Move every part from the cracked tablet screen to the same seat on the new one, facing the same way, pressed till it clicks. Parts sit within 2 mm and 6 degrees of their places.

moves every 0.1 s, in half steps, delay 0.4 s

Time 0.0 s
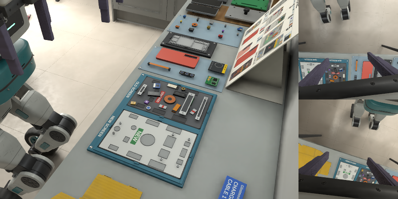C544 R436593384500600500523500597128e372549353 L474602459500600501523499597128e427550515

hold
B503500505
B512500517
B523501533
R506502501 B533501548
L503502504 B540502559
B544503565
R501500503 L501500503 B545503567
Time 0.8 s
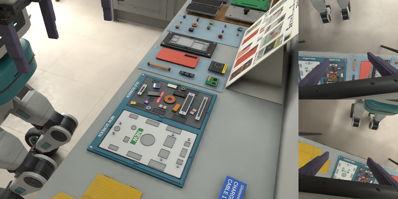C544 R445592387501600500518500598128e382549353 L478602464500600501518499598128e429550518

B543502564
B538502557
B531502546
B521501532
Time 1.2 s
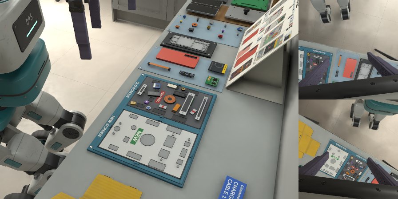C544 R471593402500600500501500600128e410548356 L492602483500600500501500600128e433550526

B510500515
R496500495 L498498495
hold
hold
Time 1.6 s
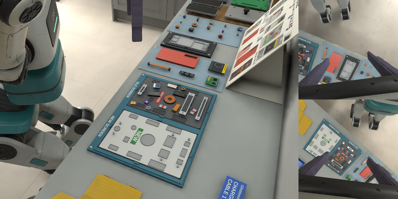C544 R494593420500600500485500599128e444548366 L501603503499600500485500599128e436550537

R502500501
hold
hold
R498522495500504500481e507512483
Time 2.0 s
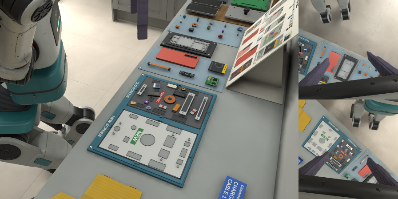C544 R496593421500600500483500599128e449549367 L501602504500600500484499599128e437550538

R497546489500508500460e513524468
R494570483500510500460e518538455
R493588480500514500460e517546448
R491596479500516500460
R491600479500514500460e514550453
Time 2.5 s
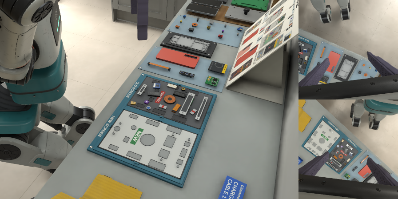C544 R496594420500600500485500599128e449550366 L502602504500600500484500599128e437550538

R492604477500514500460
R494606478502516501460
R491608479502516501460e513554464
R491606479500514500463e514556467
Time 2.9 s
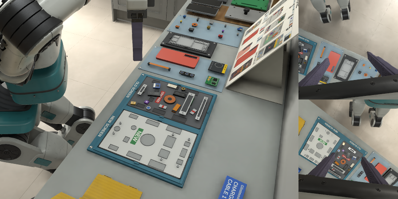C544 R494613416500600500495500600088e452558355 L502602504500600500484500599128e437550538

R494586483500510500500
R495558488500508500500
R497528496
R498508499
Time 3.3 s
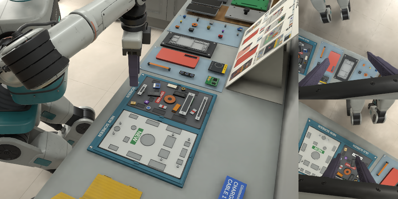C544 R492636412500600500506500600048e455570346 L502602504500600500484500599128e437550538

hold
hold
hold
hold
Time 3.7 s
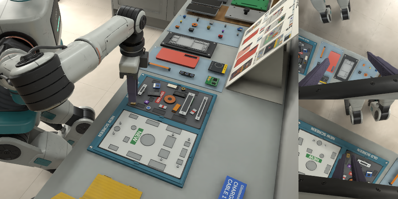C544 R491650409500600500512500599019e457577342 L502602504500600500484499599128e437550538

R500512500500498500500
R500522500500496500500
R498522499
R498518499
R500514500e506516497
R500510500500500500481e508518498
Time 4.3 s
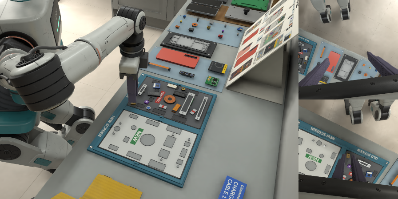C544 R491651409500600500512500599019e457577342 L502602504500600500484499599128e437550538

R500506500
hold
R500500500
R500498500
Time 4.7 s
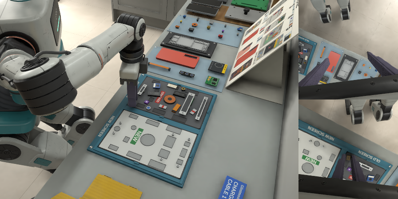C544 R491655409500600500511500599019e458580342 L502602504500600500484499599128e437550538

R500486500
R499476497500502500500
R501476487500518500500
R498482474500540500500
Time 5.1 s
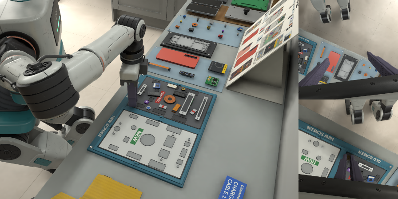C544 R491656409500600500511500599011e459581342 L502602504500600500484499599128e437550538

R496486461500560500500
R496488450500574500500
R494490444499580502500
R494492444499582502500
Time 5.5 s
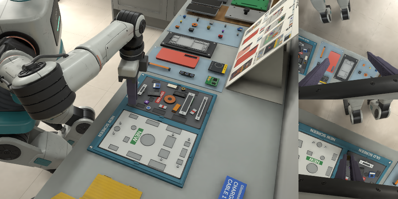C544 R491652407500600500521500598011e457580341 L502602504500600500484500599128e437550538

R495496447498582499500
R495500447498580499500
R496504445497580501500
R496508445499582502500
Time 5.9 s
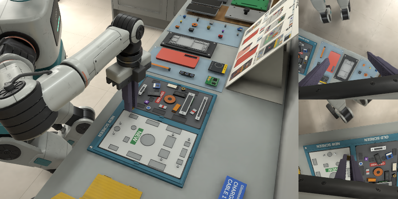C544 R490649396500600501570500572011e450585334 L502602504500600500484500599128e437550538

R495512447500582500500
R495514447498578499500
R495514459497562501500
R497512473497544501500
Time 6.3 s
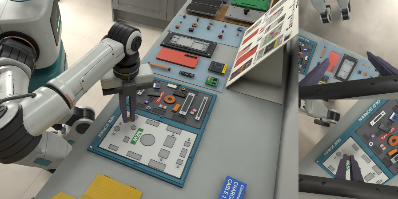C544 R489649384500600500598500517011e442593327 L502602504500600500484500599128e437550538

R499506486498522499500
hold
R500500500500500500500
hold
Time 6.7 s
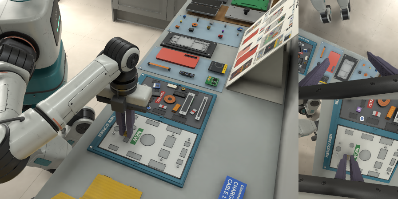C544 R488653373500600500593500462011e435603323 L502602504500600500484500599128e437550538

hold
R502508501
R502514501
R500514500
R499512502
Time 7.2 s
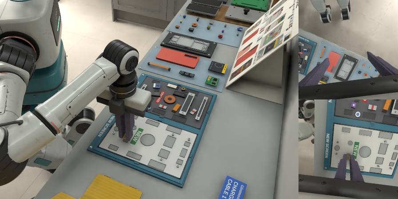C544 R487653373500600500592500460011e435604323 L502602504500600500484499599128e437550538

R500512500
R500512500
R500516500
R500520500502500501500
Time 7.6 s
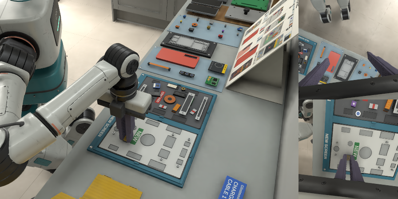C544 R488655373500600500592500460011e435604323 L502602504500600500484499599128e437550538

R500520500
hold
hold
R500512500
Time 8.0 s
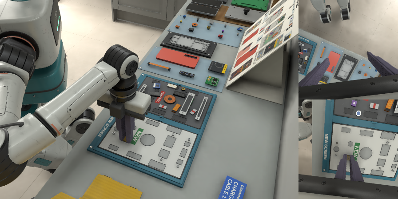C544 R488656373500600499592499460011e434605323 L501602504500600500484500599128e437550538

R500504500502500501510
R500502500500500500507
R500502500500500500500
hold
R500498500
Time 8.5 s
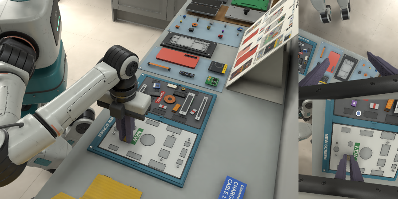C544 R488656373500600500592500460011e434605323 L502603504500600500484500599128e437550538

R500484500
R505472503500500500504
R520472522
R538476546500500500511
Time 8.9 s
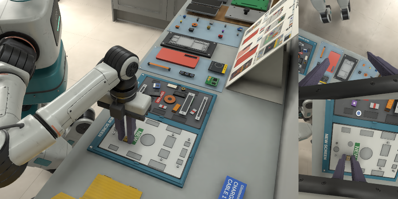C544 R488657373500600500592500460018e434605323 L502602504500600500484499599128e437550538

R559480571500502500500
R574486589
R581500597
R580512594
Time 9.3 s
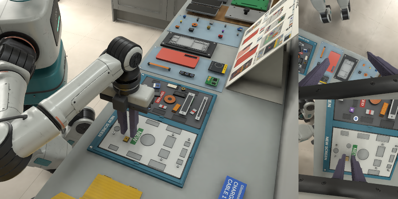C544 R491651376500600500592500460026e437601324 L502602504500600501484499599128e437550538

R563518576501502498500
R545516552501502498503
R522510526
hold
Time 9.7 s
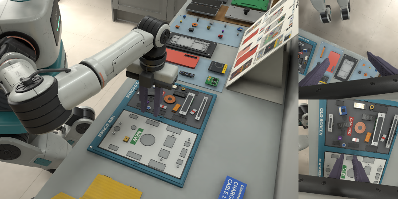C544 R507650396499600500591501459029e455585337 L502602504500600501484499599128e437550538

hold
R501500498
hold
hold
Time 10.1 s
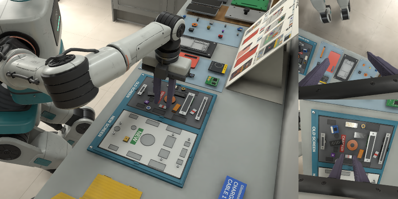C544 R515652405499600500591500458029e466582348 L502602504500600501484499599128e437550538

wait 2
R500510500
R499520502500502500500e502500501
R500520500e501498503
R502510501500500500468
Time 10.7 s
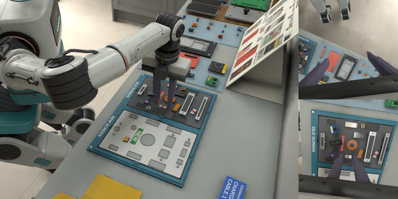C544 R515652405500600500591500458032e466582348 L502602504500600500484499599128e437550538

R500504500
R500502500
hold
hold
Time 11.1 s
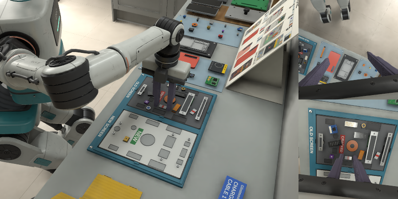C544 R515656405500600500591500458032e466582348 L502602504500600500484499599128e437551538

hold
R500498500
R500486500
R496474498
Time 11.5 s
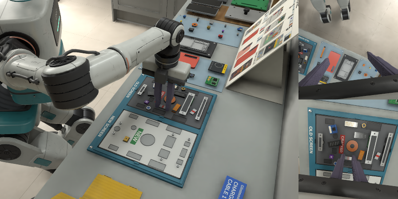C544 R515656405500600500591500458023e466582348 L502602504500600500484499599128e437550538

R481476480
R461480458
R441482433
R425484416500498500500
R419492410
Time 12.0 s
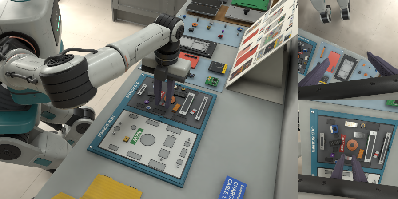C544 R514653404500600500591500458023e466581348 L502602504500600500484499599128e437550538

R418500409
R419510410498498504500
R422516414
R436518430
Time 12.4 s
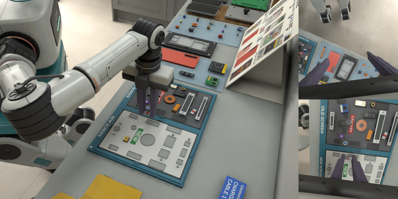C544 R500649389501600501591499459023e453587335 L502602504499600500484500599128e437551538

R456516451
R479510475
R493504492
hold
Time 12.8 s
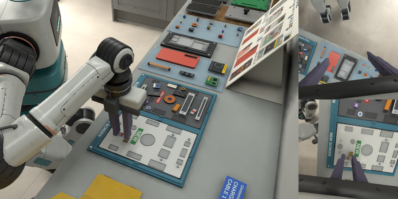C544 R483651370501600501591500459023e433606322 L502602504499600500484500599128e437551538

hold
R500506500
R500514500500498500500
R500514500
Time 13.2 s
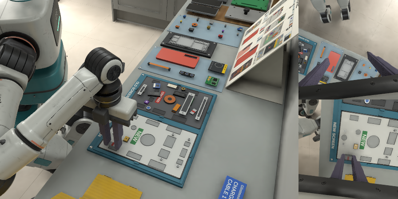C544 R479653366500600500591500459023e426614321 L502602504500600500484500599128e437550538

R500512500
R500512500
R500512500
R500516500
R498520499
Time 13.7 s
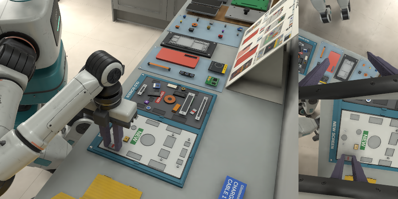C544 R479655366500600500592500460023e426615321 L502602504500600500484499599128e437550538

R498520499
hold
hold
R498512499
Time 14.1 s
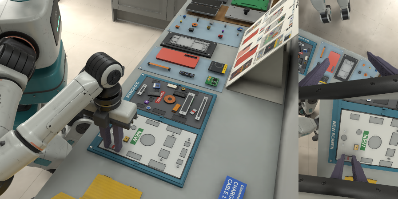C544 R479656366500600500592500460023e425615321 L501602504500600500484500599128e437550538

R498504499502500501510
R498502499500500500507
hold
hold
hold
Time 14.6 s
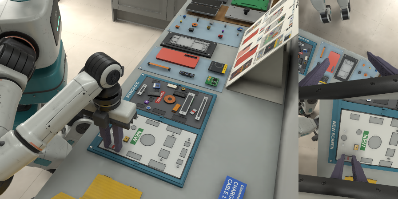C544 R479656366500600500592500460023e425616320 L501603504500600500484500599128e437551538

hold
hold
hold
R502498501
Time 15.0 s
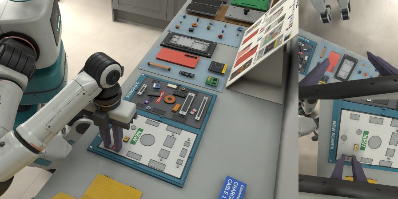C544 R479656366501600500592499460023e425616320 L502602504500600500484500599128e437551538

R502486501
R503474504
R513472518500496500500
R526478540500492500495
R540482563502488501500
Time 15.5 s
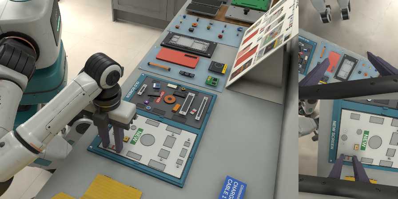C544 R479656366500600500592500460030e425616320 L502602504500600500484499599128e437550538

R551484578502484501491
R556490585500484500500
R555498587500484500500
R555508587501482498500
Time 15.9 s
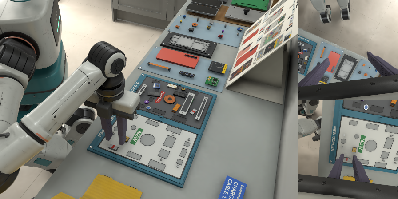C544 R482651370501600500593499463030e431609321 L502602504500600501484499599128e437550538

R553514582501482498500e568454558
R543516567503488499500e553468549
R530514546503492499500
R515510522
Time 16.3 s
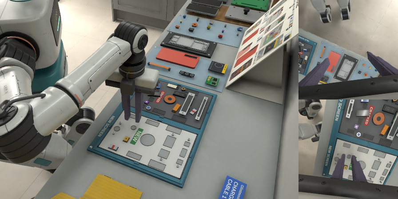C544 R493649388499600499597501474021e448593330 L502602504500600501484499599128e437550538

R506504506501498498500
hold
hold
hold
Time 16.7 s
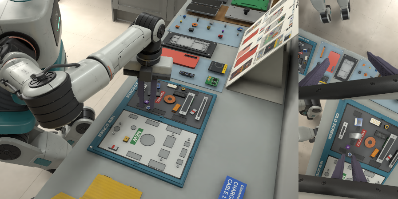C544 R503652403499600500599501484021e461585341 L502602504500600501484499599128e437551538

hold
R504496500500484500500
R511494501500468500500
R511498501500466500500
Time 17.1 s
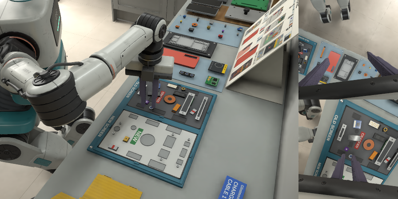C544 R503652403500600500599500485021e461585341 L502602504500600500484499599128e437551538

R508504502500470500500
R506506501500482500500
R502502501
R500500500
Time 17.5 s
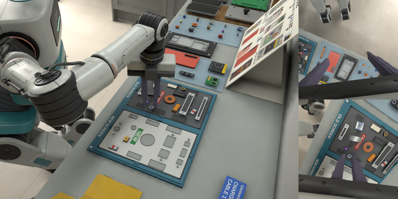C544 R505652404500600500600500500021e462586342 L502602504500600500484499599128e437551538

hold
R500502500
R500510500
R498520499
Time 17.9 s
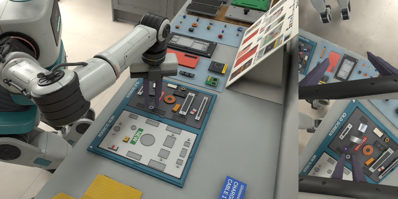C544 R506652404500600500599500511021e463586342 L502602504500600500484499599128e437551538

R498518499
R500512500501500498479
hold
R500502500
hold
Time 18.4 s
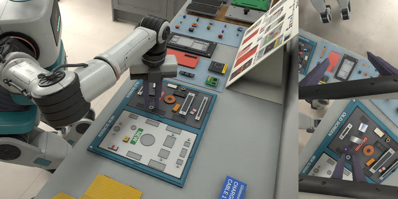C544 R506654404500600500599500511021e463587342 L502602504500600500484499599128e437551538

hold
hold
R500498500
R500486500
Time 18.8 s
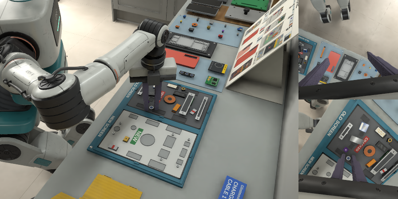C544 R506656404500600500599500511021e463588342 L502602504500600500484499599128e437551538

R497474496
R487472479e480492487
R471478457
R455490432
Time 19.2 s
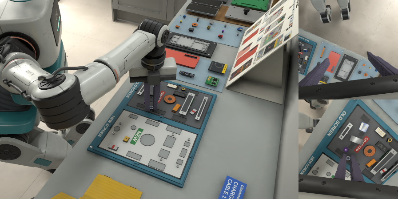C544 R506656404500600500599500511012e463588342 L502602504500600500484499599128e437551538

R448500421499500502500
R455510432
R467516452
R484512475
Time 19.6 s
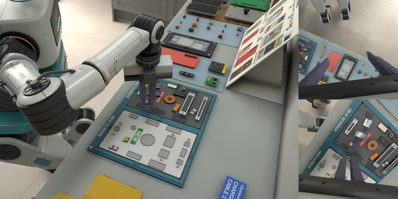C544 R500650395501600501599499511012e454590334 L502602504500600500484500599128e437551538

R495504493
hold
hold
R500508500
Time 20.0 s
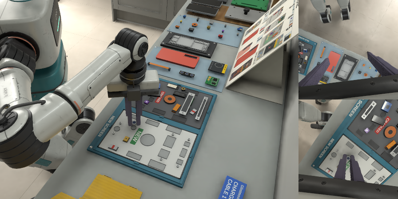C544 R492653384500600500599500511012e445597328 L502602504500600500484500599128e437551538

R500516500
R500516500
R500512500
R500512500
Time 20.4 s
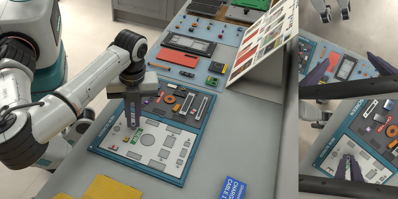C544 R492653384500600500599500511012e444597327 L502602504500600500484499599128e437551538

R500512500
R500516500
R500520500
hold
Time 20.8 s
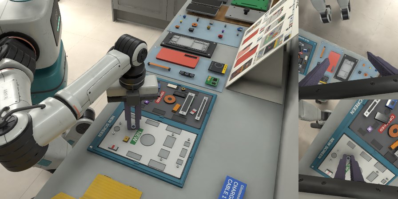C544 R492656384500600500599500511012e444598327 L502602504500600500484499599128e437551538

hold
R500512500
R500504500502500501510
R500502500500500500508
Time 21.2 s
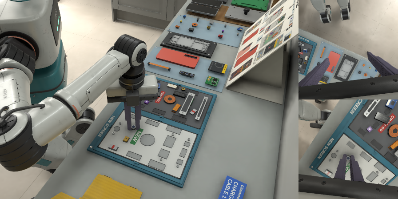C544 R492656384501600500599499511012e444599327 L501602504500600500484500599128e437550538

R500502500500500500500
hold
R500498500
R500486500
R503474504
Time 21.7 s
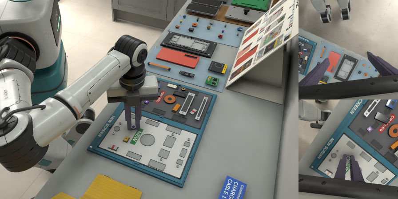C544 R492656384500600500599500511012e444599327 L502603504500600500484499599128e437551538

R510474524500504500500e519470515
R520478550500508500507
R530482578500512500500
R537486598500514500511
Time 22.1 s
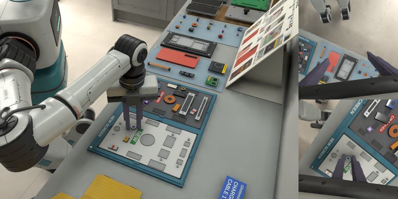C544 R492655384500600500599500511020e444599327 L502602504500600500484499599128e437551538

R541490605500516500500
R541498605501516498500e568456583
R541508605501514498500e562464587
R540514602503514499500e558478586
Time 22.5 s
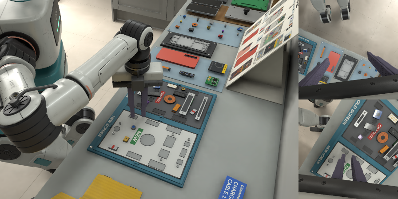C544 R497650397500600500600500504020e457587338 L502602504500600501484499599128e437550538

R533516582503512499500
R522514555501508498500
R512510527501504498500
hold
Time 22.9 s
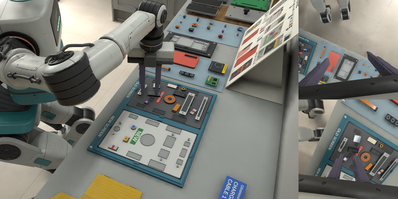C544 R505649417500600499600500494031e469580352 L502602504500600501484499599128e437550538

hold
hold
hold
hold
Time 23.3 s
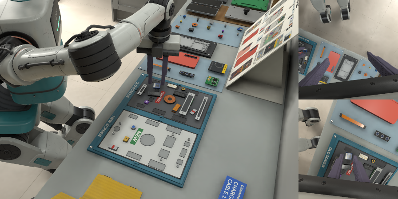C544 R510652430500600499599500487031e476579364 L502602504500600501484499599128e437550538

R500510500
R499518502
R500518500
R500512500500500500469
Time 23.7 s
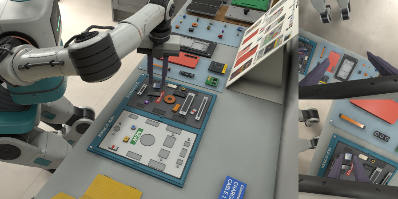C544 R511653430500600500599500487031e476579364 L502602504500600500484499599128e437550538

R500506500
hold
hold
hold
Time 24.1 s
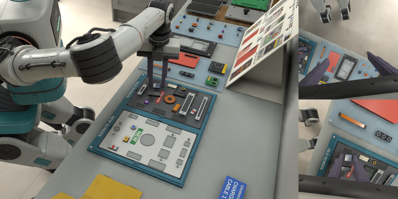C544 R511656430500600500599500487031e477580364 L502602504500600500484499599128e437550538

hold
R500498500
R500486500
R500474496
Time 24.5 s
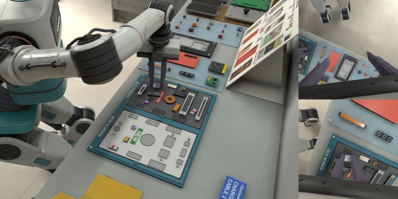C544 R510656430500600500599500487023e477580364 L502602504500600500484499599128e437550538

R502476471500504500500
R503482440502508501500
R504486406502512501500e458508431
R506486385500514500500e448512424
R507490376497514501500e446522424
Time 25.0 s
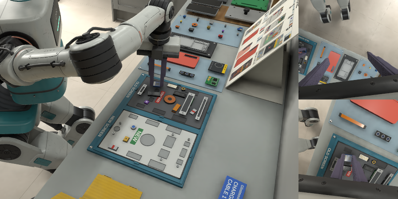C544 R510653430500600500599500487023e476579364 L502602504500600500484499599128e437550538

R506496373497514501500e445530431
R506502373497514501500e445534438
R508504374498516499500e447536446
R508512374497516501500e451540452
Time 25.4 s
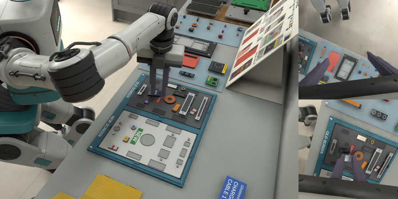C544 R512650411500600501598500479023e467581349 L502602504500600500484500599128e437550538

R505516379497514501500e455536462
R505516404497510501500
R504512434498508499500
R502508467
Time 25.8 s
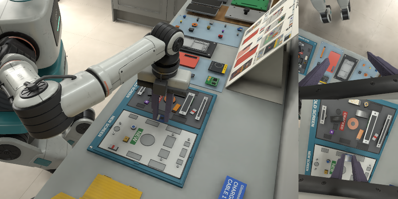C544 R513649383500600501595500468023e455589335 L502602504500600500484500599128e437551538

R501504489
hold
hold
R502506501
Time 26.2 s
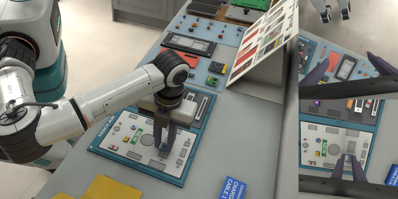C544 R514653361500600501592500460023e446596328 L502602504500600500484500599128e437550538

R502514501
R500514500
R500512500
R500512500
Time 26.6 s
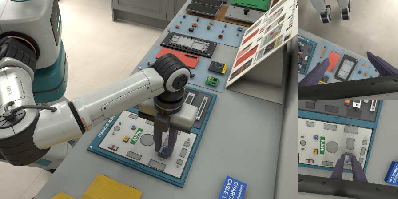C544 R514653361500600500592500460023e447596328 L502602504500600500484499599128e437550538

R500514500
R500518500
R500522500
hold
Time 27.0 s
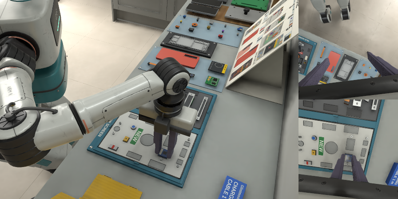C544 R514656361500600500592500460023e447597328 L502602504500600500484499599128e437550538

hold
R500512500
R500504500501500503510
R500502500501500503507
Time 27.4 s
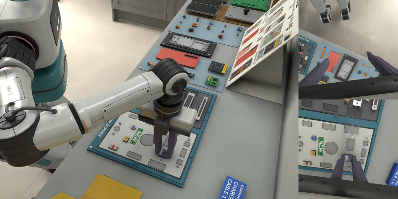C544 R514656361501600500592499460023e447597328 L501602504500600500484500599128e437550538

hold
hold
hold
hold
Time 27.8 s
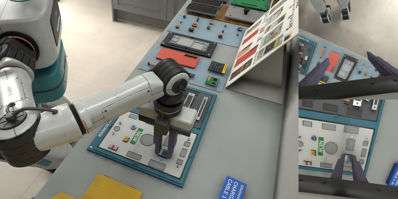C544 R514656361500600500592500460023e447597328 L502603504500600500484499599128e437551538

R500496500
R500486500
R502474505501504498500
R504474530500520500500
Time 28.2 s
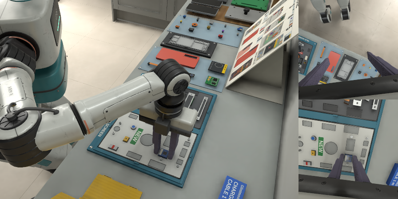C544 R514657361500600500592500460030e447597328 L502602504500600500484499599128e437550538

R507480558500538500496e527468522
R512484591500558500500
R514484615500574500493
R516490625500582500500
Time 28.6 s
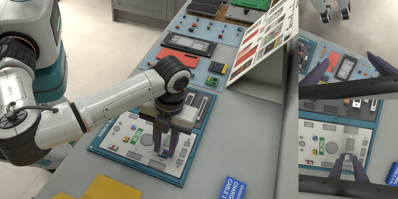C544 R514654361500600500591500459030e447596329 L502602504500600500484499599128e437550538

R517494626500584500500e558454569
R516500625502584501500e556456576
R517504626503582499500e552462583
R517510626501582498500
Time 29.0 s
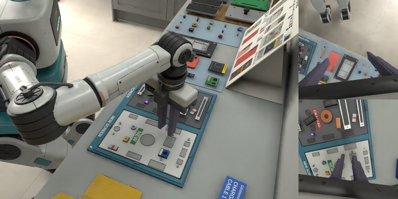C544 R517649384500600500561500421023e460586340 L502602504500600501484499599128e437550538

R516514621501580498497
R513514596501564498500
R509512567503544499497
R505506532503524499497
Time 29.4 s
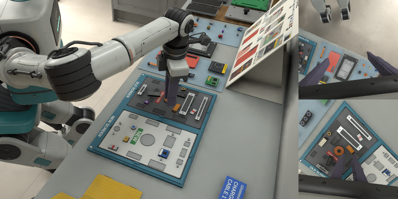C544 R520649408499600500510500401023e469579354 L502602504500600501484499599128e437550538

hold
hold
hold
hold
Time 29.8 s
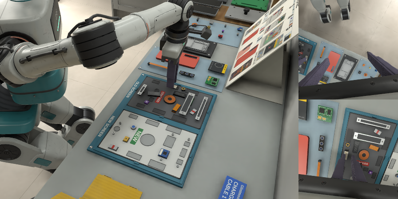C544 R523652429499600499463499407020e477576371 L502602504500600501484499599128e437550538

hold
R500512500
R500520500
R501520498
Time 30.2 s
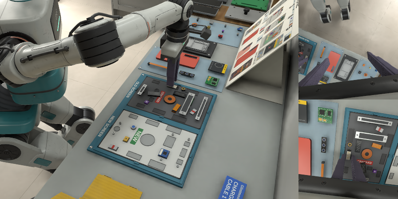C544 R523652430500600500460500409020e478576371 L502602504500600500484499599128e437550538

R503512499500500500480
R500506500
R500502500
hold
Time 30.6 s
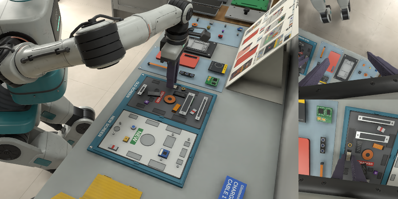C544 R523655430500600500460500408020e478576371 L502602504500600500484499599128e437551538

hold
hold
R500498500
R500486500
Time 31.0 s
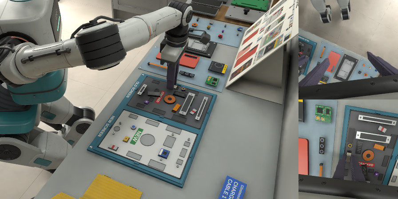C544 R523656430500600500460500408013e478577371 L502602504500600500484499599128e437551538

R499474497
R491474479
R479480454
R470484431
R463486414e453496424
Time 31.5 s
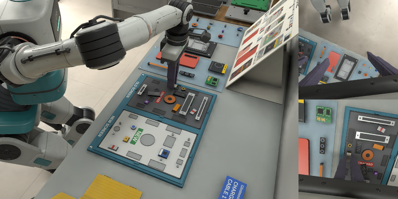C544 R523654430500600500460500408013e478577371 L502602504500600500484499599128e437551538

R458492406
R457498408
R459510409e448540421
R461516410e449552426
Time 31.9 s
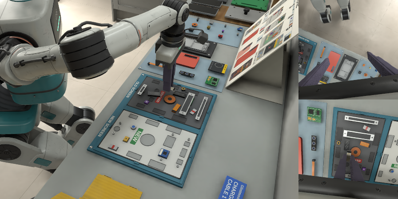C544 R518650419500600501460501408013e473575362 L502602504500600500484500599128e437551538

R469518428
R479514452
R490508476
R498504492
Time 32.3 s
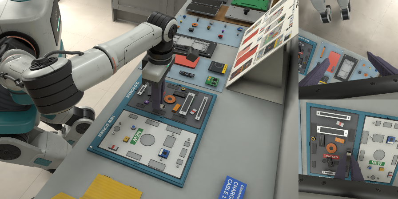C544 R509650398500600501460501408013e460580344 L502602504500600500484500599128e437550538

hold
hold
R500506500
R500514500
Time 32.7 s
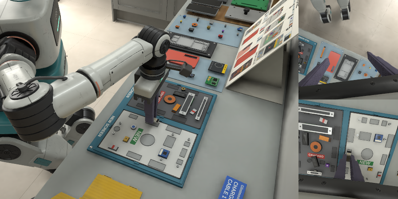C544 R505653389500600501460501408013e453587335 L502602504500600500484500599128e437550538

R500516500
R499512502
R499510502
R500512500
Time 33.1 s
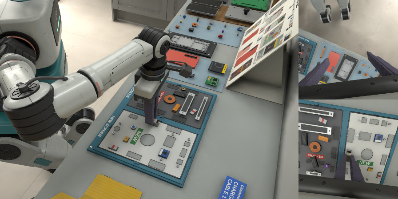C544 R505654389500600500460500408013e453588335 L502602504500600500484499599128e437550538

R500516500500498500500
R500520500
R500520500
hold
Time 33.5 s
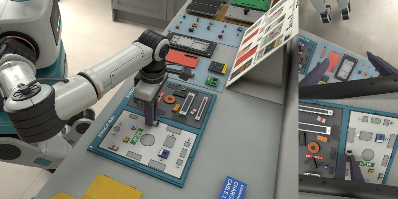C544 R505656389500600500460500409013e453588334 L502602504500600500484499599128e437550538

hold
R500512500
R500504500500500500510
R500502500500500500507
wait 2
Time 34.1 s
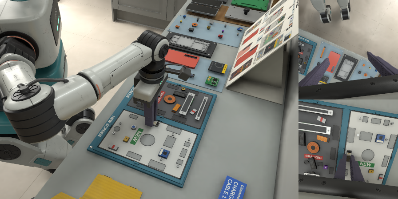C544 R505656389501600500460500408013e453588334 L501602504500600500484500599128e437550538

hold
hold
R500498500
R500486500
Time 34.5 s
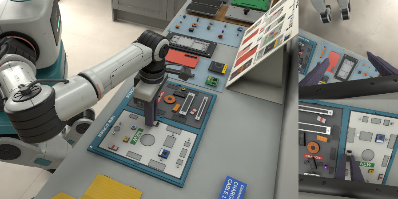C544 R505656389500600500460500408018e453589334 L502602504500600500484499599128e437550538

R503472504500500500511
R521470516500504500500
R543476533500510500525
R566488550500514500500
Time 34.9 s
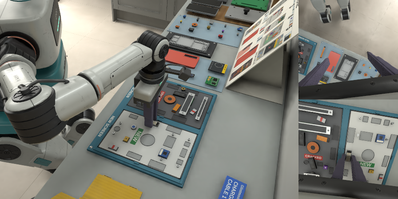C544 R505656389500600500460500408020e453588334 L502602504500600500484499599128e437550538

R578498561500516500500
R567510553500512500500
R546516537500508500500
R524510518501506498500
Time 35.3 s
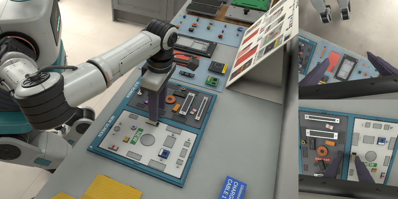C544 R512650394500600500456500410045e457585339 L502602504500600501484499599128e437550538

R508504507
hold
hold
hold
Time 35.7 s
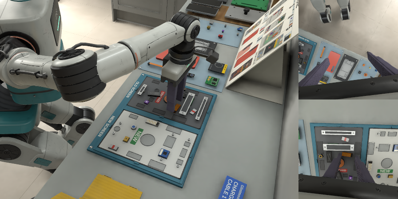C544 R524652404499600499448499414045e470581352 L502602504500600501484499599128e437550538

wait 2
R499498497
hold
R500500500
hold
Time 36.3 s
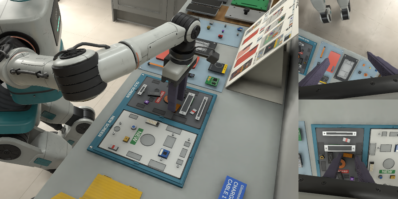C544 R525652404500600500448500415045e470582353 L502602504500600500484499599128e437550538

hold
R500510500
R503520499500498500500
R503520499
R500514500500500500460
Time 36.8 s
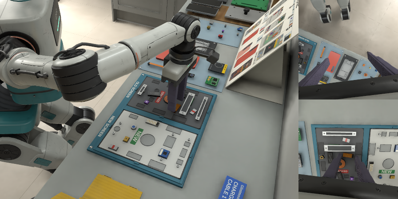C544 R525652404500600500448500415045e470582353 L502602504500600500484499599128e437550538

R500506500500500500460
R500502500500500500460
hold
R500500500500500500490
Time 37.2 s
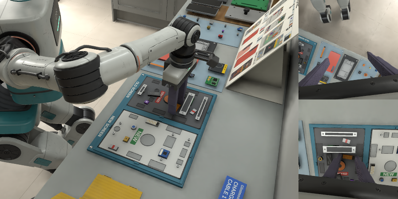C544 R525656404500600500448500414045e471583353 L502602504500600500484499599128e437550538

R500500500500500500490
R500498500500500500490
R500486500
R499474497500498500500
R488476484500482500500
R477484467500464500500
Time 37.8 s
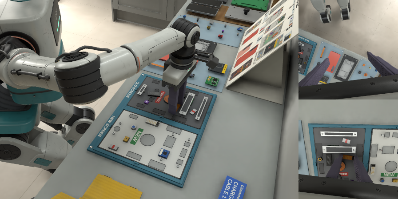C544 R525656404500600500448500414037e471583353 L502602504500600500484499599128e437550538

R464486448500446500500
R455486436500434500500
R453490431499428502500e447520443
R453492431499426502500e447524448
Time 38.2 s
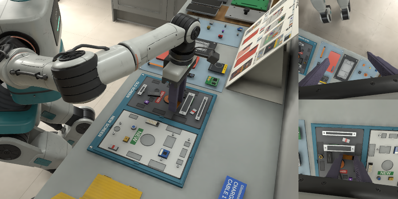C544 R523652402500600500457500410037e467583349 L502602504500600500484500599128e437550538

R453496431499426502500e444534449
R452500430499426502500e444540453
R452504430499426502500e443546458
R453508431499426502500e443548462
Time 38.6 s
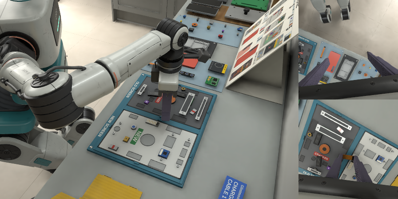C544 R515649390501600500499500400037e459586339 L502602504500600500484500599128e437550538

R453512431499426502500
R454514434499428502500
R463516448497442501500
R476512464497460501500
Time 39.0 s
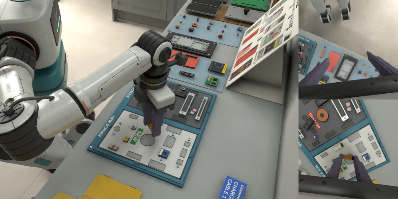C544 R503649372501600501559500419037e443598326 L502602504499600500484500599128e437550538

R489506483499480502500
hold
R500500500
hold
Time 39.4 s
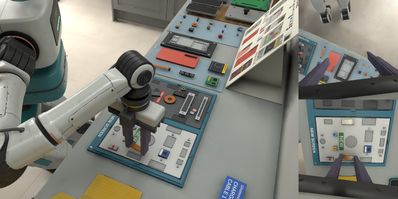C544 R495652361501600500588500452037e433606322 L502602504500600500484500599128e437550538

R500502500
R500508500
R499514502
R499514502
R500512500
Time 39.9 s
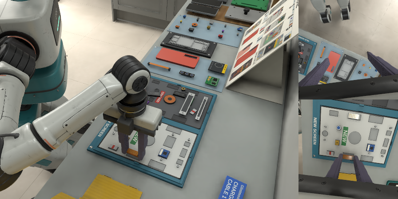C544 R493653358500600500592500460037e432608322 L502602504500600500484499599128e437550538

R500512500
R500512500
R500516500500500500500
R500520500
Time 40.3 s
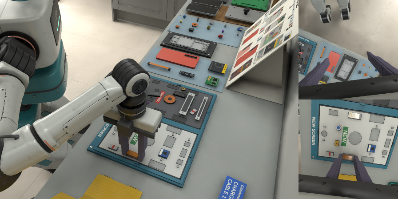C544 R493655358500600500592500460037e431609322 L502602504500600500484499599128e437550538

R501520498
hold
hold
R501510498
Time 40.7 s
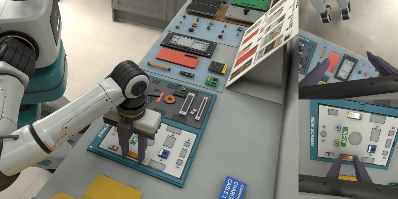C544 R493656359501600500592499460037e431609321 L501602504500600500484500599128e437550538

R499504497499500502510
R500502500500500500507
hold
hold
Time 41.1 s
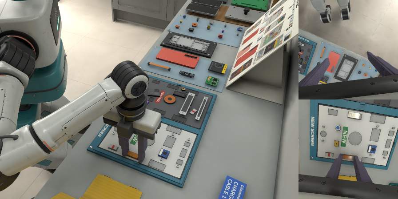C544 R493656359501600500592499460037e431609321 L501602504500600500484500599128e437550538

R500498500
R500484500
R503474504
R513474523500510500500
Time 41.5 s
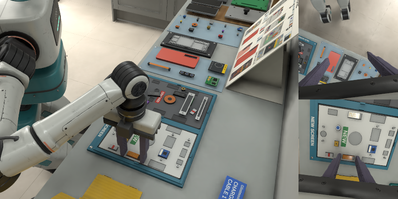C544 R493657359500600500592500460047e431609321 L502602504500600500484499599128e437550538

R524480547500520500500
R535484574499530502500e559442526
R546486591500538500503
R551486599501540498500
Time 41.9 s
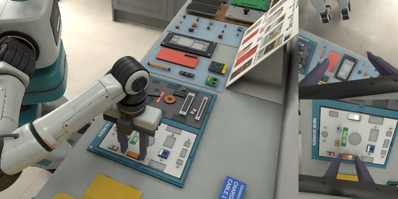C544 R494652361501600500590500457044e433607322 L502602504500600501484499599128e437550538

R549494602501540498500
R550500600501540498500
R550504600503542499500e571454571
R549510602503542499500e568462576
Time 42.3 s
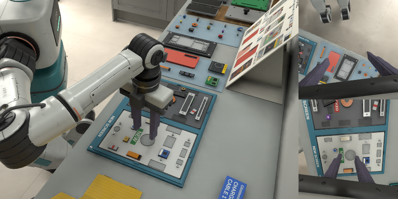C544 R502649376500600499578500438044e444597327 L502602504500600501484499599128e437551538

R549514598501540498500e564474579
R539516578501530498500e548484565
R527514554503520499500
R515508527503512499500
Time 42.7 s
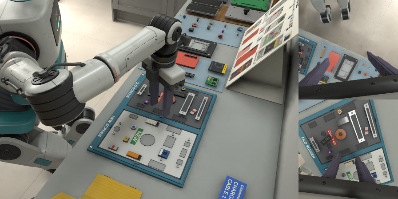C544 R513649399500600499555500417047e461585341 L502602504500600501484499599128e437550538

R505502507501504498500
hold
R500500500
R500502500
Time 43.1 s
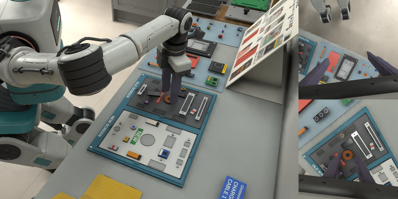C544 R521652414499600500537500407047e472581356 L502602504500600501484499599128e437550538

R500510500
R500520500
R501520498
R501512498500500500460
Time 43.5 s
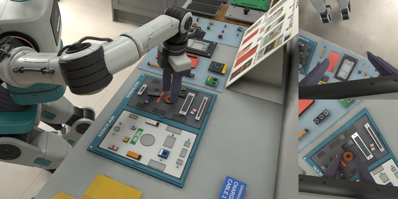C544 R521652414500600500536500407047e472581357 L502602504500600500484499599128e437550538

R500506500500500500460
R500502500500500500460
R500500500500500500460
R500498500500500500490
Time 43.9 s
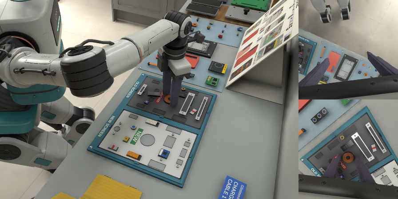C544 R521656414500600500536500407047e473582356 L502602504500600500484499599128e437550538

R500486500500500500490
R497474496500500500490
R489474478
R481480455
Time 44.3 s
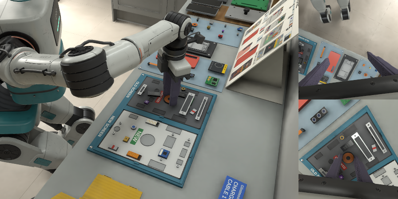C544 R521656414500600500536500407038e473582356 L502602504500600500484499599128e437550538

R470482431
R463484414
R460492407
R460502407e435528435
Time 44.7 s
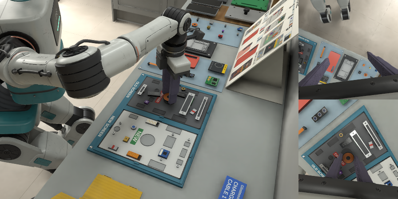C544 R519652411500600500537500407038e471581355 L502602504500600500484500599128e437550538

R460510407
R461514410
R469518428
R479516452
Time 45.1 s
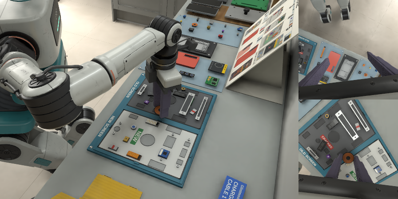C544 R511649392501600501536500407038e460585340 L502602504500600500484500599128e437550538

R490508476
hold
R500500500
hold
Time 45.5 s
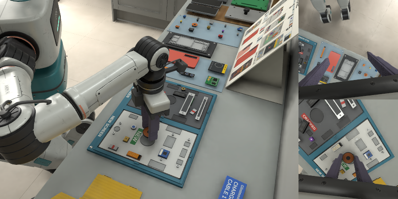C544 R504652374500600501536500407038e446595328 L502602504500600500484500599128e437550538

R500502500
R500508500
R500514500
R500514500
R500512500
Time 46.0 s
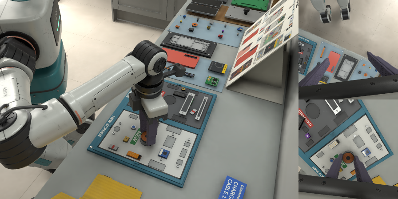C544 R503653372500600500536500407038e444597327 L502602504500600500484499599128e437550538

R500512500
R500514500
R498518499
R498524499502500501500
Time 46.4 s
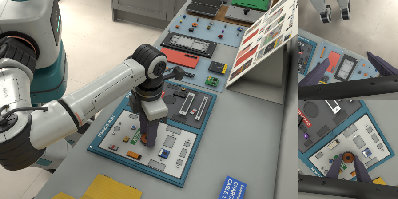C544 R503655372500600500536500407038e444598327 L502602504500600500484499599128e437550538

hold
hold
R498512499
R498504499501500503510
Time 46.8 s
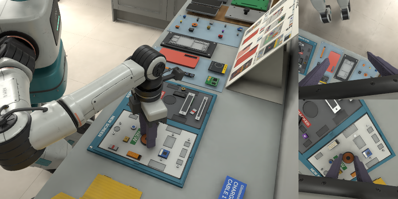C544 R503656373501600500536499407038e443598327 L501602504500600500484500599128e437550538

R500502500499500502508
hold
R500502500
R500498500
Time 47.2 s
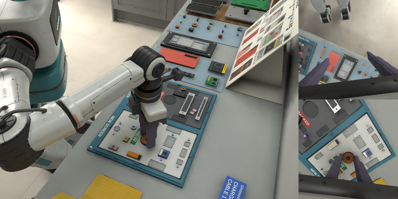C544 R503656373501600500537500407038e443598327 L501603504500600500484500599128e437550538

R500486500
R503472504502502501495
R513472526500512500500
R523478554500524500492e538454530
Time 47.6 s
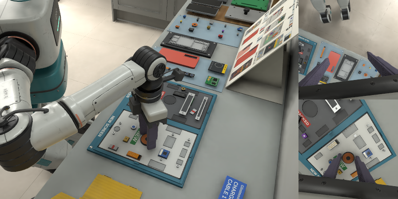C544 R503657372500600500537500407046e444598327 L502602504500600500484499599128e437550538

R537482582500538500500
R547482601500546500492
R551490610500550500500
R552498613501552498500
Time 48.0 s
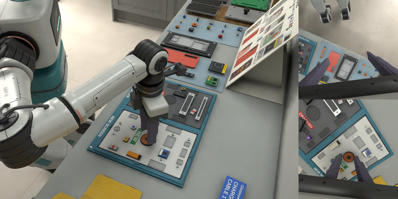C544 R504652375500600500533500406041e446596328 L502602504500600501484499599128e437550538

R552508613501552498500
R549514607501548498500e561476593
R540516586501538498500e543484576
R528514557501528498500
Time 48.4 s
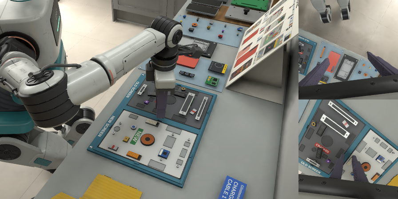C544 R513649395499600499501499400025e461583342 L502602504500600501484499599128e437550538

R514510528503514499500
hold
hold
hold
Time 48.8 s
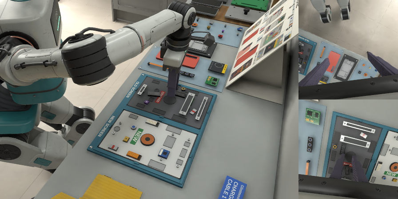C544 R524651418500600499466499406025e474578362 L502602504500600501484499599128e437550538

R501510498
R501518498500498500500
R499518497
R500512500500500500475
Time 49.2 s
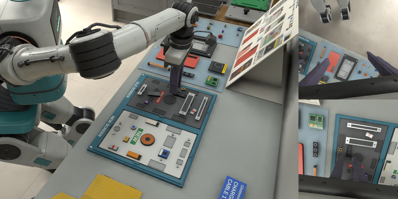C544 R525652422500600500460500408025e476578365 L502602504500600501484499599128e437550538

R500506500
hold
hold
R500500500
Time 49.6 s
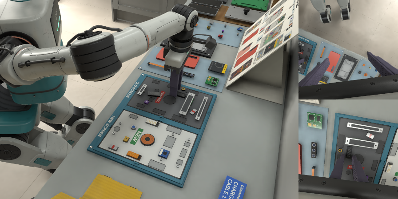C544 R525655421500600500461500408025e476579365 L502602504500600500484499599128e437550538

hold
R500498500
R500486500
R500474496
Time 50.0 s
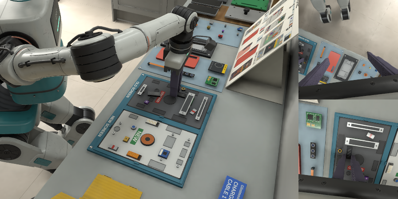C544 R525656421500600500461500408017e477580365 L502602504500600500484499599128e437550538

R494474474
R489478446
R484482416
R480486395
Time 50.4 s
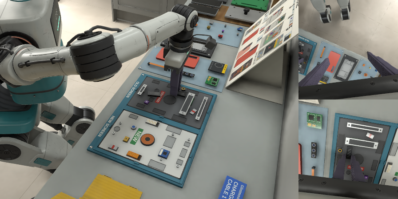C544 R525653421500600500461500408017e476579364 L502602504500600500484499599128e437550538

R480500386e446516424
R480514391497502501500
R483520415
R489518441
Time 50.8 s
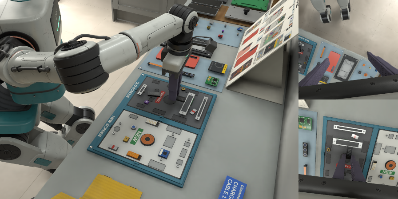C544 R523649407500600501461501408017e471579356 L502602504500600500484500599128e437550538

R496510470
R499504490500500500500
hold
hold
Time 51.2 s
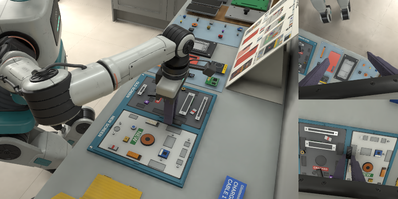C544 R519652386500600500460500408017e460584341 L502602504500600500484500599128e437550538

R499508502
R496514503
R497514501e502514496
R500510500e504516497
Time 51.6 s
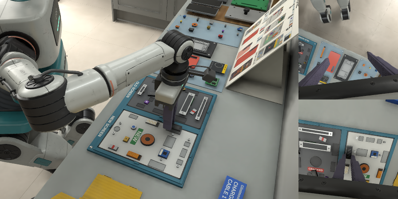C544 R518653384500600500460500408017e458586339 L502602504500600500484500599128e437550538

R502506501e503510499
R500502500
hold
hold
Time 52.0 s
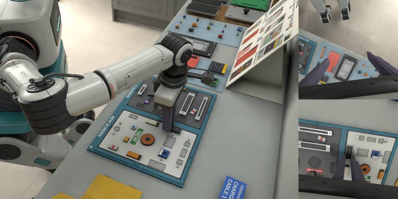C544 R518655384500600500460500408017e458587338 L502602504500600500484499599128e437550538

R500502500500500500510
R500502500500500500507
hold
hold
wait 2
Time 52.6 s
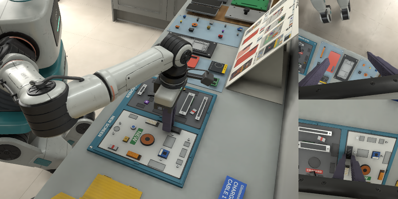C544 R518655384501600500460500408017e458589338 L502602504500600500484499599128e437551538

R500496500
R500488500
R509486496
R526492489
R527498488
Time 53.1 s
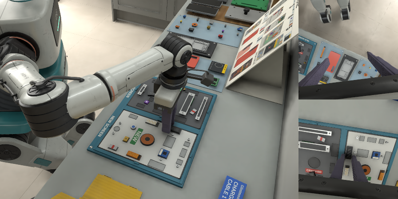C544 R518656384500600500460500408024e458589338 L502602504500600500484499599128e437551538

R515500494
hold
R500500500
R500502500500500500476
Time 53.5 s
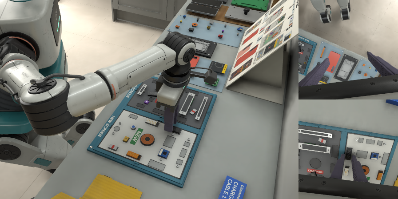C544 R521653383500600500460500408024e459588339 L502602504500600500484499599128e437551538

hold
R500500500
hold
hold
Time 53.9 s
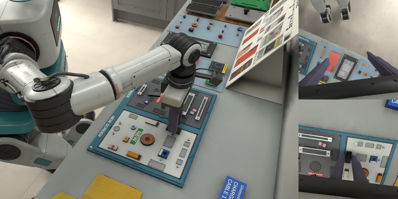C544 R522654382500600500460500408024e460588340 L502602504500600500484499599128e437551538

hold
R500502500
R500506500
R500512500
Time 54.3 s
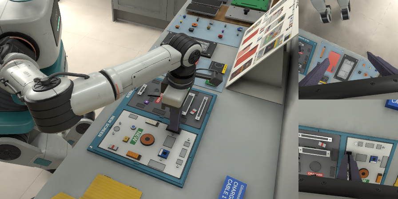C544 R522654382500600500460500408000e460588340 L502602504500600500484499599128e437551538

R500514500
R500514500
R498520499
R498526499
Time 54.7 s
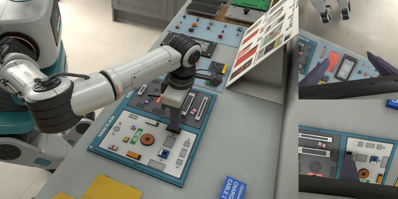C544 R522655382500600500460500408000e460588339 L502602504500600500484499599128e437551538

R498532499
R498534499
hold
hold
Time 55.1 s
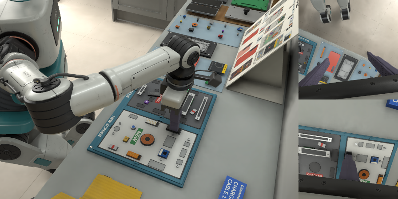C544 R522655382501600500460501408000e460589339 L501602504500600500484500599128e437550538

R498518499
R498502499
R498488499
R496476503500500500510
R486470522500504500508
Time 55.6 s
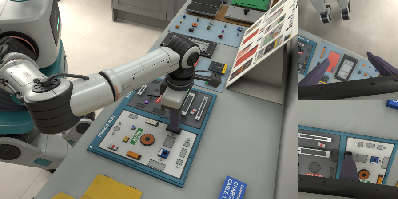C544 R522655382501600500460501408000e460589339 L501602504500600500484500599128e437551538

R472476542500508500517
R455482562500510500500e498476508
R443488578500512500510
R438500584500514500500
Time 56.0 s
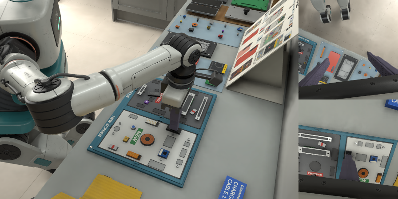C544 R522652383500600500459500409000e460587340 L502602504500600500484499599128e437551538

R441512582500514500500
R454520564502512501500
R467520543502508501500
R483512523
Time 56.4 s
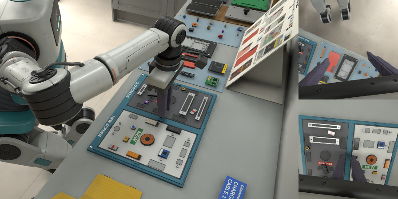C544 R511648397501600500452500412020e461583342 L502602504500600501484499599128e437550538

hold
hold
hold
hold
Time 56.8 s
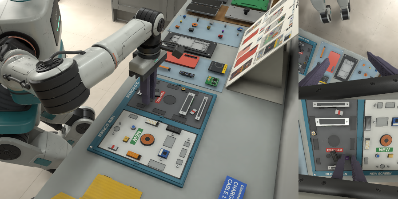C544 R502652409501600499446500416020e463581345 L502602504500600501484499599128e437550538

R500510500502498501500
R500520500502494501500
R501520498
R503512499500498500480
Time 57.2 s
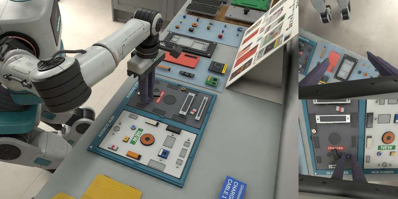C544 R502652410501600500445500416020e463581346 L502602504500600500484499599128e437550538

R500506500
R500502500
hold
hold
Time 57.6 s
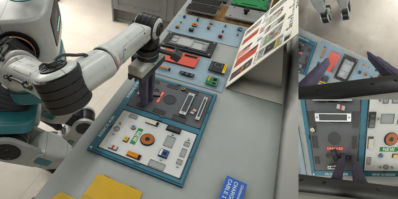C544 R502655410500600501448501415020e464583345 L502602504500600500484499599128e437550538

hold
R500498500
R500486500
R501474498500498500500
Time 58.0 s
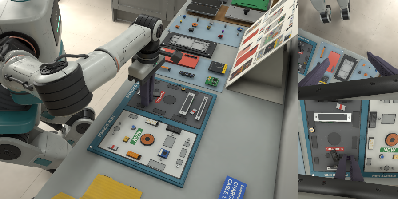C544 R502656410500600501448501415012e464583345 L502602504500600500484499599128e437550538

R508476482498484499500e489492494
R516484459500466500500e485504485
R525488438499446502500e479516472
R531488423500432500500
R535488416500426500500
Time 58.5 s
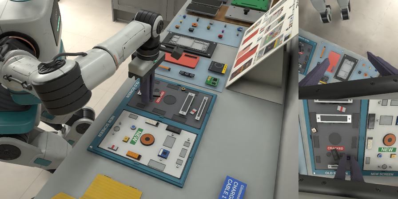C544 R503652408501600500452500412012e463582345 L502602504500600500484500599128e437550538

R533492415498426499500
R533498415498426499500
R535500416498424499500
R535504416498424499500
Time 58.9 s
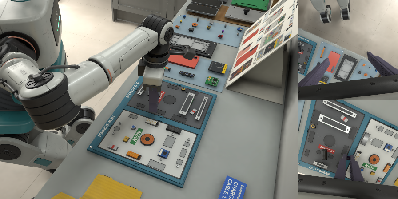C544 R508649395500600501491501400012e459585340 L502602504500600500484500599128e437550538

R535508416498426499500e488510489
R535512416500426500500e490508492
R533514420500428500500e496510495
R524516436498442499500
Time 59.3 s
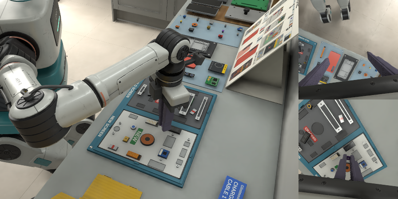C544 R516649376500600501546501411012e455591334 L502602504500600500484500599128e437550538

R517512457498458499500
R510506478498478499500
hold
hold
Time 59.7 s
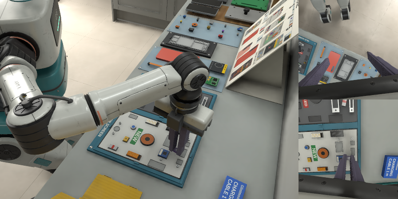C544 R523652358499600501585501447012e453594333 L502602504500600500484499599128e437551538

hold
hold
hold
R499500502
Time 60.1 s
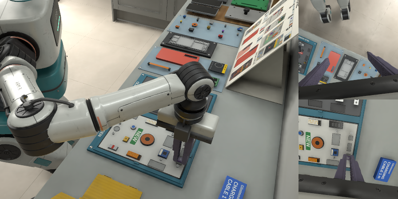C544 R524653354500600500591500460012e453595332 L502602504500600500484499599128e437550538

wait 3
R501508503
R501516503
R499516502
R497512501
R498512499
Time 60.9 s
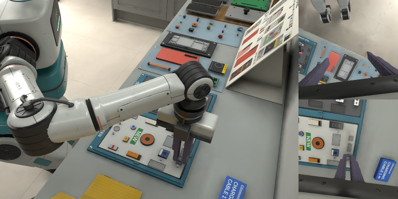C544 R524653355500600500591500459012e453595332 L502602504500600500484499599128e437550538

R500512500
R500518500
R498522499
hold
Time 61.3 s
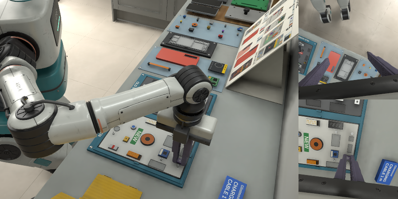C544 R524656355500600500591500459012e453596332 L502602504500600500484499599128e437550538

hold
R498512499
R498504499502500501510
R497502501502500501507
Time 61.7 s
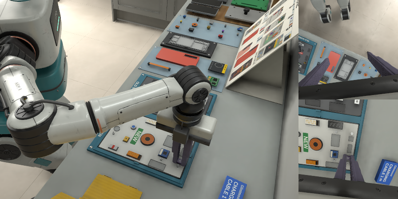C544 R524656355501600500591499459012e453596332 L501602504500600500484500599128e437550538

hold
hold
R500502500
hold
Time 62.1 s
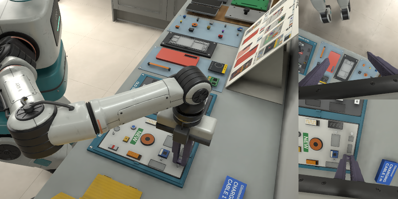C544 R524656355501600500591500459012e453596332 L502603504500600500484500599128e437551538

R500498500
R500486500
R500474504500498500505
R494474527500496500500
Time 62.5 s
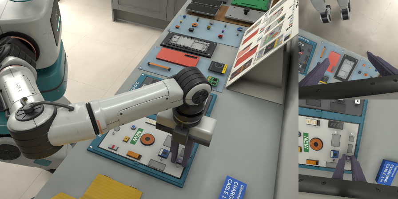C544 R524657355500600500591500459019e453596332 L502602504500600500484499599128e437551538

R486480554500492500513
R478484586500488500500e509478512
R473484606500486500521e517474519
R470486613500486500500
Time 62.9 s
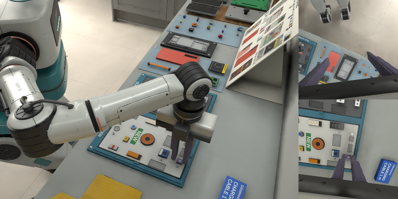C544 R524653356500600500592500460019e453595332 L502602504500600500484499599128e437550538

R469494615500484500505
R471500614502484501500
R470504616502484501500
R470510616502484501500e541474550
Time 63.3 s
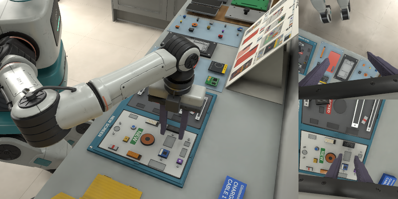C544 R519649376501600500595499469040e455591335 L502602504500600500484499599128e437551538

R472514610502484501500e541474554
R478514586502488501500
R483512559502492501500
R493506530
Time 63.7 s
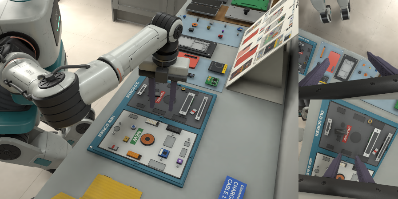C544 R512649401501600499598499481045e463587342 L502602504500600501484499599128e437550538

hold
R500500500
hold
R500502500
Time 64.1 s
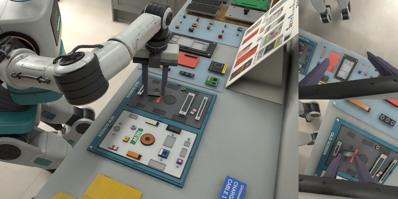C544 R508652418500600500599500489045e470583352 L502602504500600501484499599128e437550538

R503512499
R503520499
R500518500
R500510500500500500460
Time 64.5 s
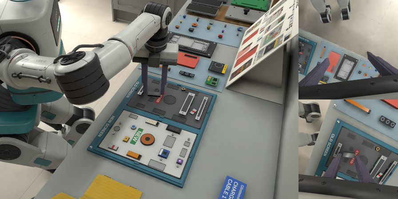C544 R508652418500600500599500489045e471583353 L502602504500600500484499599128e437550538

R500506500500500500460
R500502500500500500460
R500500500500500500460
R500498500500500500490
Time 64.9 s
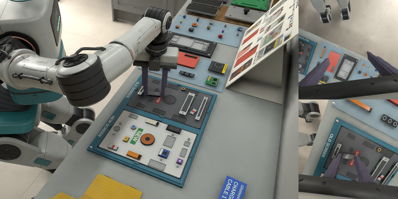C544 R508655418500600500599500489045e471584353 L502602504500600500484499599128e437550538

R500486500500500500490
R500474496500500500490
R500476470500504500500
R501482441500508500500
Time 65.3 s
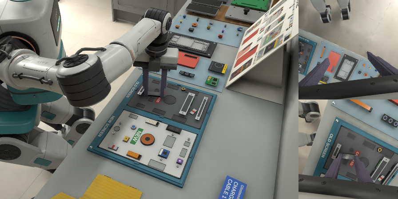C544 R508656418500600500599500489041e471585353 L502602504500600500484499599128e437550538

R500486409500512500500e452512442
R500486388500514500500e442518436
R500490379499516502500e439528437
R501494377497516501500
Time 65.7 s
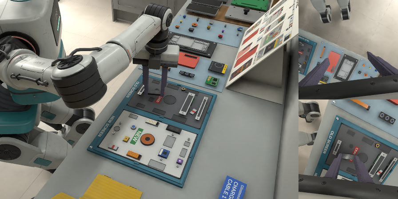C544 R508651414500600500599500487041e470584351 L502602504500600500484500599128e437550538

R501500377497516501500
R501506377497516501500
R502512376498516499500
R502516380498514499500
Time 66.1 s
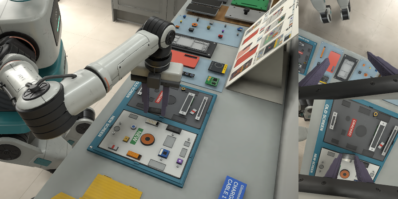C544 R508649389500600501597500476041e457589337 L502602504500600500484500599128e437550538

R500516404497512501500
R501512436497508501500
R501506469
R501502489498502499500
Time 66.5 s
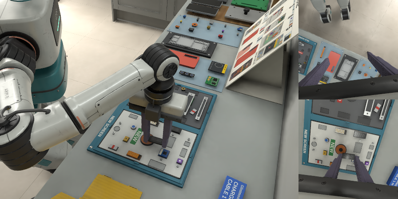C544 R508650363500600501593500464041e445598327 L502602504500600500484500599128e437550538

hold
hold
R502508501
R502514501
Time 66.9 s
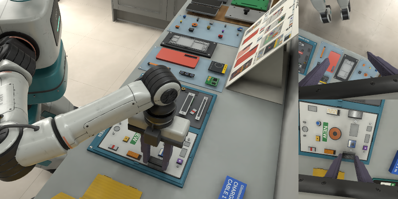C544 R508653351500600500592500460041e440603325 L502602504500600500484500599128e437550538

R502514501
R500512500
R500512500
R500514500
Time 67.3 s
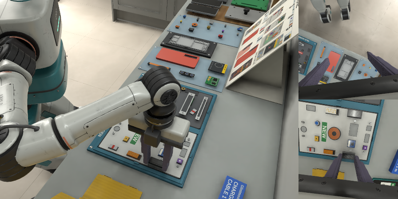C544 R508654351500600500591500459041e440603324 L502602504500600500484499599128e437550538

R500520500
R500524500
hold
hold
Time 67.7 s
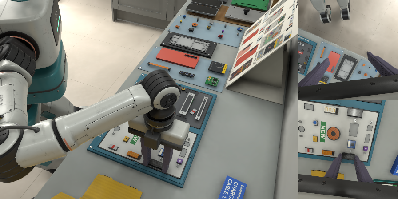C544 R508656351501600500591500459041e440603324 L501602504500600500484500599128e437550538

R500514500
R500504500501500503510
R500502500501500503504
R500502500500500500500
hold
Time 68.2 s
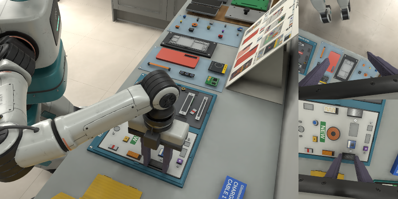C544 R508656351501600500591499459041e439604324 L501602504500600500484500599128e437550538

hold
hold
R500498500
R500486500
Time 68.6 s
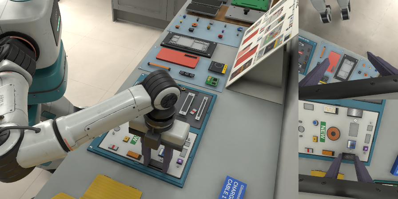C544 R508656351501600500591499459041e439604324 L502602504500600500484500599128e437550538

R500476504500500500497
R497476526e509484505
R492482552500500500493e514480508
R490484581e523478513
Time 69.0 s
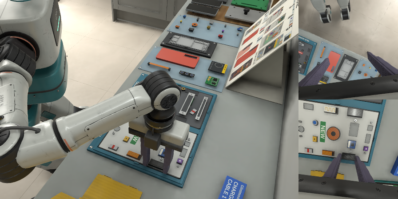C544 R508656351500600500591500459045e440604324 L502602504500600500484499599128e437550538

R485484601500500500493e531468519
R483486609
R485490610502500501494
R485496610
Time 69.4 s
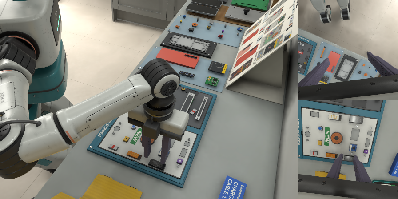C544 R508651357500600500591500459035e441601325 L502602504500600501484499599128e437550538

R485498610
R485502610e549462548
R485504610e550460555
R485508610e551464560
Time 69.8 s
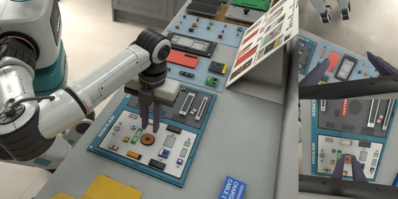C544 R504648380500600499591500459022e449593331 L502602504500600501484499599128e437550538

R484512608503498499497
R487512586
R493510558
R498506529503500499497
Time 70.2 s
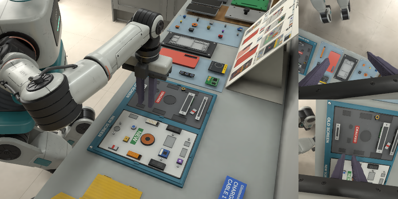C544 R501649404500600499591500459022e461585341 L502602504500600501484499599128e437550538

R500502509
R500500500500500500500
hold
hold
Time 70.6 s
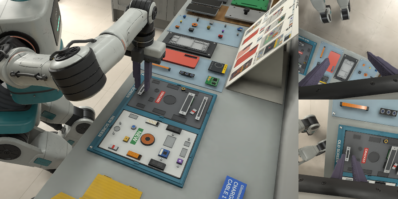C544 R498651423500600500592500460021e470580353 L502602504500600501484499599128e437550538

hold
hold
hold
R503500499
hold
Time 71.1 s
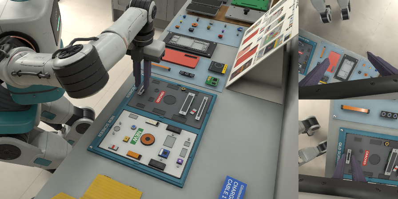C544 R498651424500600500592500460019e471580354 L502602504500600500484499599128e437550538

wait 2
R500510500
R500520500
R500520500
R500512500500500500481
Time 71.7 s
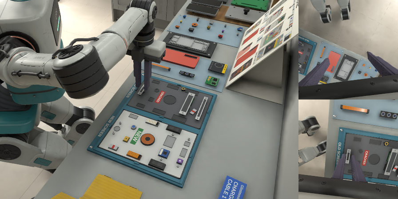C544 R498651424500600500592500460019e471580354 L502602504500600500484499599128e437550538

hold
R500502500
hold
hold
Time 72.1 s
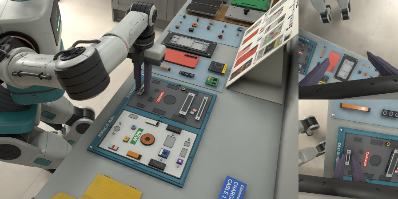C544 R498654424500600500592500460019e471582354 L502602504500600500484499599128e437550538

hold
R500498500
R500486500
R504474500
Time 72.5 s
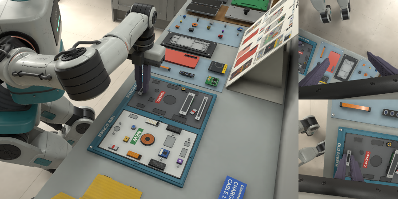C544 R498655424500600500592500460012e471582354 L502602504500600500484499599128e437550538

R524474490
R548480479
R576494466e504504502
R590506461e508508507
R577516464
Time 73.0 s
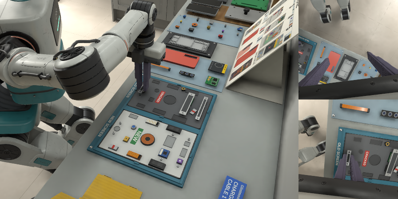C544 R499652424500600500592500460012e471581354 L502602504500600500484499599128e437550538

R555522475
R527522488
R508520498
R500516500
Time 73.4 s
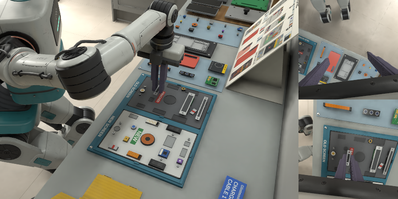C544 R514650417499600500592501460012e472582355 L502602504500600500484499599128e437550538

R499510502
R500504500
hold
R500500500
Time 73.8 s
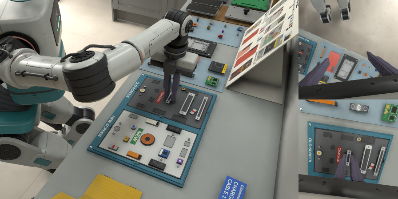C544 R521655414500600500592500460012e474585356 L502602504500600500484499599128e437550538

hold
R500500500500500500510
R500500500500500500507
hold
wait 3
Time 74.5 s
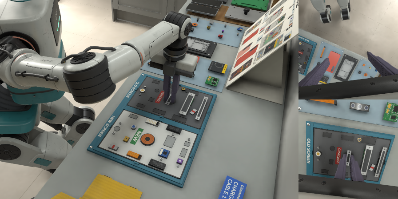C544 R521656414500600500592500460012e474585355 L502602504500600500484499599128e437550538

R500498500
R500486500
R496474503
R475472512
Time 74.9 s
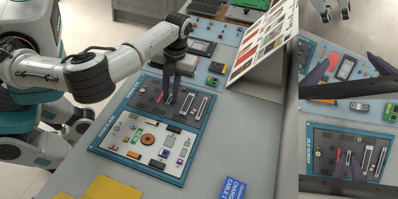C544 R521656414500600500592500460019e474585355 L502602504500600500484499599128e437550538

R450476520
R425486532
R410496539e487482495
R422508535e490484497
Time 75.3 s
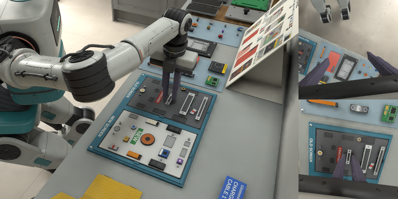C544 R520653414500600500592500460019e473584356 L502602504500600500484499599128e437550538

R446516523
R473512512
hold
hold
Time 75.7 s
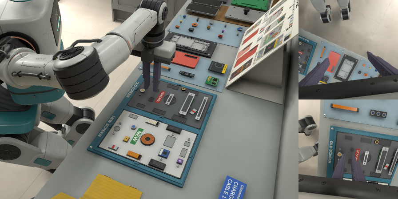C544 R503650421501600500592499460019e471581354 L502602504500600500484499599128e437551538

hold
R500510500
R499520502
R499520502
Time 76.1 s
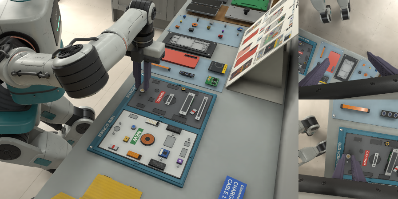C544 R498652424500600500592500460019e470580354 L502602504500600500484499599128e437550538

R500512500500500500481
R500506500
hold
hold
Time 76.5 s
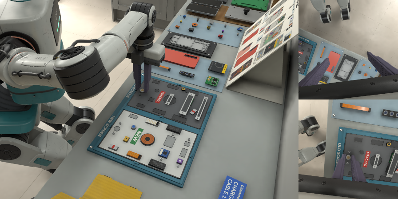C544 R498655424500600500592500460019e471581354 L502602504500600500484499599128e437550538

R500498500
R500486500
R499474497
R491474479
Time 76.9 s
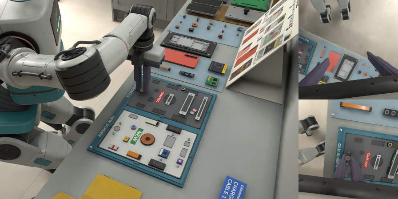C544 R498656424500600500592500460014e471582354 L502602504500600500484499599128e437550538

R481480455
R471484429
R463486414
R460492407499502502500e430534425
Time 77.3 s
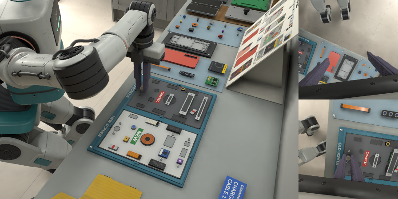C544 R497652422500600500592500460014e469581352 L502602504500600500484500599128e437550538

R459500404e426542432
R459508404e424558435
R461516410e425564445
R469518428
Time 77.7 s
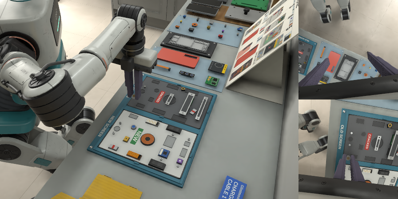C544 R491649407501600501592500460014e460585341 L502602504500600500484500599128e437550538

R479516452
R489510474
hold
hold
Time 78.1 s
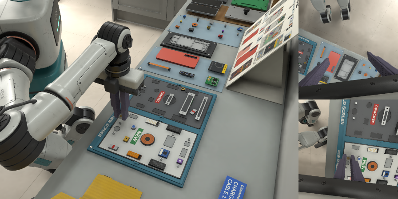C544 R482651388500600501591500459014e443597327 L502602504500600500484500599128e437550538

hold
R500508500
R498514499500498500500
R498514499
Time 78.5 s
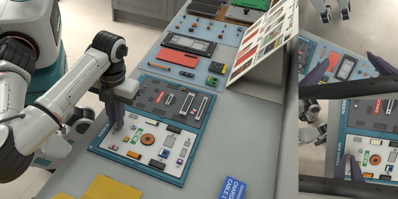C544 R480653383500600500591500459014e437603324 L502602504500600500484500599128e437550538

R500512500
R500512500
R500512500
R500516500
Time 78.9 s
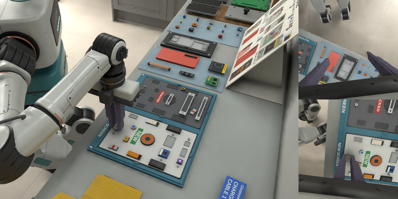C544 R480655383500600500592500460014e437603323 L502602504500600500484499599128e437550538

R500520500
hold
hold
hold
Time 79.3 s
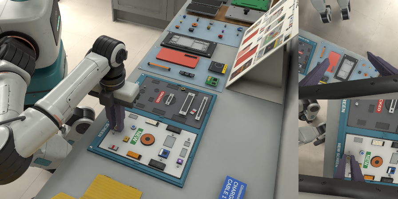C544 R480656383500600500592500460014e437604323 L501602504500600500484500599128e437550538

hold
R498510499
R498504499502500501510
R500502500500500500506
hold
R495504502
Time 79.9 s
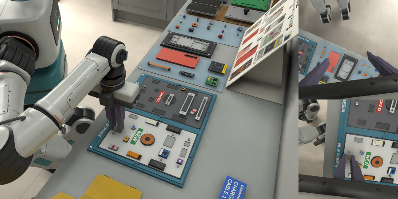C544 R480656383500600500592500460014e437604323 L501602504500600500484500599128e437550538

R497500501
R497488501
R501474503
R520470518
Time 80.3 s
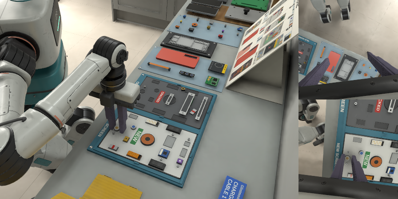C544 R481656382500600500592500460020e437604323 L502602504500600500484499599128e437550538

R545478534
R570482552e568436542
R585484565
R591490571
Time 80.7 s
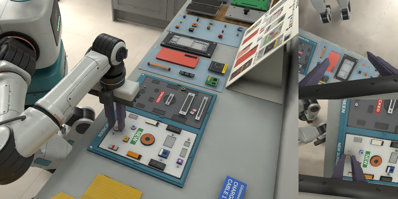C544 R480654383500600500592500460020e437603324 L502602504500600500484499599128e437550538

R593498572
R593508572
R589514570e567480578
R572518556e549488564
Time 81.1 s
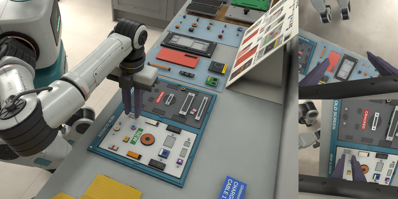C544 R494649393500600499592500460020e452591333 L502602504500600501484499599128e437550538

R550516537
R525510516
R509502505
hold
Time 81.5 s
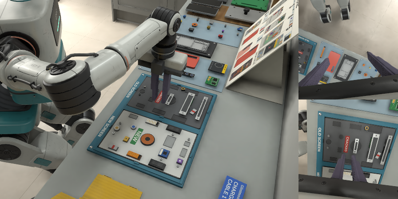C544 R514650409499600499592501460020e469584350 L502602504500600501484499599128e437550538

hold
R500510500
R500520500
R498520499
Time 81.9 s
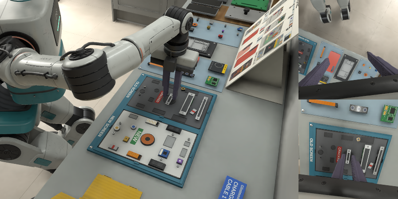C544 R521652414500600500592500460020e473584356 L502602504500600501484499599128e437550538

R498514499502500501480
R500506500
hold
hold
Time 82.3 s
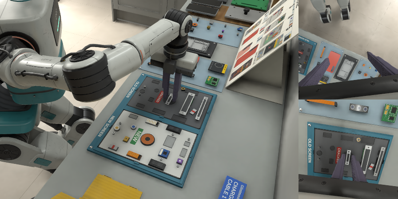C544 R521656414500600500592500460020e474585356 L502602504500600500484499599128e437550538

hold
hold
R500498500
R500486500
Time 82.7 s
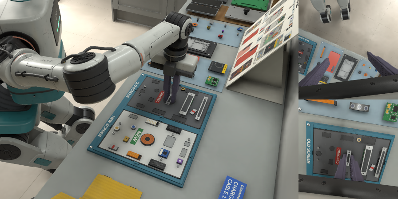C544 R521656414500600501592500460012e474585355 L502602504500600500484499599128e437550538

R496474498
R477474483
R455480466
R431482446
R416482433e431510426
R409488429e423520424
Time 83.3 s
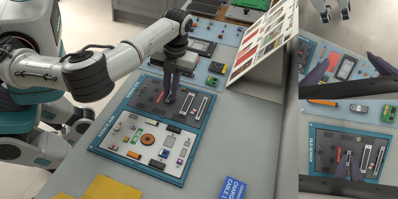C544 R520653413500600501592500460012e473584355 L502602504500600500484500599128e437550538

R407496428e423538428
R405506427e418552432
R411514430
R428516444
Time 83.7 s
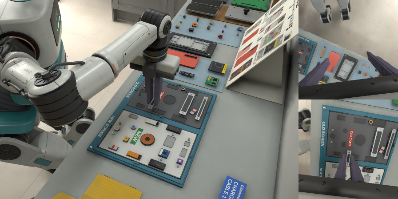C544 R504649401501600501592499460012e462586342 L502602504499600500484500599128e437551538

R450516461
R474510481
hold
hold
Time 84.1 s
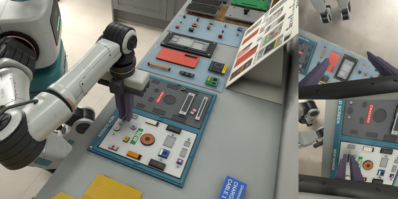C544 R485650386501600501592500460012e443597327 L502602504500600500484500599128e437550538

hold
R501508498
R501514498
R500514500
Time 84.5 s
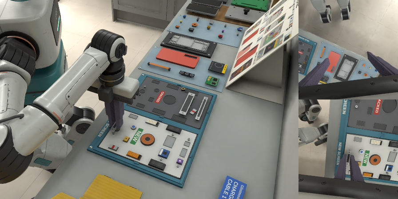C544 R480652383500600500592500460012e437603323 L502602504500600500484500599128e437550538

R500512500
R500512500
R500512500
R500518500
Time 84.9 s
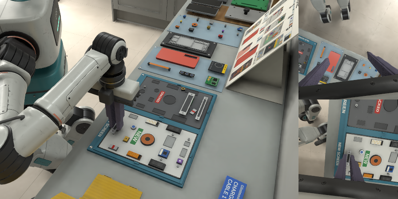C544 R480654382500600500592500460012e437604323 L502602504500600500484499599128e437550538

R500520500
hold
hold
R499510497
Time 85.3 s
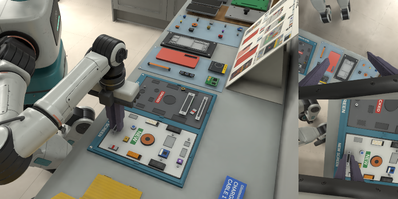C544 R480655383500600501592500460012e436604323 L501602504500600500484500599128e437550538

R499504497500500500510
R500502500500500500507
hold
R500502500
R500498500
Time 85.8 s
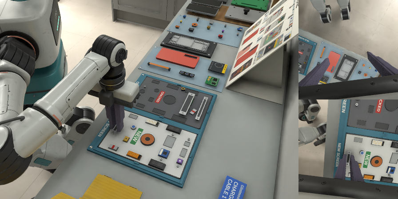C544 R480655383500600501592500460012e436604323 L501603504500600500484500599128e437550538

R500486500
R504474500
R524476511
R547482522499500502505
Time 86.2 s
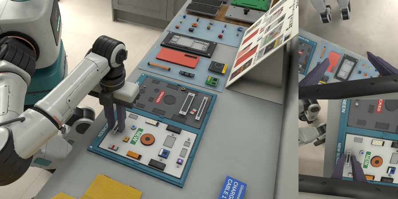C544 R480656383500600501592500460021e436604323 L502602504500600500484499599128e437550538

R573484533e560442535
R591484543500500500508
R598486547
R599492548501500498503
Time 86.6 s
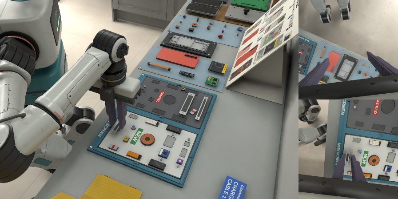C544 R482652383500600501592500460019e439602324 L502602504500600501484499599128e437550538

R600498546
R600504546e564476567
R600510546e562482573
R597514544e558494573
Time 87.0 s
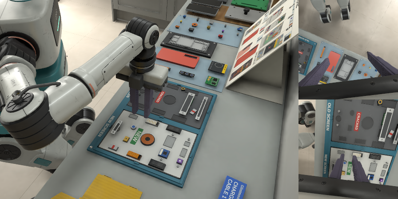C544 R501648392499600500592501460027e454590334 L502602504500600501484499599128e437550538

R577516535
R553514524
R526508510
R508502502
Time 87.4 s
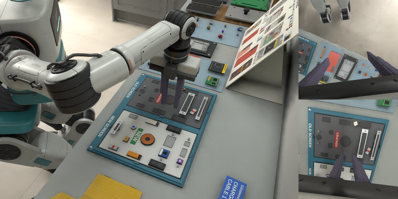C544 R522649402499600500592501460029e469584350 L502602504500600501484499599128e437550538

hold
hold
R500510500
R500520500
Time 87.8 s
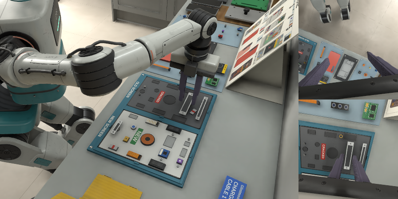C544 R535652408499600500592501460029e477585360 L502602504500600501484499599128e437550538

R500520500498502499500
R500512500498502499471
R500506500500500500500
R500502500
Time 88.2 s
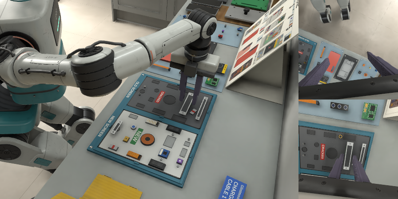C544 R535653408500600500592500460029e477586360 L502602504500600500484499599128e437550538

hold
hold
hold
R500498500
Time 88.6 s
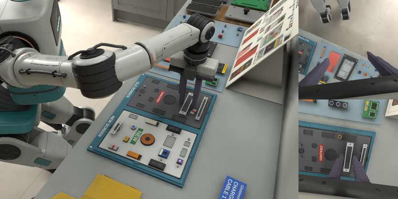C544 R535655408500600500591500459029e477586360 L502602504500600500484499599128e437550538

R500486500
R497476501
R484476507
R470484513
R454496521
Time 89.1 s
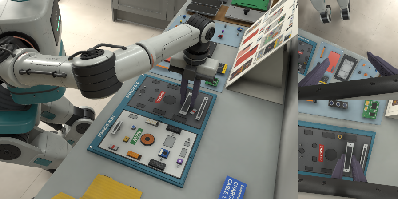C544 R535655408500600500591500459021e477586360 L502602504500600500484499599128e437550538

R446506523
R453512520
R467516514e493496492
R483520506
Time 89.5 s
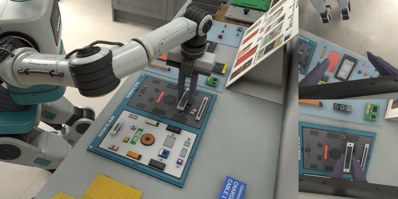C544 R531650409500600500591500460021e476584359 L502602504500600500484499599128e437550538

R495520502
R500516500
R500510500
hold
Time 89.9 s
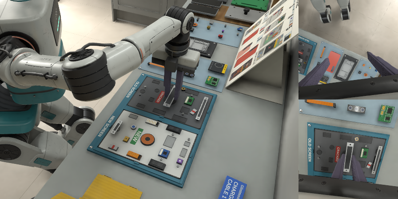C544 R522653414500600500591499460021e473584356 L502602504500600500484499599128e437550538

hold
hold
R500500500500500500510
R500500500500500500507
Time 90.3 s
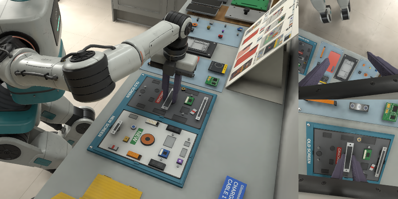C544 R521656414500600500591500460021e474585356 L502602504500600500484499599128e437550538

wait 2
R500492500
R500480500
R510474499
R526478498
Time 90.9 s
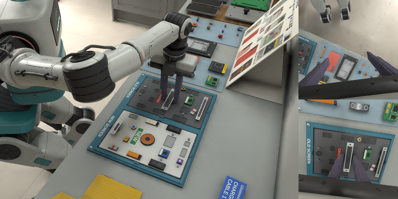C544 R521656414500600500591500460030e474585356 L502602504500600500484499599128e437550538

R545486497500500500503
R560494494
R560502494
R546510496
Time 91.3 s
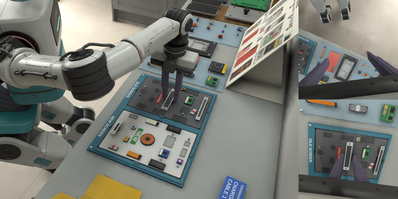C544 R522653414500600500591500459028e473584356 L502602504500600500484499599128e437550538

R527510497
R512506500
hold
R500500500
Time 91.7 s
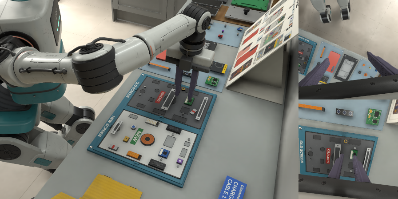C544 R533651413499600500591501459031e478584362 L502602504500600501484499599128e437550538

hold
R500504500
R502514501
R502520501
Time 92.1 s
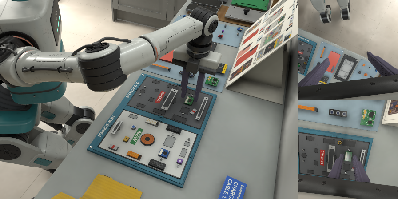C544 R537653412500600500591500460031e479585364 L502602504500600500484499599128e437550538

R500516500
R500510500500500500469
hold
hold
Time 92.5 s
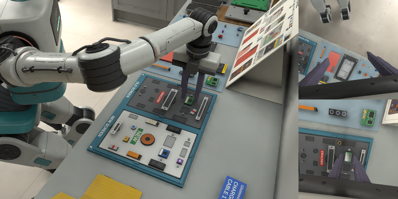C544 R537654412500600500591500459031e479586364 L502602504500600500484499599128e437550538

hold
hold
hold
R500492500
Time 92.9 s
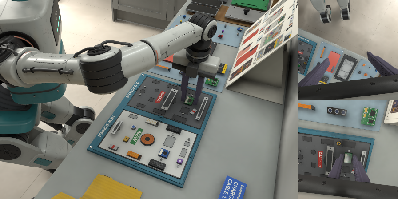C544 R537656412500600500591500459030e480587364 L502602504500600500484499599128e437550538

R500478500
R495472488
R483478468e480486473
R474482443
R465484422
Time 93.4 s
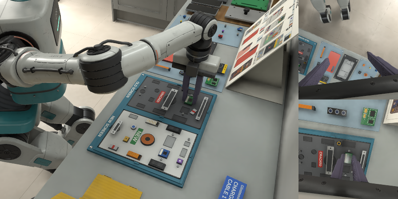C544 R537655412500600500591500459023e479587364 L502602504500600500484499599128e437550538

R459490409
R458496406
R458504406
R458512406499498502500
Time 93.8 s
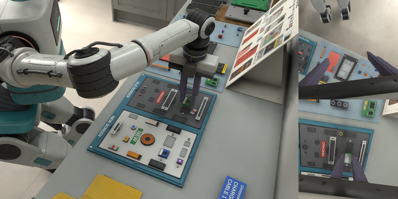C544 R533650403501600500591499460023e475584358 L502602504500600500484500599128e437550538

R465518419
R474518440
R485512465
R494504485
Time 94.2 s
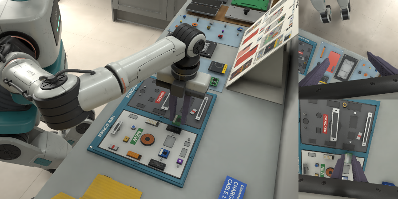C544 R524650383501600500592500460023e463588342 L502602504500600500484500599128e437550538

hold
hold
R500508500
R500516500e496500498
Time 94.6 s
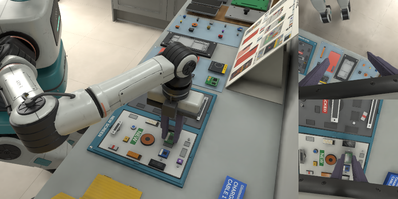C544 R519653371500600500592500460023e454594333 L502602504500600500484500599128e437550538

R500516500e496500498
R500510500e498500499
R500512500
R500514500
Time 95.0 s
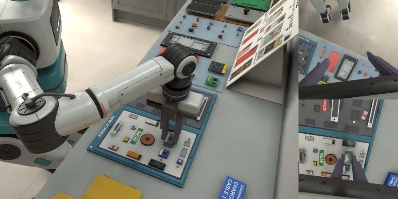C544 R518654371500600500592500460023e454594333 L502602504500600500484499599128e437550538

R500520500
R500524500
hold
hold
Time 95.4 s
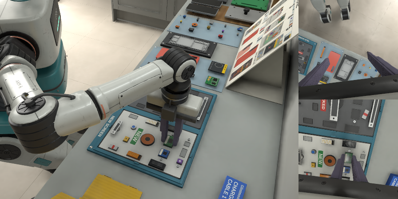C544 R519656371500600500592500460023e454594333 L501602504500600500484500599128e437550538

R498514499
R498504499502500501510
R498502499500500500507
hold
R500502500
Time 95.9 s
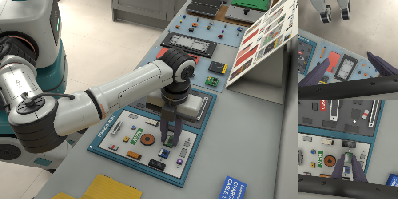C544 R519656371501600500592499460023e454594333 L501602504500600500484500599128e437550538

R502498501
R502484501
R500472504
R501470530
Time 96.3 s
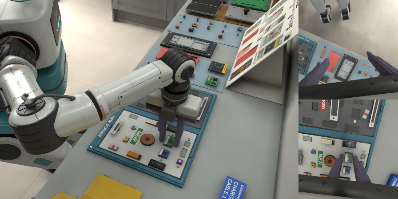C544 R518657371501600500592499460033e454594333 L502602504500600500484499599128e437550538

R505476562
R505482594e542464544
R506486617500502500500
R508498627
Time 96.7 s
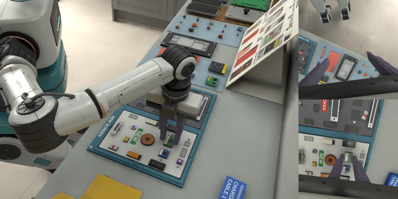C544 R518653372501600500592499460030e454593333 L502602504500600500484499599128e437550538

R507512625
R505518599502500501500
R504516568
R502510533
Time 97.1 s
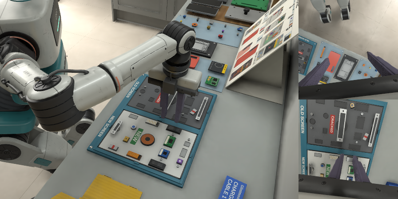C544 R520649391501600499592499460030e463586342 L502602504500600501484499599128e437550538

R501504510
hold
hold
R498510499e496498495
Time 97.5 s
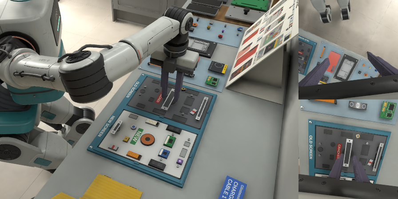C544 R521652413500600499591500460030e473584355 L502602504500600501484499599128e437550538

R498520499e497500496
R500518500
R501514498500500500470
hold
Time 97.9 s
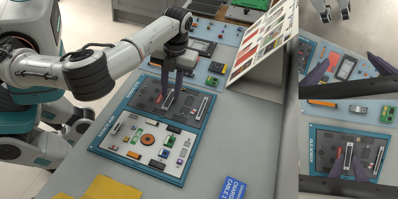C544 R521652414500600500591500460030e473584356 L502602504500600500484499599128e437550538

hold
hold
hold
hold
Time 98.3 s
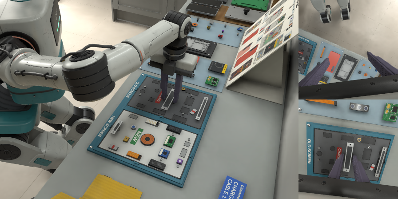C544 R521656414500600500591500460030e473585355 L502602504500600500484499599128e437550538

R500498500
R500486500
R499474497
R497474476
R496480450
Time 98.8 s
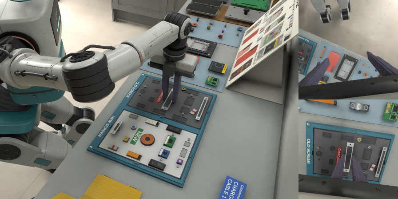C544 R521656414500600500591500460021e473585355 L502602504500600500484499599128e437550538

R493482421
R490482401
R490488394
R491496392e449520447
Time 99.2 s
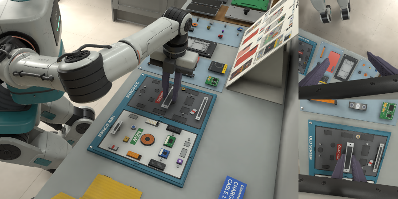C544 R521652410501600500592500460021e472584354 L502602504500600500484500599128e437550538

R491506392e449522451
R490514398e452526458
R491516420
R494514444
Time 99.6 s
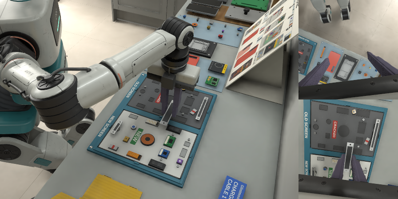C544 R519649389501600501592500460021e462587341 L502602504500600500484500599128e437550538

R498508471
hold
hold
hold
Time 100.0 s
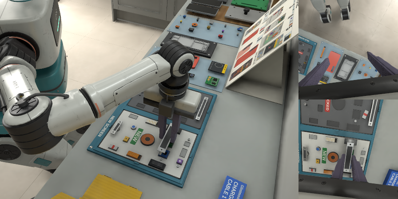C544 R517651369500600501592500460021e452593332 L502602504500600500484500599128e437551538

hold
hold
R500508500
R500514500500498500500
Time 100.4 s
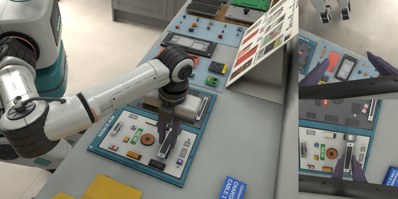C544 R516652367500600500591500460021e451594331 L502602504500600500484499599128e437550538

R501514498
R500512500
R500512500
R500512500
R500516500
R500520500
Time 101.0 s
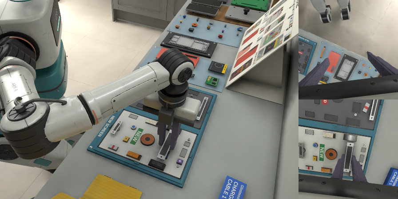C544 R516654367500600500592500460021e451595331 L502602504500600500484499599128e437550538

R500520500
hold
hold
R500512500
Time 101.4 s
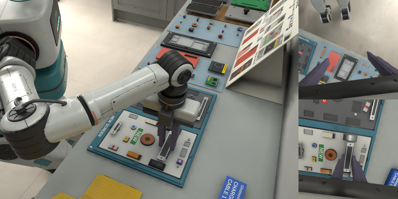C544 R516655367501600500592499460021e451595331 L501602504500600500484500599128e437550538

R500504500502500501510
R500502500502500501507
hold
hold
R500498500
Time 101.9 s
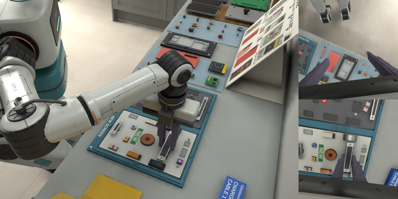C544 R516655367501600500592499460021e451595331 L501602504500600500484500599128e437551538

R500486500
R501474503
R507476524500494500500
R515482552500488500496
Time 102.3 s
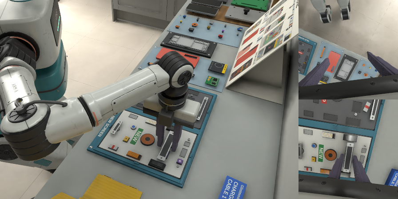C544 R517656367500600500592500461028e451596331 L502602504500600500484499599128e437551538

R522486581499482502500
R527486600500476500500e557462554
R530490608500474500500
R530492608501474498496
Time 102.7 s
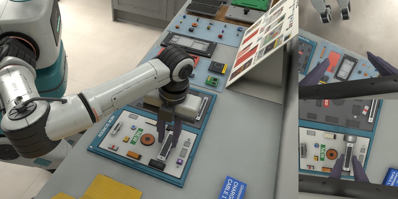C544 R517651370500600501593500463024e454593333 L502602504500600501484499599128e437550538

R529500609501474498500
R530506608500474500500
R530512608500474500500e550490583
R527516604501476498500e544494581
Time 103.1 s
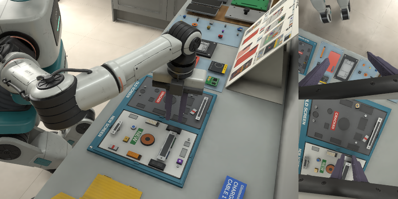C544 R523648389500600500598500478024e464587343 L502602504500600501484499599128e437550538

R523514583501480498500
R515512556503486499500
R508508527
hold
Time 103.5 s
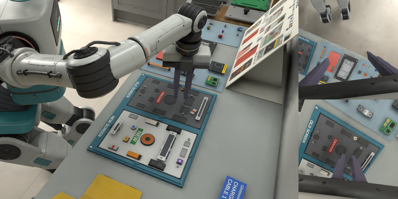C544 R529650413499600499600501498020e476584361 L502602504500600501484499599128e437550538

hold
R501500498
R501502498
R501510498500510500500
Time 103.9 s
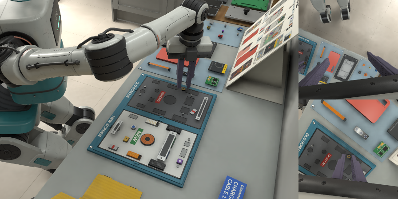C544 R533652426500600500600500509020e482584371 L502602504500600501484499599128e437550538

R500518500500520500500
R500518500500516500500
R500512500500506500480
R500506500
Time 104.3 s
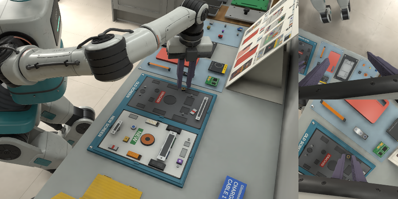C544 R533652426500600501600500509020e482585371 L502602504500600500484499599128e437550538

hold
hold
R500498500
R500486500
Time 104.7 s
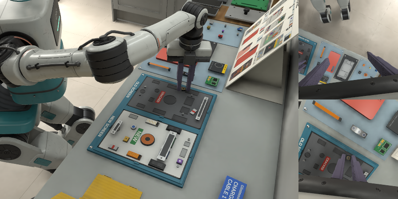C544 R533656426500600500600500498020e482586371 L502602504500600500484499599128e437550538

R500474496
R499476477500504500500
R497482451500510500500
R497486423500516500500
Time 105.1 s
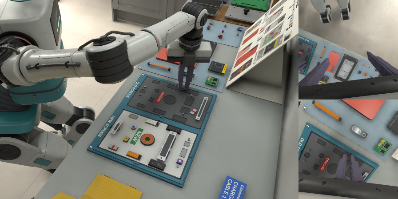C544 R533656426500600500600500499012e482586371 L502602504500600500484499599128e437550538

R497486405499520502500e467496441
R497490398499520502500e464498441
R495494397498520499500
R496500395498520499500
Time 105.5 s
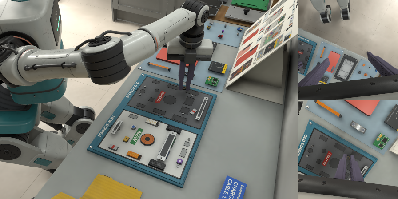C544 R533651421500600501600500495012e480584367 L502602504500600500484500599128e437550538

R496506395499520502500
R498512396499520502500
R497514402500520500500
R497514423498516499500
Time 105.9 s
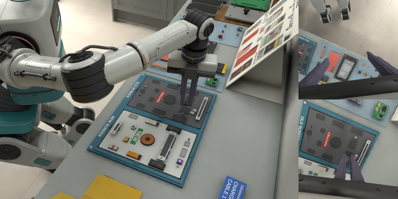C544 R532649399501600500598499480012e472585353 L502602504500600500484500599128e437550538

R498514446497510501500
R499508472497506501500
R499502493500502500500
hold
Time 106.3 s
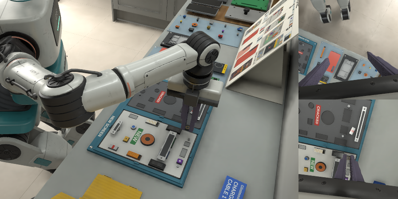C544 R531651376500600501594500465012e464589342 L502602504500600500484500599128e437550538

hold
hold
hold
R500508500e500498500
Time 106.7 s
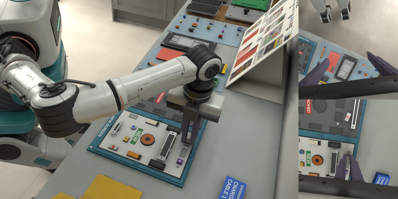C544 R531653369500600500592500460012e462591340 L502602504500600500484500599128e437550538

R500516500e500498500
R500516500
R500512500
R501512498
R500512500
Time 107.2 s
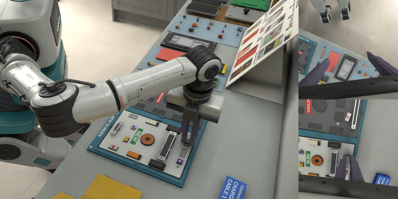C544 R531654369500600500592500460012e462591340 L502602504500600500484499599128e437550538

R501518498
R501522498
hold
R501522498
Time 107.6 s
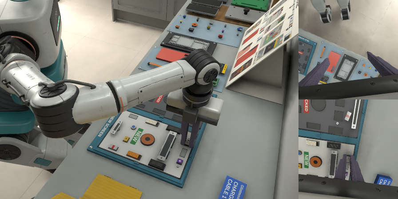C544 R531656369501600500592499460012e462591339 L501602504500600500484500599128e437550538

hold
hold
R501512498
R501504498499500502510
R501502498500500500507
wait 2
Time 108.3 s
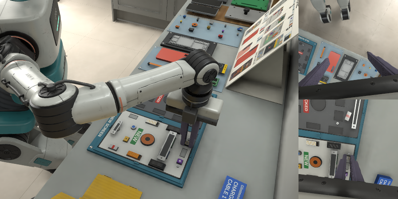C544 R531656369501600500592499460012e462592339 L501602504500600500484500599128e437550538

R500498500
R500486500
R502474505
R511472526
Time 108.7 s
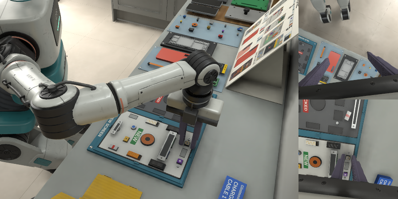C544 R531656369500600500592500460022e462592339 L502602504500600500484499599128e437550538

R521474548
R532478575
R542484594
R546496603e556482581
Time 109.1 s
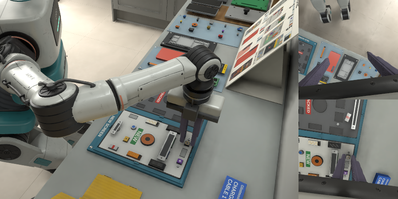C544 R531652370501600500592500460019e462591340 L502602504500600501484499599128e437550538

R544508599e550486583
R533516577e539502562
R523516554e523508540
R513510526e512504520
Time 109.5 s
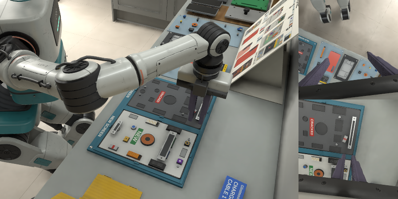C544 R539648388500600500592500460019e471587351 L502602504500600501484499599128e437550538

hold
R500502500
hold
hold
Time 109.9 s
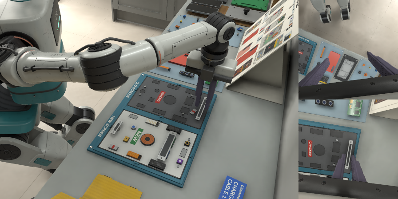C544 R545651403500600500592500460019e480586365 L502602504500600501484499599128e437550538

R500510500500502500500
R501518498
R501518498
R500512500500500500481
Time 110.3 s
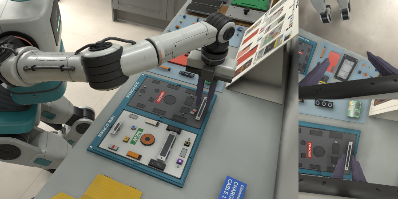C544 R546651403500600500592500460019e480586366 L502602504500600500484499599128e437550538

R500506500
hold
hold
R500498500
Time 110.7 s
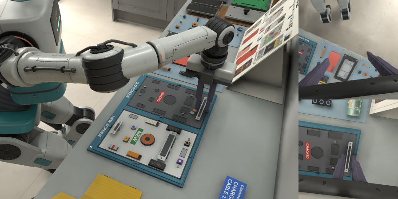C544 R546655403500600500591500460019e480587366 L502602504500600500484499599128e437550538

R500486500
R496474503
R473472512
R446478523
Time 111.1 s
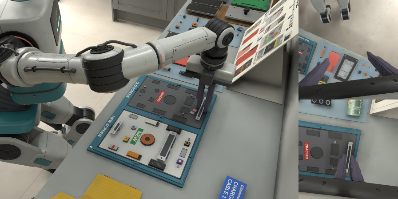C544 R546655403500600500591500460012e481588366 L502602504500600500484499599128e437550538

R417492534
R401504544
R414516537501500503500e478488474
R440522526e488498484
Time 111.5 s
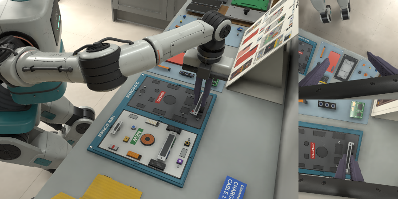C544 R542650405501600500591499460012e479586364 L502602504500600500484499599128e437550538

R467524514e498506492
R490522506
R500516500
R501510498
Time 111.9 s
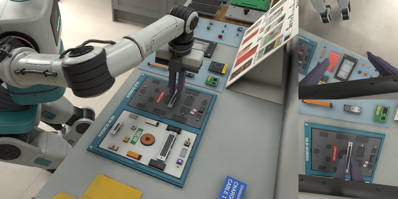C544 R523652413501600500591499460012e473583357 L502602504500600500484500599128e437550538

R500506500
hold
hold
hold
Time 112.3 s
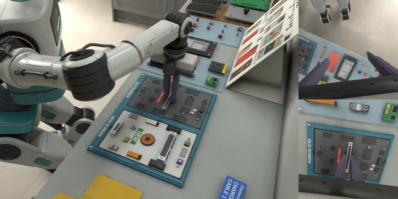C544 R521656414500600500591500460012e473584356 L502602504500600500484499599128e437550538

hold
R500500500500500500510
R500500500500500500507
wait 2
R500492500
R500480500
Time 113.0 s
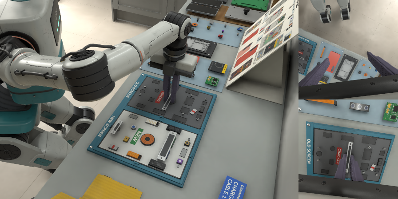C544 R521656414500600500591500460012e473584356 L502602504500600500484499599128e437550538

R516472495
R541472484
R570480472
R595492463500500500497
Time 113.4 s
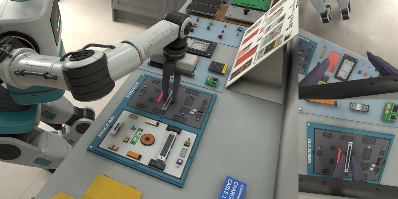C544 R521655414500600500591500460019e473584356 L502602504500600500484499599128e437550538

R596504466
R576516473
R546516482
R518508492
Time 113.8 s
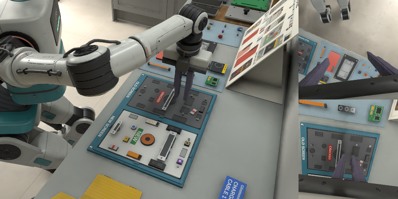C544 R532650410500600500591501460019e475583359 L502602504500600501484499599128e437550538

hold
hold
hold
hold
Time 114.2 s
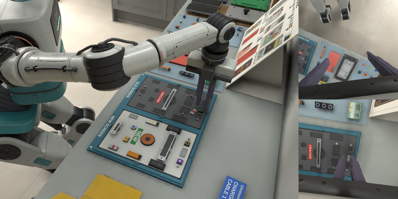C544 R546652404500600500591501460016e481587367 L502602504500600501484499599128e437550538

R502510501
R504520502
R502520501
R500512500500500500484
hold
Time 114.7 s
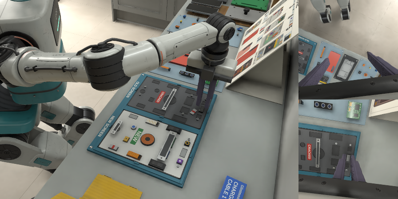C544 R546652404500600500591500460016e481587367 L502602504500600500484499599128e437550538

R500502500
hold
hold
hold
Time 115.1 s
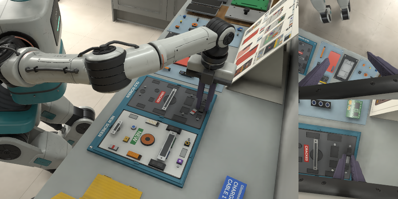C544 R546656405500600500591500459016e481589367 L502602504500600500484499599128e437550538

R500498500
R500488500
R499474497
R491474479e487482486
R479480454
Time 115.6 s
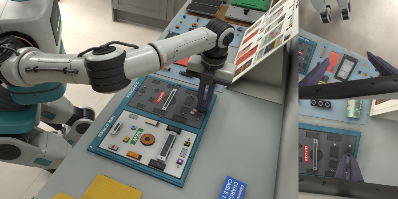C544 R546656404500600500591500459011e481589367 L502602504500600500484499599128e437550538

R470482431
R461484413
R458492406
R458500406
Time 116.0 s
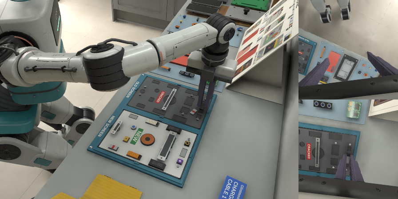C544 R545652401500600500591500460011e478586363 L502602504500600500484500599128e437550538

R460510407499498502500
R461516410
R468518430
R479516452
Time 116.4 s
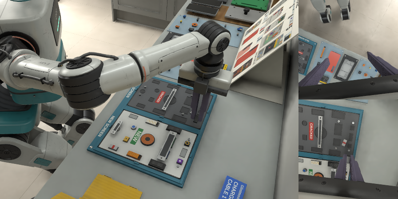C544 R537649382501600501591499460011e468587347 L502602504500600500484500599128e437550538

R490508476
hold
R500500500
hold
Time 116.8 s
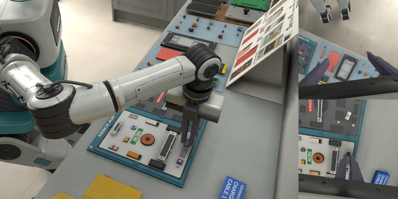C544 R529652366500600501592500460011e460591338 L502602504500600500484500599128e437550538

R500502500
R500508500
R502514501
R502516501e499494502
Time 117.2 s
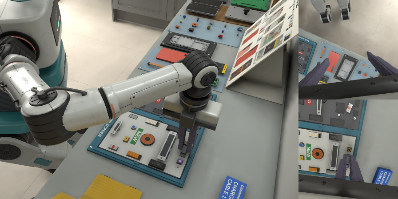C544 R528653363500600500592500460011e458592336 L502602504500600500484499599128e437550538

R500512500e502498501
R500510500e501506498
R500514500e501506498
R500520500e496502498
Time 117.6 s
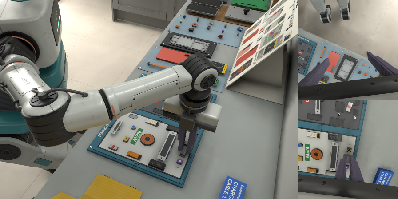C544 R528655363500600500592500460011e458593336 L502602504500600500484499599128e437550538

R500524500e501508498
R500526500e499510497
Re501508498
hold
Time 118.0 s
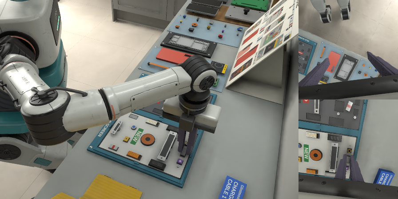C544 R528656363501600500592499460011e458593336 L501602504500600500484500599128e437550538

hold
R498514499
R498504499502500501510
R498504499502500501506
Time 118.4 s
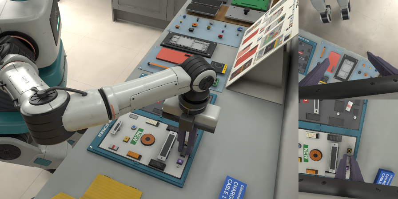C544 R528656363501600499592499460011e458593336 L501602504500600500484500599128e437550538

hold
R500504500
hold
hold
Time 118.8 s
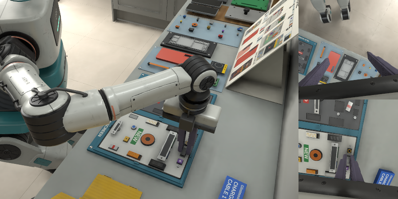C544 R528656363500600500592500460011e458593336 L502603504500600500484499599128e437550538

R500500500
R500492500
R499484497
R498486495
R496494491
R498500492
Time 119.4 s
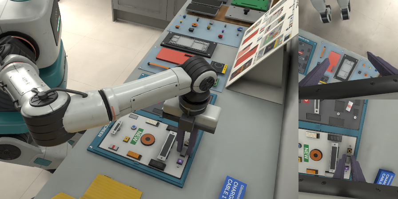C544 R528656363500600500592500460017e458593336 L502602504500600500484499599128e437550538

hold
hold
R500500500500500500483
hold
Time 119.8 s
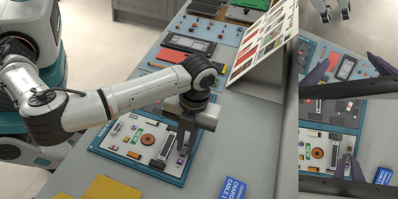C544 R528654362500600500592500460017e457593336 L502602504500600500484499599128e437550538

hold
hold
hold
R500506500
R500512500
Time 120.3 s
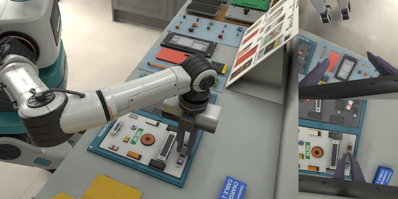C544 R528654362500600500592500460004e457593336 L502602504500600500484499599128e437550538

R500514500
R500514500
R500520500
R500526500
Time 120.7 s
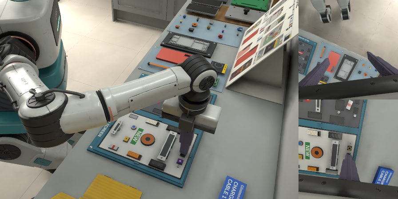C544 R528655362500600500592500460000e457593336 L502602504500600500484499599128e437550538

R498532499
R498536499
hold
R498536499500500504500
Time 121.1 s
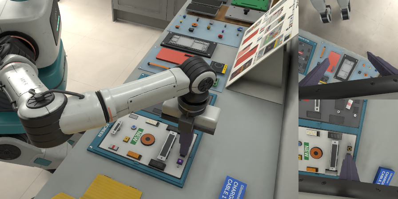C544 R528655362501600500592499460000e457593335 L501602504500600500484500599128e437550538

hold
hold
R500520500
R500504500
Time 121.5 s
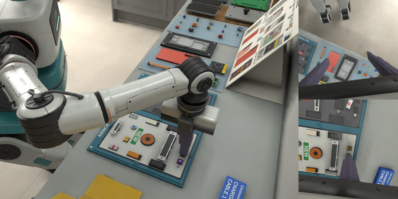C544 R528655362501600500592499460000e457594335 L501602504500600500484500599128e437550538

R500490500
R499476506500500500510
R495472529501500498507e501478507
R492478557500500500512e508478514
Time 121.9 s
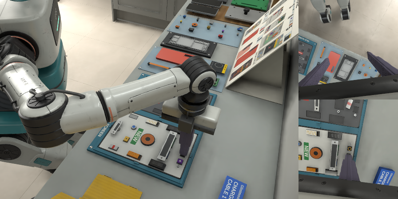C544 R528655362500600500592500460000e458594336 L501602504500600500484500599128e437550538

R490482586e520480522
R486486609500500500520e528478532
R486492618e532476538
R486500618e534480542
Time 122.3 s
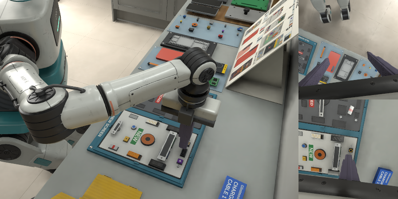C544 R527650368500600500592500460000e459590337 L502602504500600500484499599128e437550538

R484510617502502501500e538482548
R486516613e537484552
R487518591
R491516561
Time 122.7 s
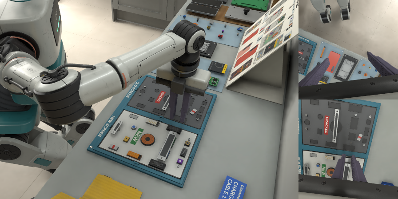C544 R524648390500600499592499460020e464586343 L502602504500600501484499599128e437550538

R497508530
hold
R500500500
hold
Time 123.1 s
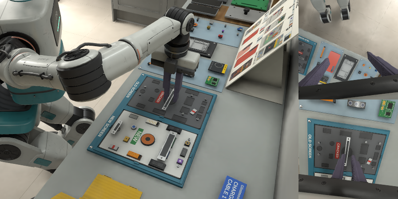C544 R521652413500600499591500459020e473583356 L502602504500600501484499599128e437551538

R500502500
R501512498
R501520498
R500518500
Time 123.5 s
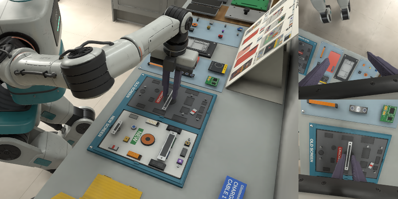C544 R521652414500600500591500459020e473583356 L502602504500600500484499599128e437551538

R500512500500500500480
hold
hold
hold
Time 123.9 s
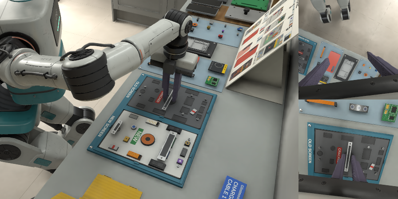C544 R521656414500600500591500459020e473584356 L502602504500600500484499599128e437551538

hold
hold
hold
R500488500
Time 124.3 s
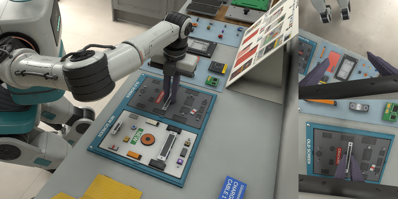C544 R521656414500600500591500459012e474584356 L502602504500600500484499599128e437551538

R500474496
R504472472
R507478442
R511482413
R516484392e462510449
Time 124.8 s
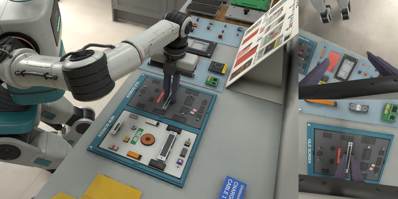C544 R521654414500600500591500459012e473584356 L502602504500600500484499599128e437551538

R516490383e461514451
R514496382e464518457
R514506382498498499500e466518463
R516512388
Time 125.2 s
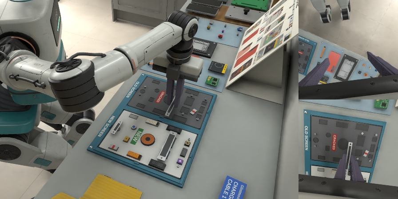C544 R523650399500600501591500459012e469585349 L502602504500600500484500599128e437551538

R512516411
R509516439
R506508469
R502502492
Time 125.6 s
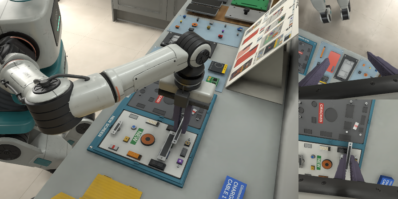C544 R526649373500600501592500460012e460589339 L502602504500600500484500599128e437551538

R500500500
hold
hold
R499508502
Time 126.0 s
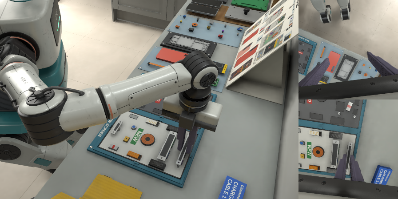C544 R528652362500600500592500460012e457592336 L502602504500600500484499599128e437551538

R499514502
R500514500
R502512501
R500512500
R500512500
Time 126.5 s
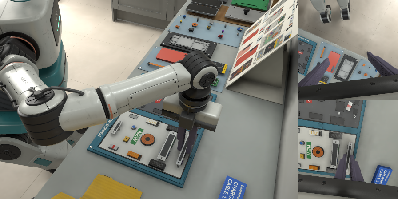C544 R528653362500600500592500460012e457592336 L502602504500600500484499599128e437551538

R500516500
R500520500
R500522500
hold
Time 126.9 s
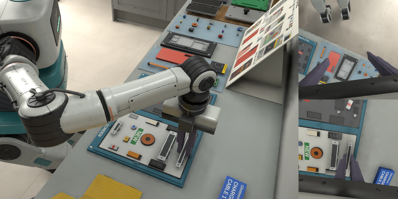C544 R528655362500600500592500460012e457593336 L502602504500600500484499599128e437550538

hold
R500512500
R500504500501500503510
R500502500501500503507
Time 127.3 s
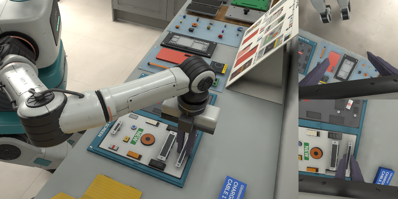C544 R528655362501600500592499460012e457593335 L501602504500600500484500599128e437550538

hold
hold
R500498500
R500486500
R503474504
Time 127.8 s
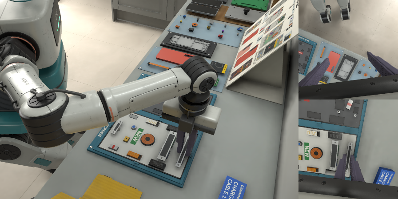C544 R528655362500600500592500460022e458593336 L502602504500600500484499599128e437551538

R508472527498506499500
R516478554498512499500
R524482586500518500500e539470545
R531488606502522501500
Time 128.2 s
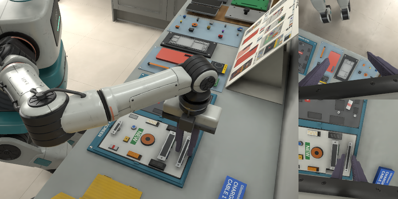C544 R528654362500600500592500460019e458593336 L502602504500600500484499599128e437551538

R533500614500524500500
R531514610500522500500
R524520589501518498500
R516520559501512498500
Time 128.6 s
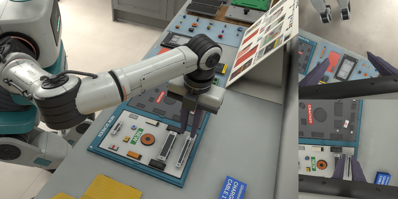C544 R532649376500600500587500451019e463588342 L502602504500600501484499599128e437550538

R509512530
hold
hold
hold
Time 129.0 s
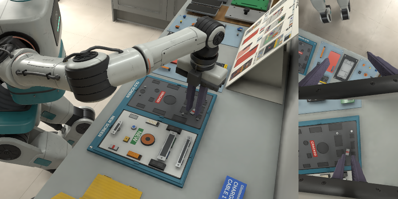C544 R538652398500600499578500438019e474585356 L502602504500600501484499599128e437550538

hold
R501510498500502500500
R503518499
R503518499
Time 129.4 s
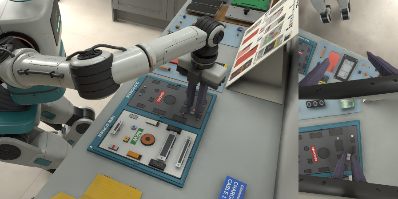C544 R539653400500600500578500437019e476586359 L502602504500600501484499599128e437550538

R500512500500502500481
R498508499
hold
hold
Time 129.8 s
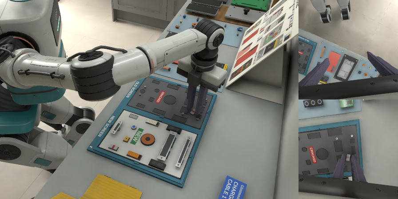C544 R539655400500600500577500436019e476587358 L502602504500600500484499599128e437550538

hold
hold
R500496500
R500486500
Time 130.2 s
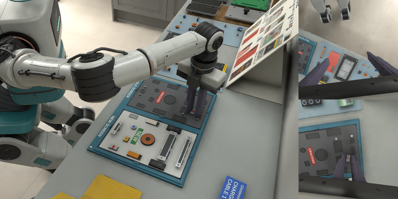C544 R539656400500600500577500436011e476587358 L502602504500600500484499599128e437550538

R497474501500502500500
R476474498500518500500
R450480495500540500500e470480468
R421482491500562500500e455478450
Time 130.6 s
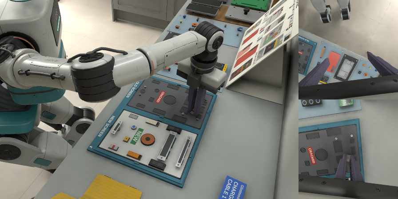C544 R539656400500600500577500436011e476587358 L502602504500600500484499599128e437550538

R401484489501576503500e445484442
R395492488501582503500
R395500488501584503500
R392508489501586503500
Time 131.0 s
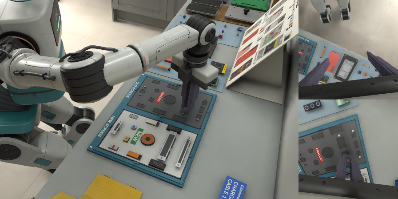C544 R531651399501600500561499421011e473584355 L502602504499600500484499599128e437550538

R397516489499582502500
R419518490499566502500
R444516494501546503500e471512477
R470510497500524504500
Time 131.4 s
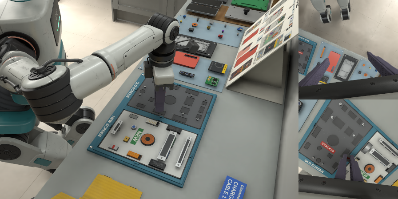C544 R505650397501600501495501400011e457584338 L502602504499600500484500599128e437550538

hold
hold
hold
R501508498
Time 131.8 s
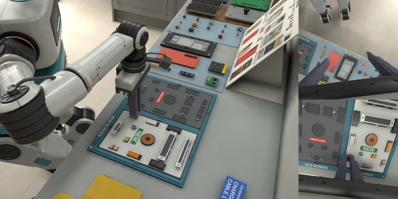C544 R492653395500600500461501408011e450587333 L502602504499600500484500599128e437550538

R501516498
R500516500
R500512500501500498500
R500512500e500514496
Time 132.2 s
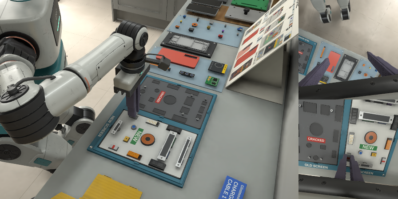C544 R492653395499600500460500408011e450587333 L502602504500600500484499599128e437550538

R500512500e504516497
R500516500e504512500
R500520500e505508503
R500520500
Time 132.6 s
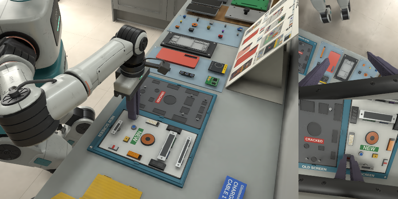C544 R492656395500600500460500408011e450588333 L502602504500600500484499599128e437550538

hold
hold
R502512501
R502504501500500500510
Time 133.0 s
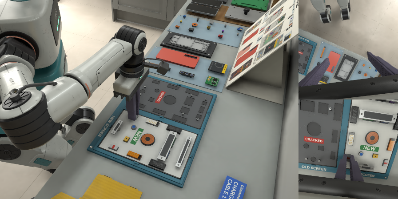C544 R492656395500600500460500408011e451590332 L501602504500600500484500599128e437550538

R502502501500500500507
hold
hold
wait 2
R500498500
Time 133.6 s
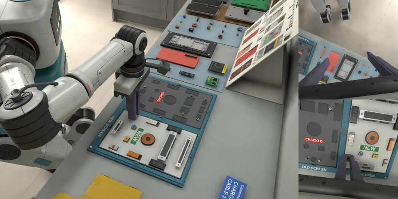C544 R492656395500600500460500409011e451590332 L502602504500600500484499599128e437551538

R500484500
R497468501500500500519
R484450509
R469432519500500500540
R450416529500500500540
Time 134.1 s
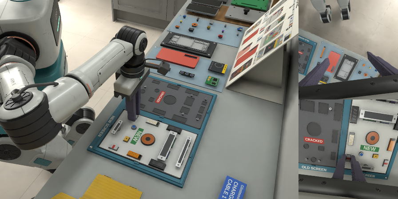C544 R492657395500600500460500408018e451590332 L502602504500600500484499599128e437550538

R440410535500500500540e491454516
R448432528499500502521e494458515
R463460521e496470511
R483484511e499486506
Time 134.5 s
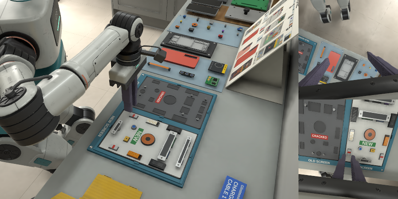C544 R489646397500600500460500408018e450587333 L502602504500600500484499599128e437550538

hold
hold
R500500500
hold
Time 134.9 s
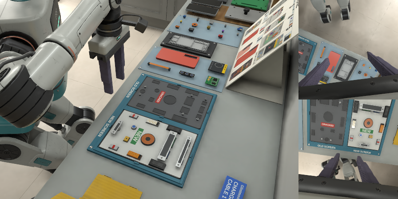C544 R478631403501600500460500409058e448578336 L502602504500600500484499599128e437550538

hold
hold
hold
hold
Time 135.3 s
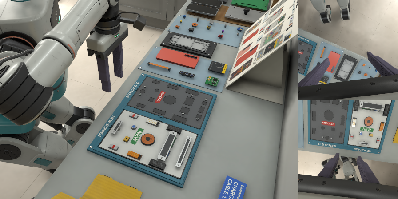C544 R477630404500600500460500409060e448578336 L502602504500600500484499599128e437550538

hold
hold
hold
hold
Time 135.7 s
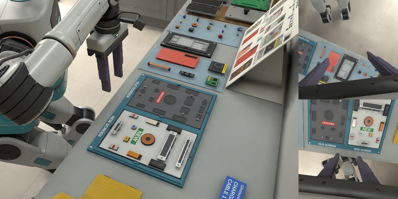C544 R477630404500600500460500409060e448578336 L502602504500600500484499599128e437550538

hold
hold
hold
hold
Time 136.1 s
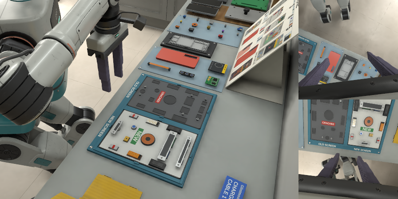C544 R477630404500600500460500409060e448578336 L502602504500600500484499599128e437550538

done
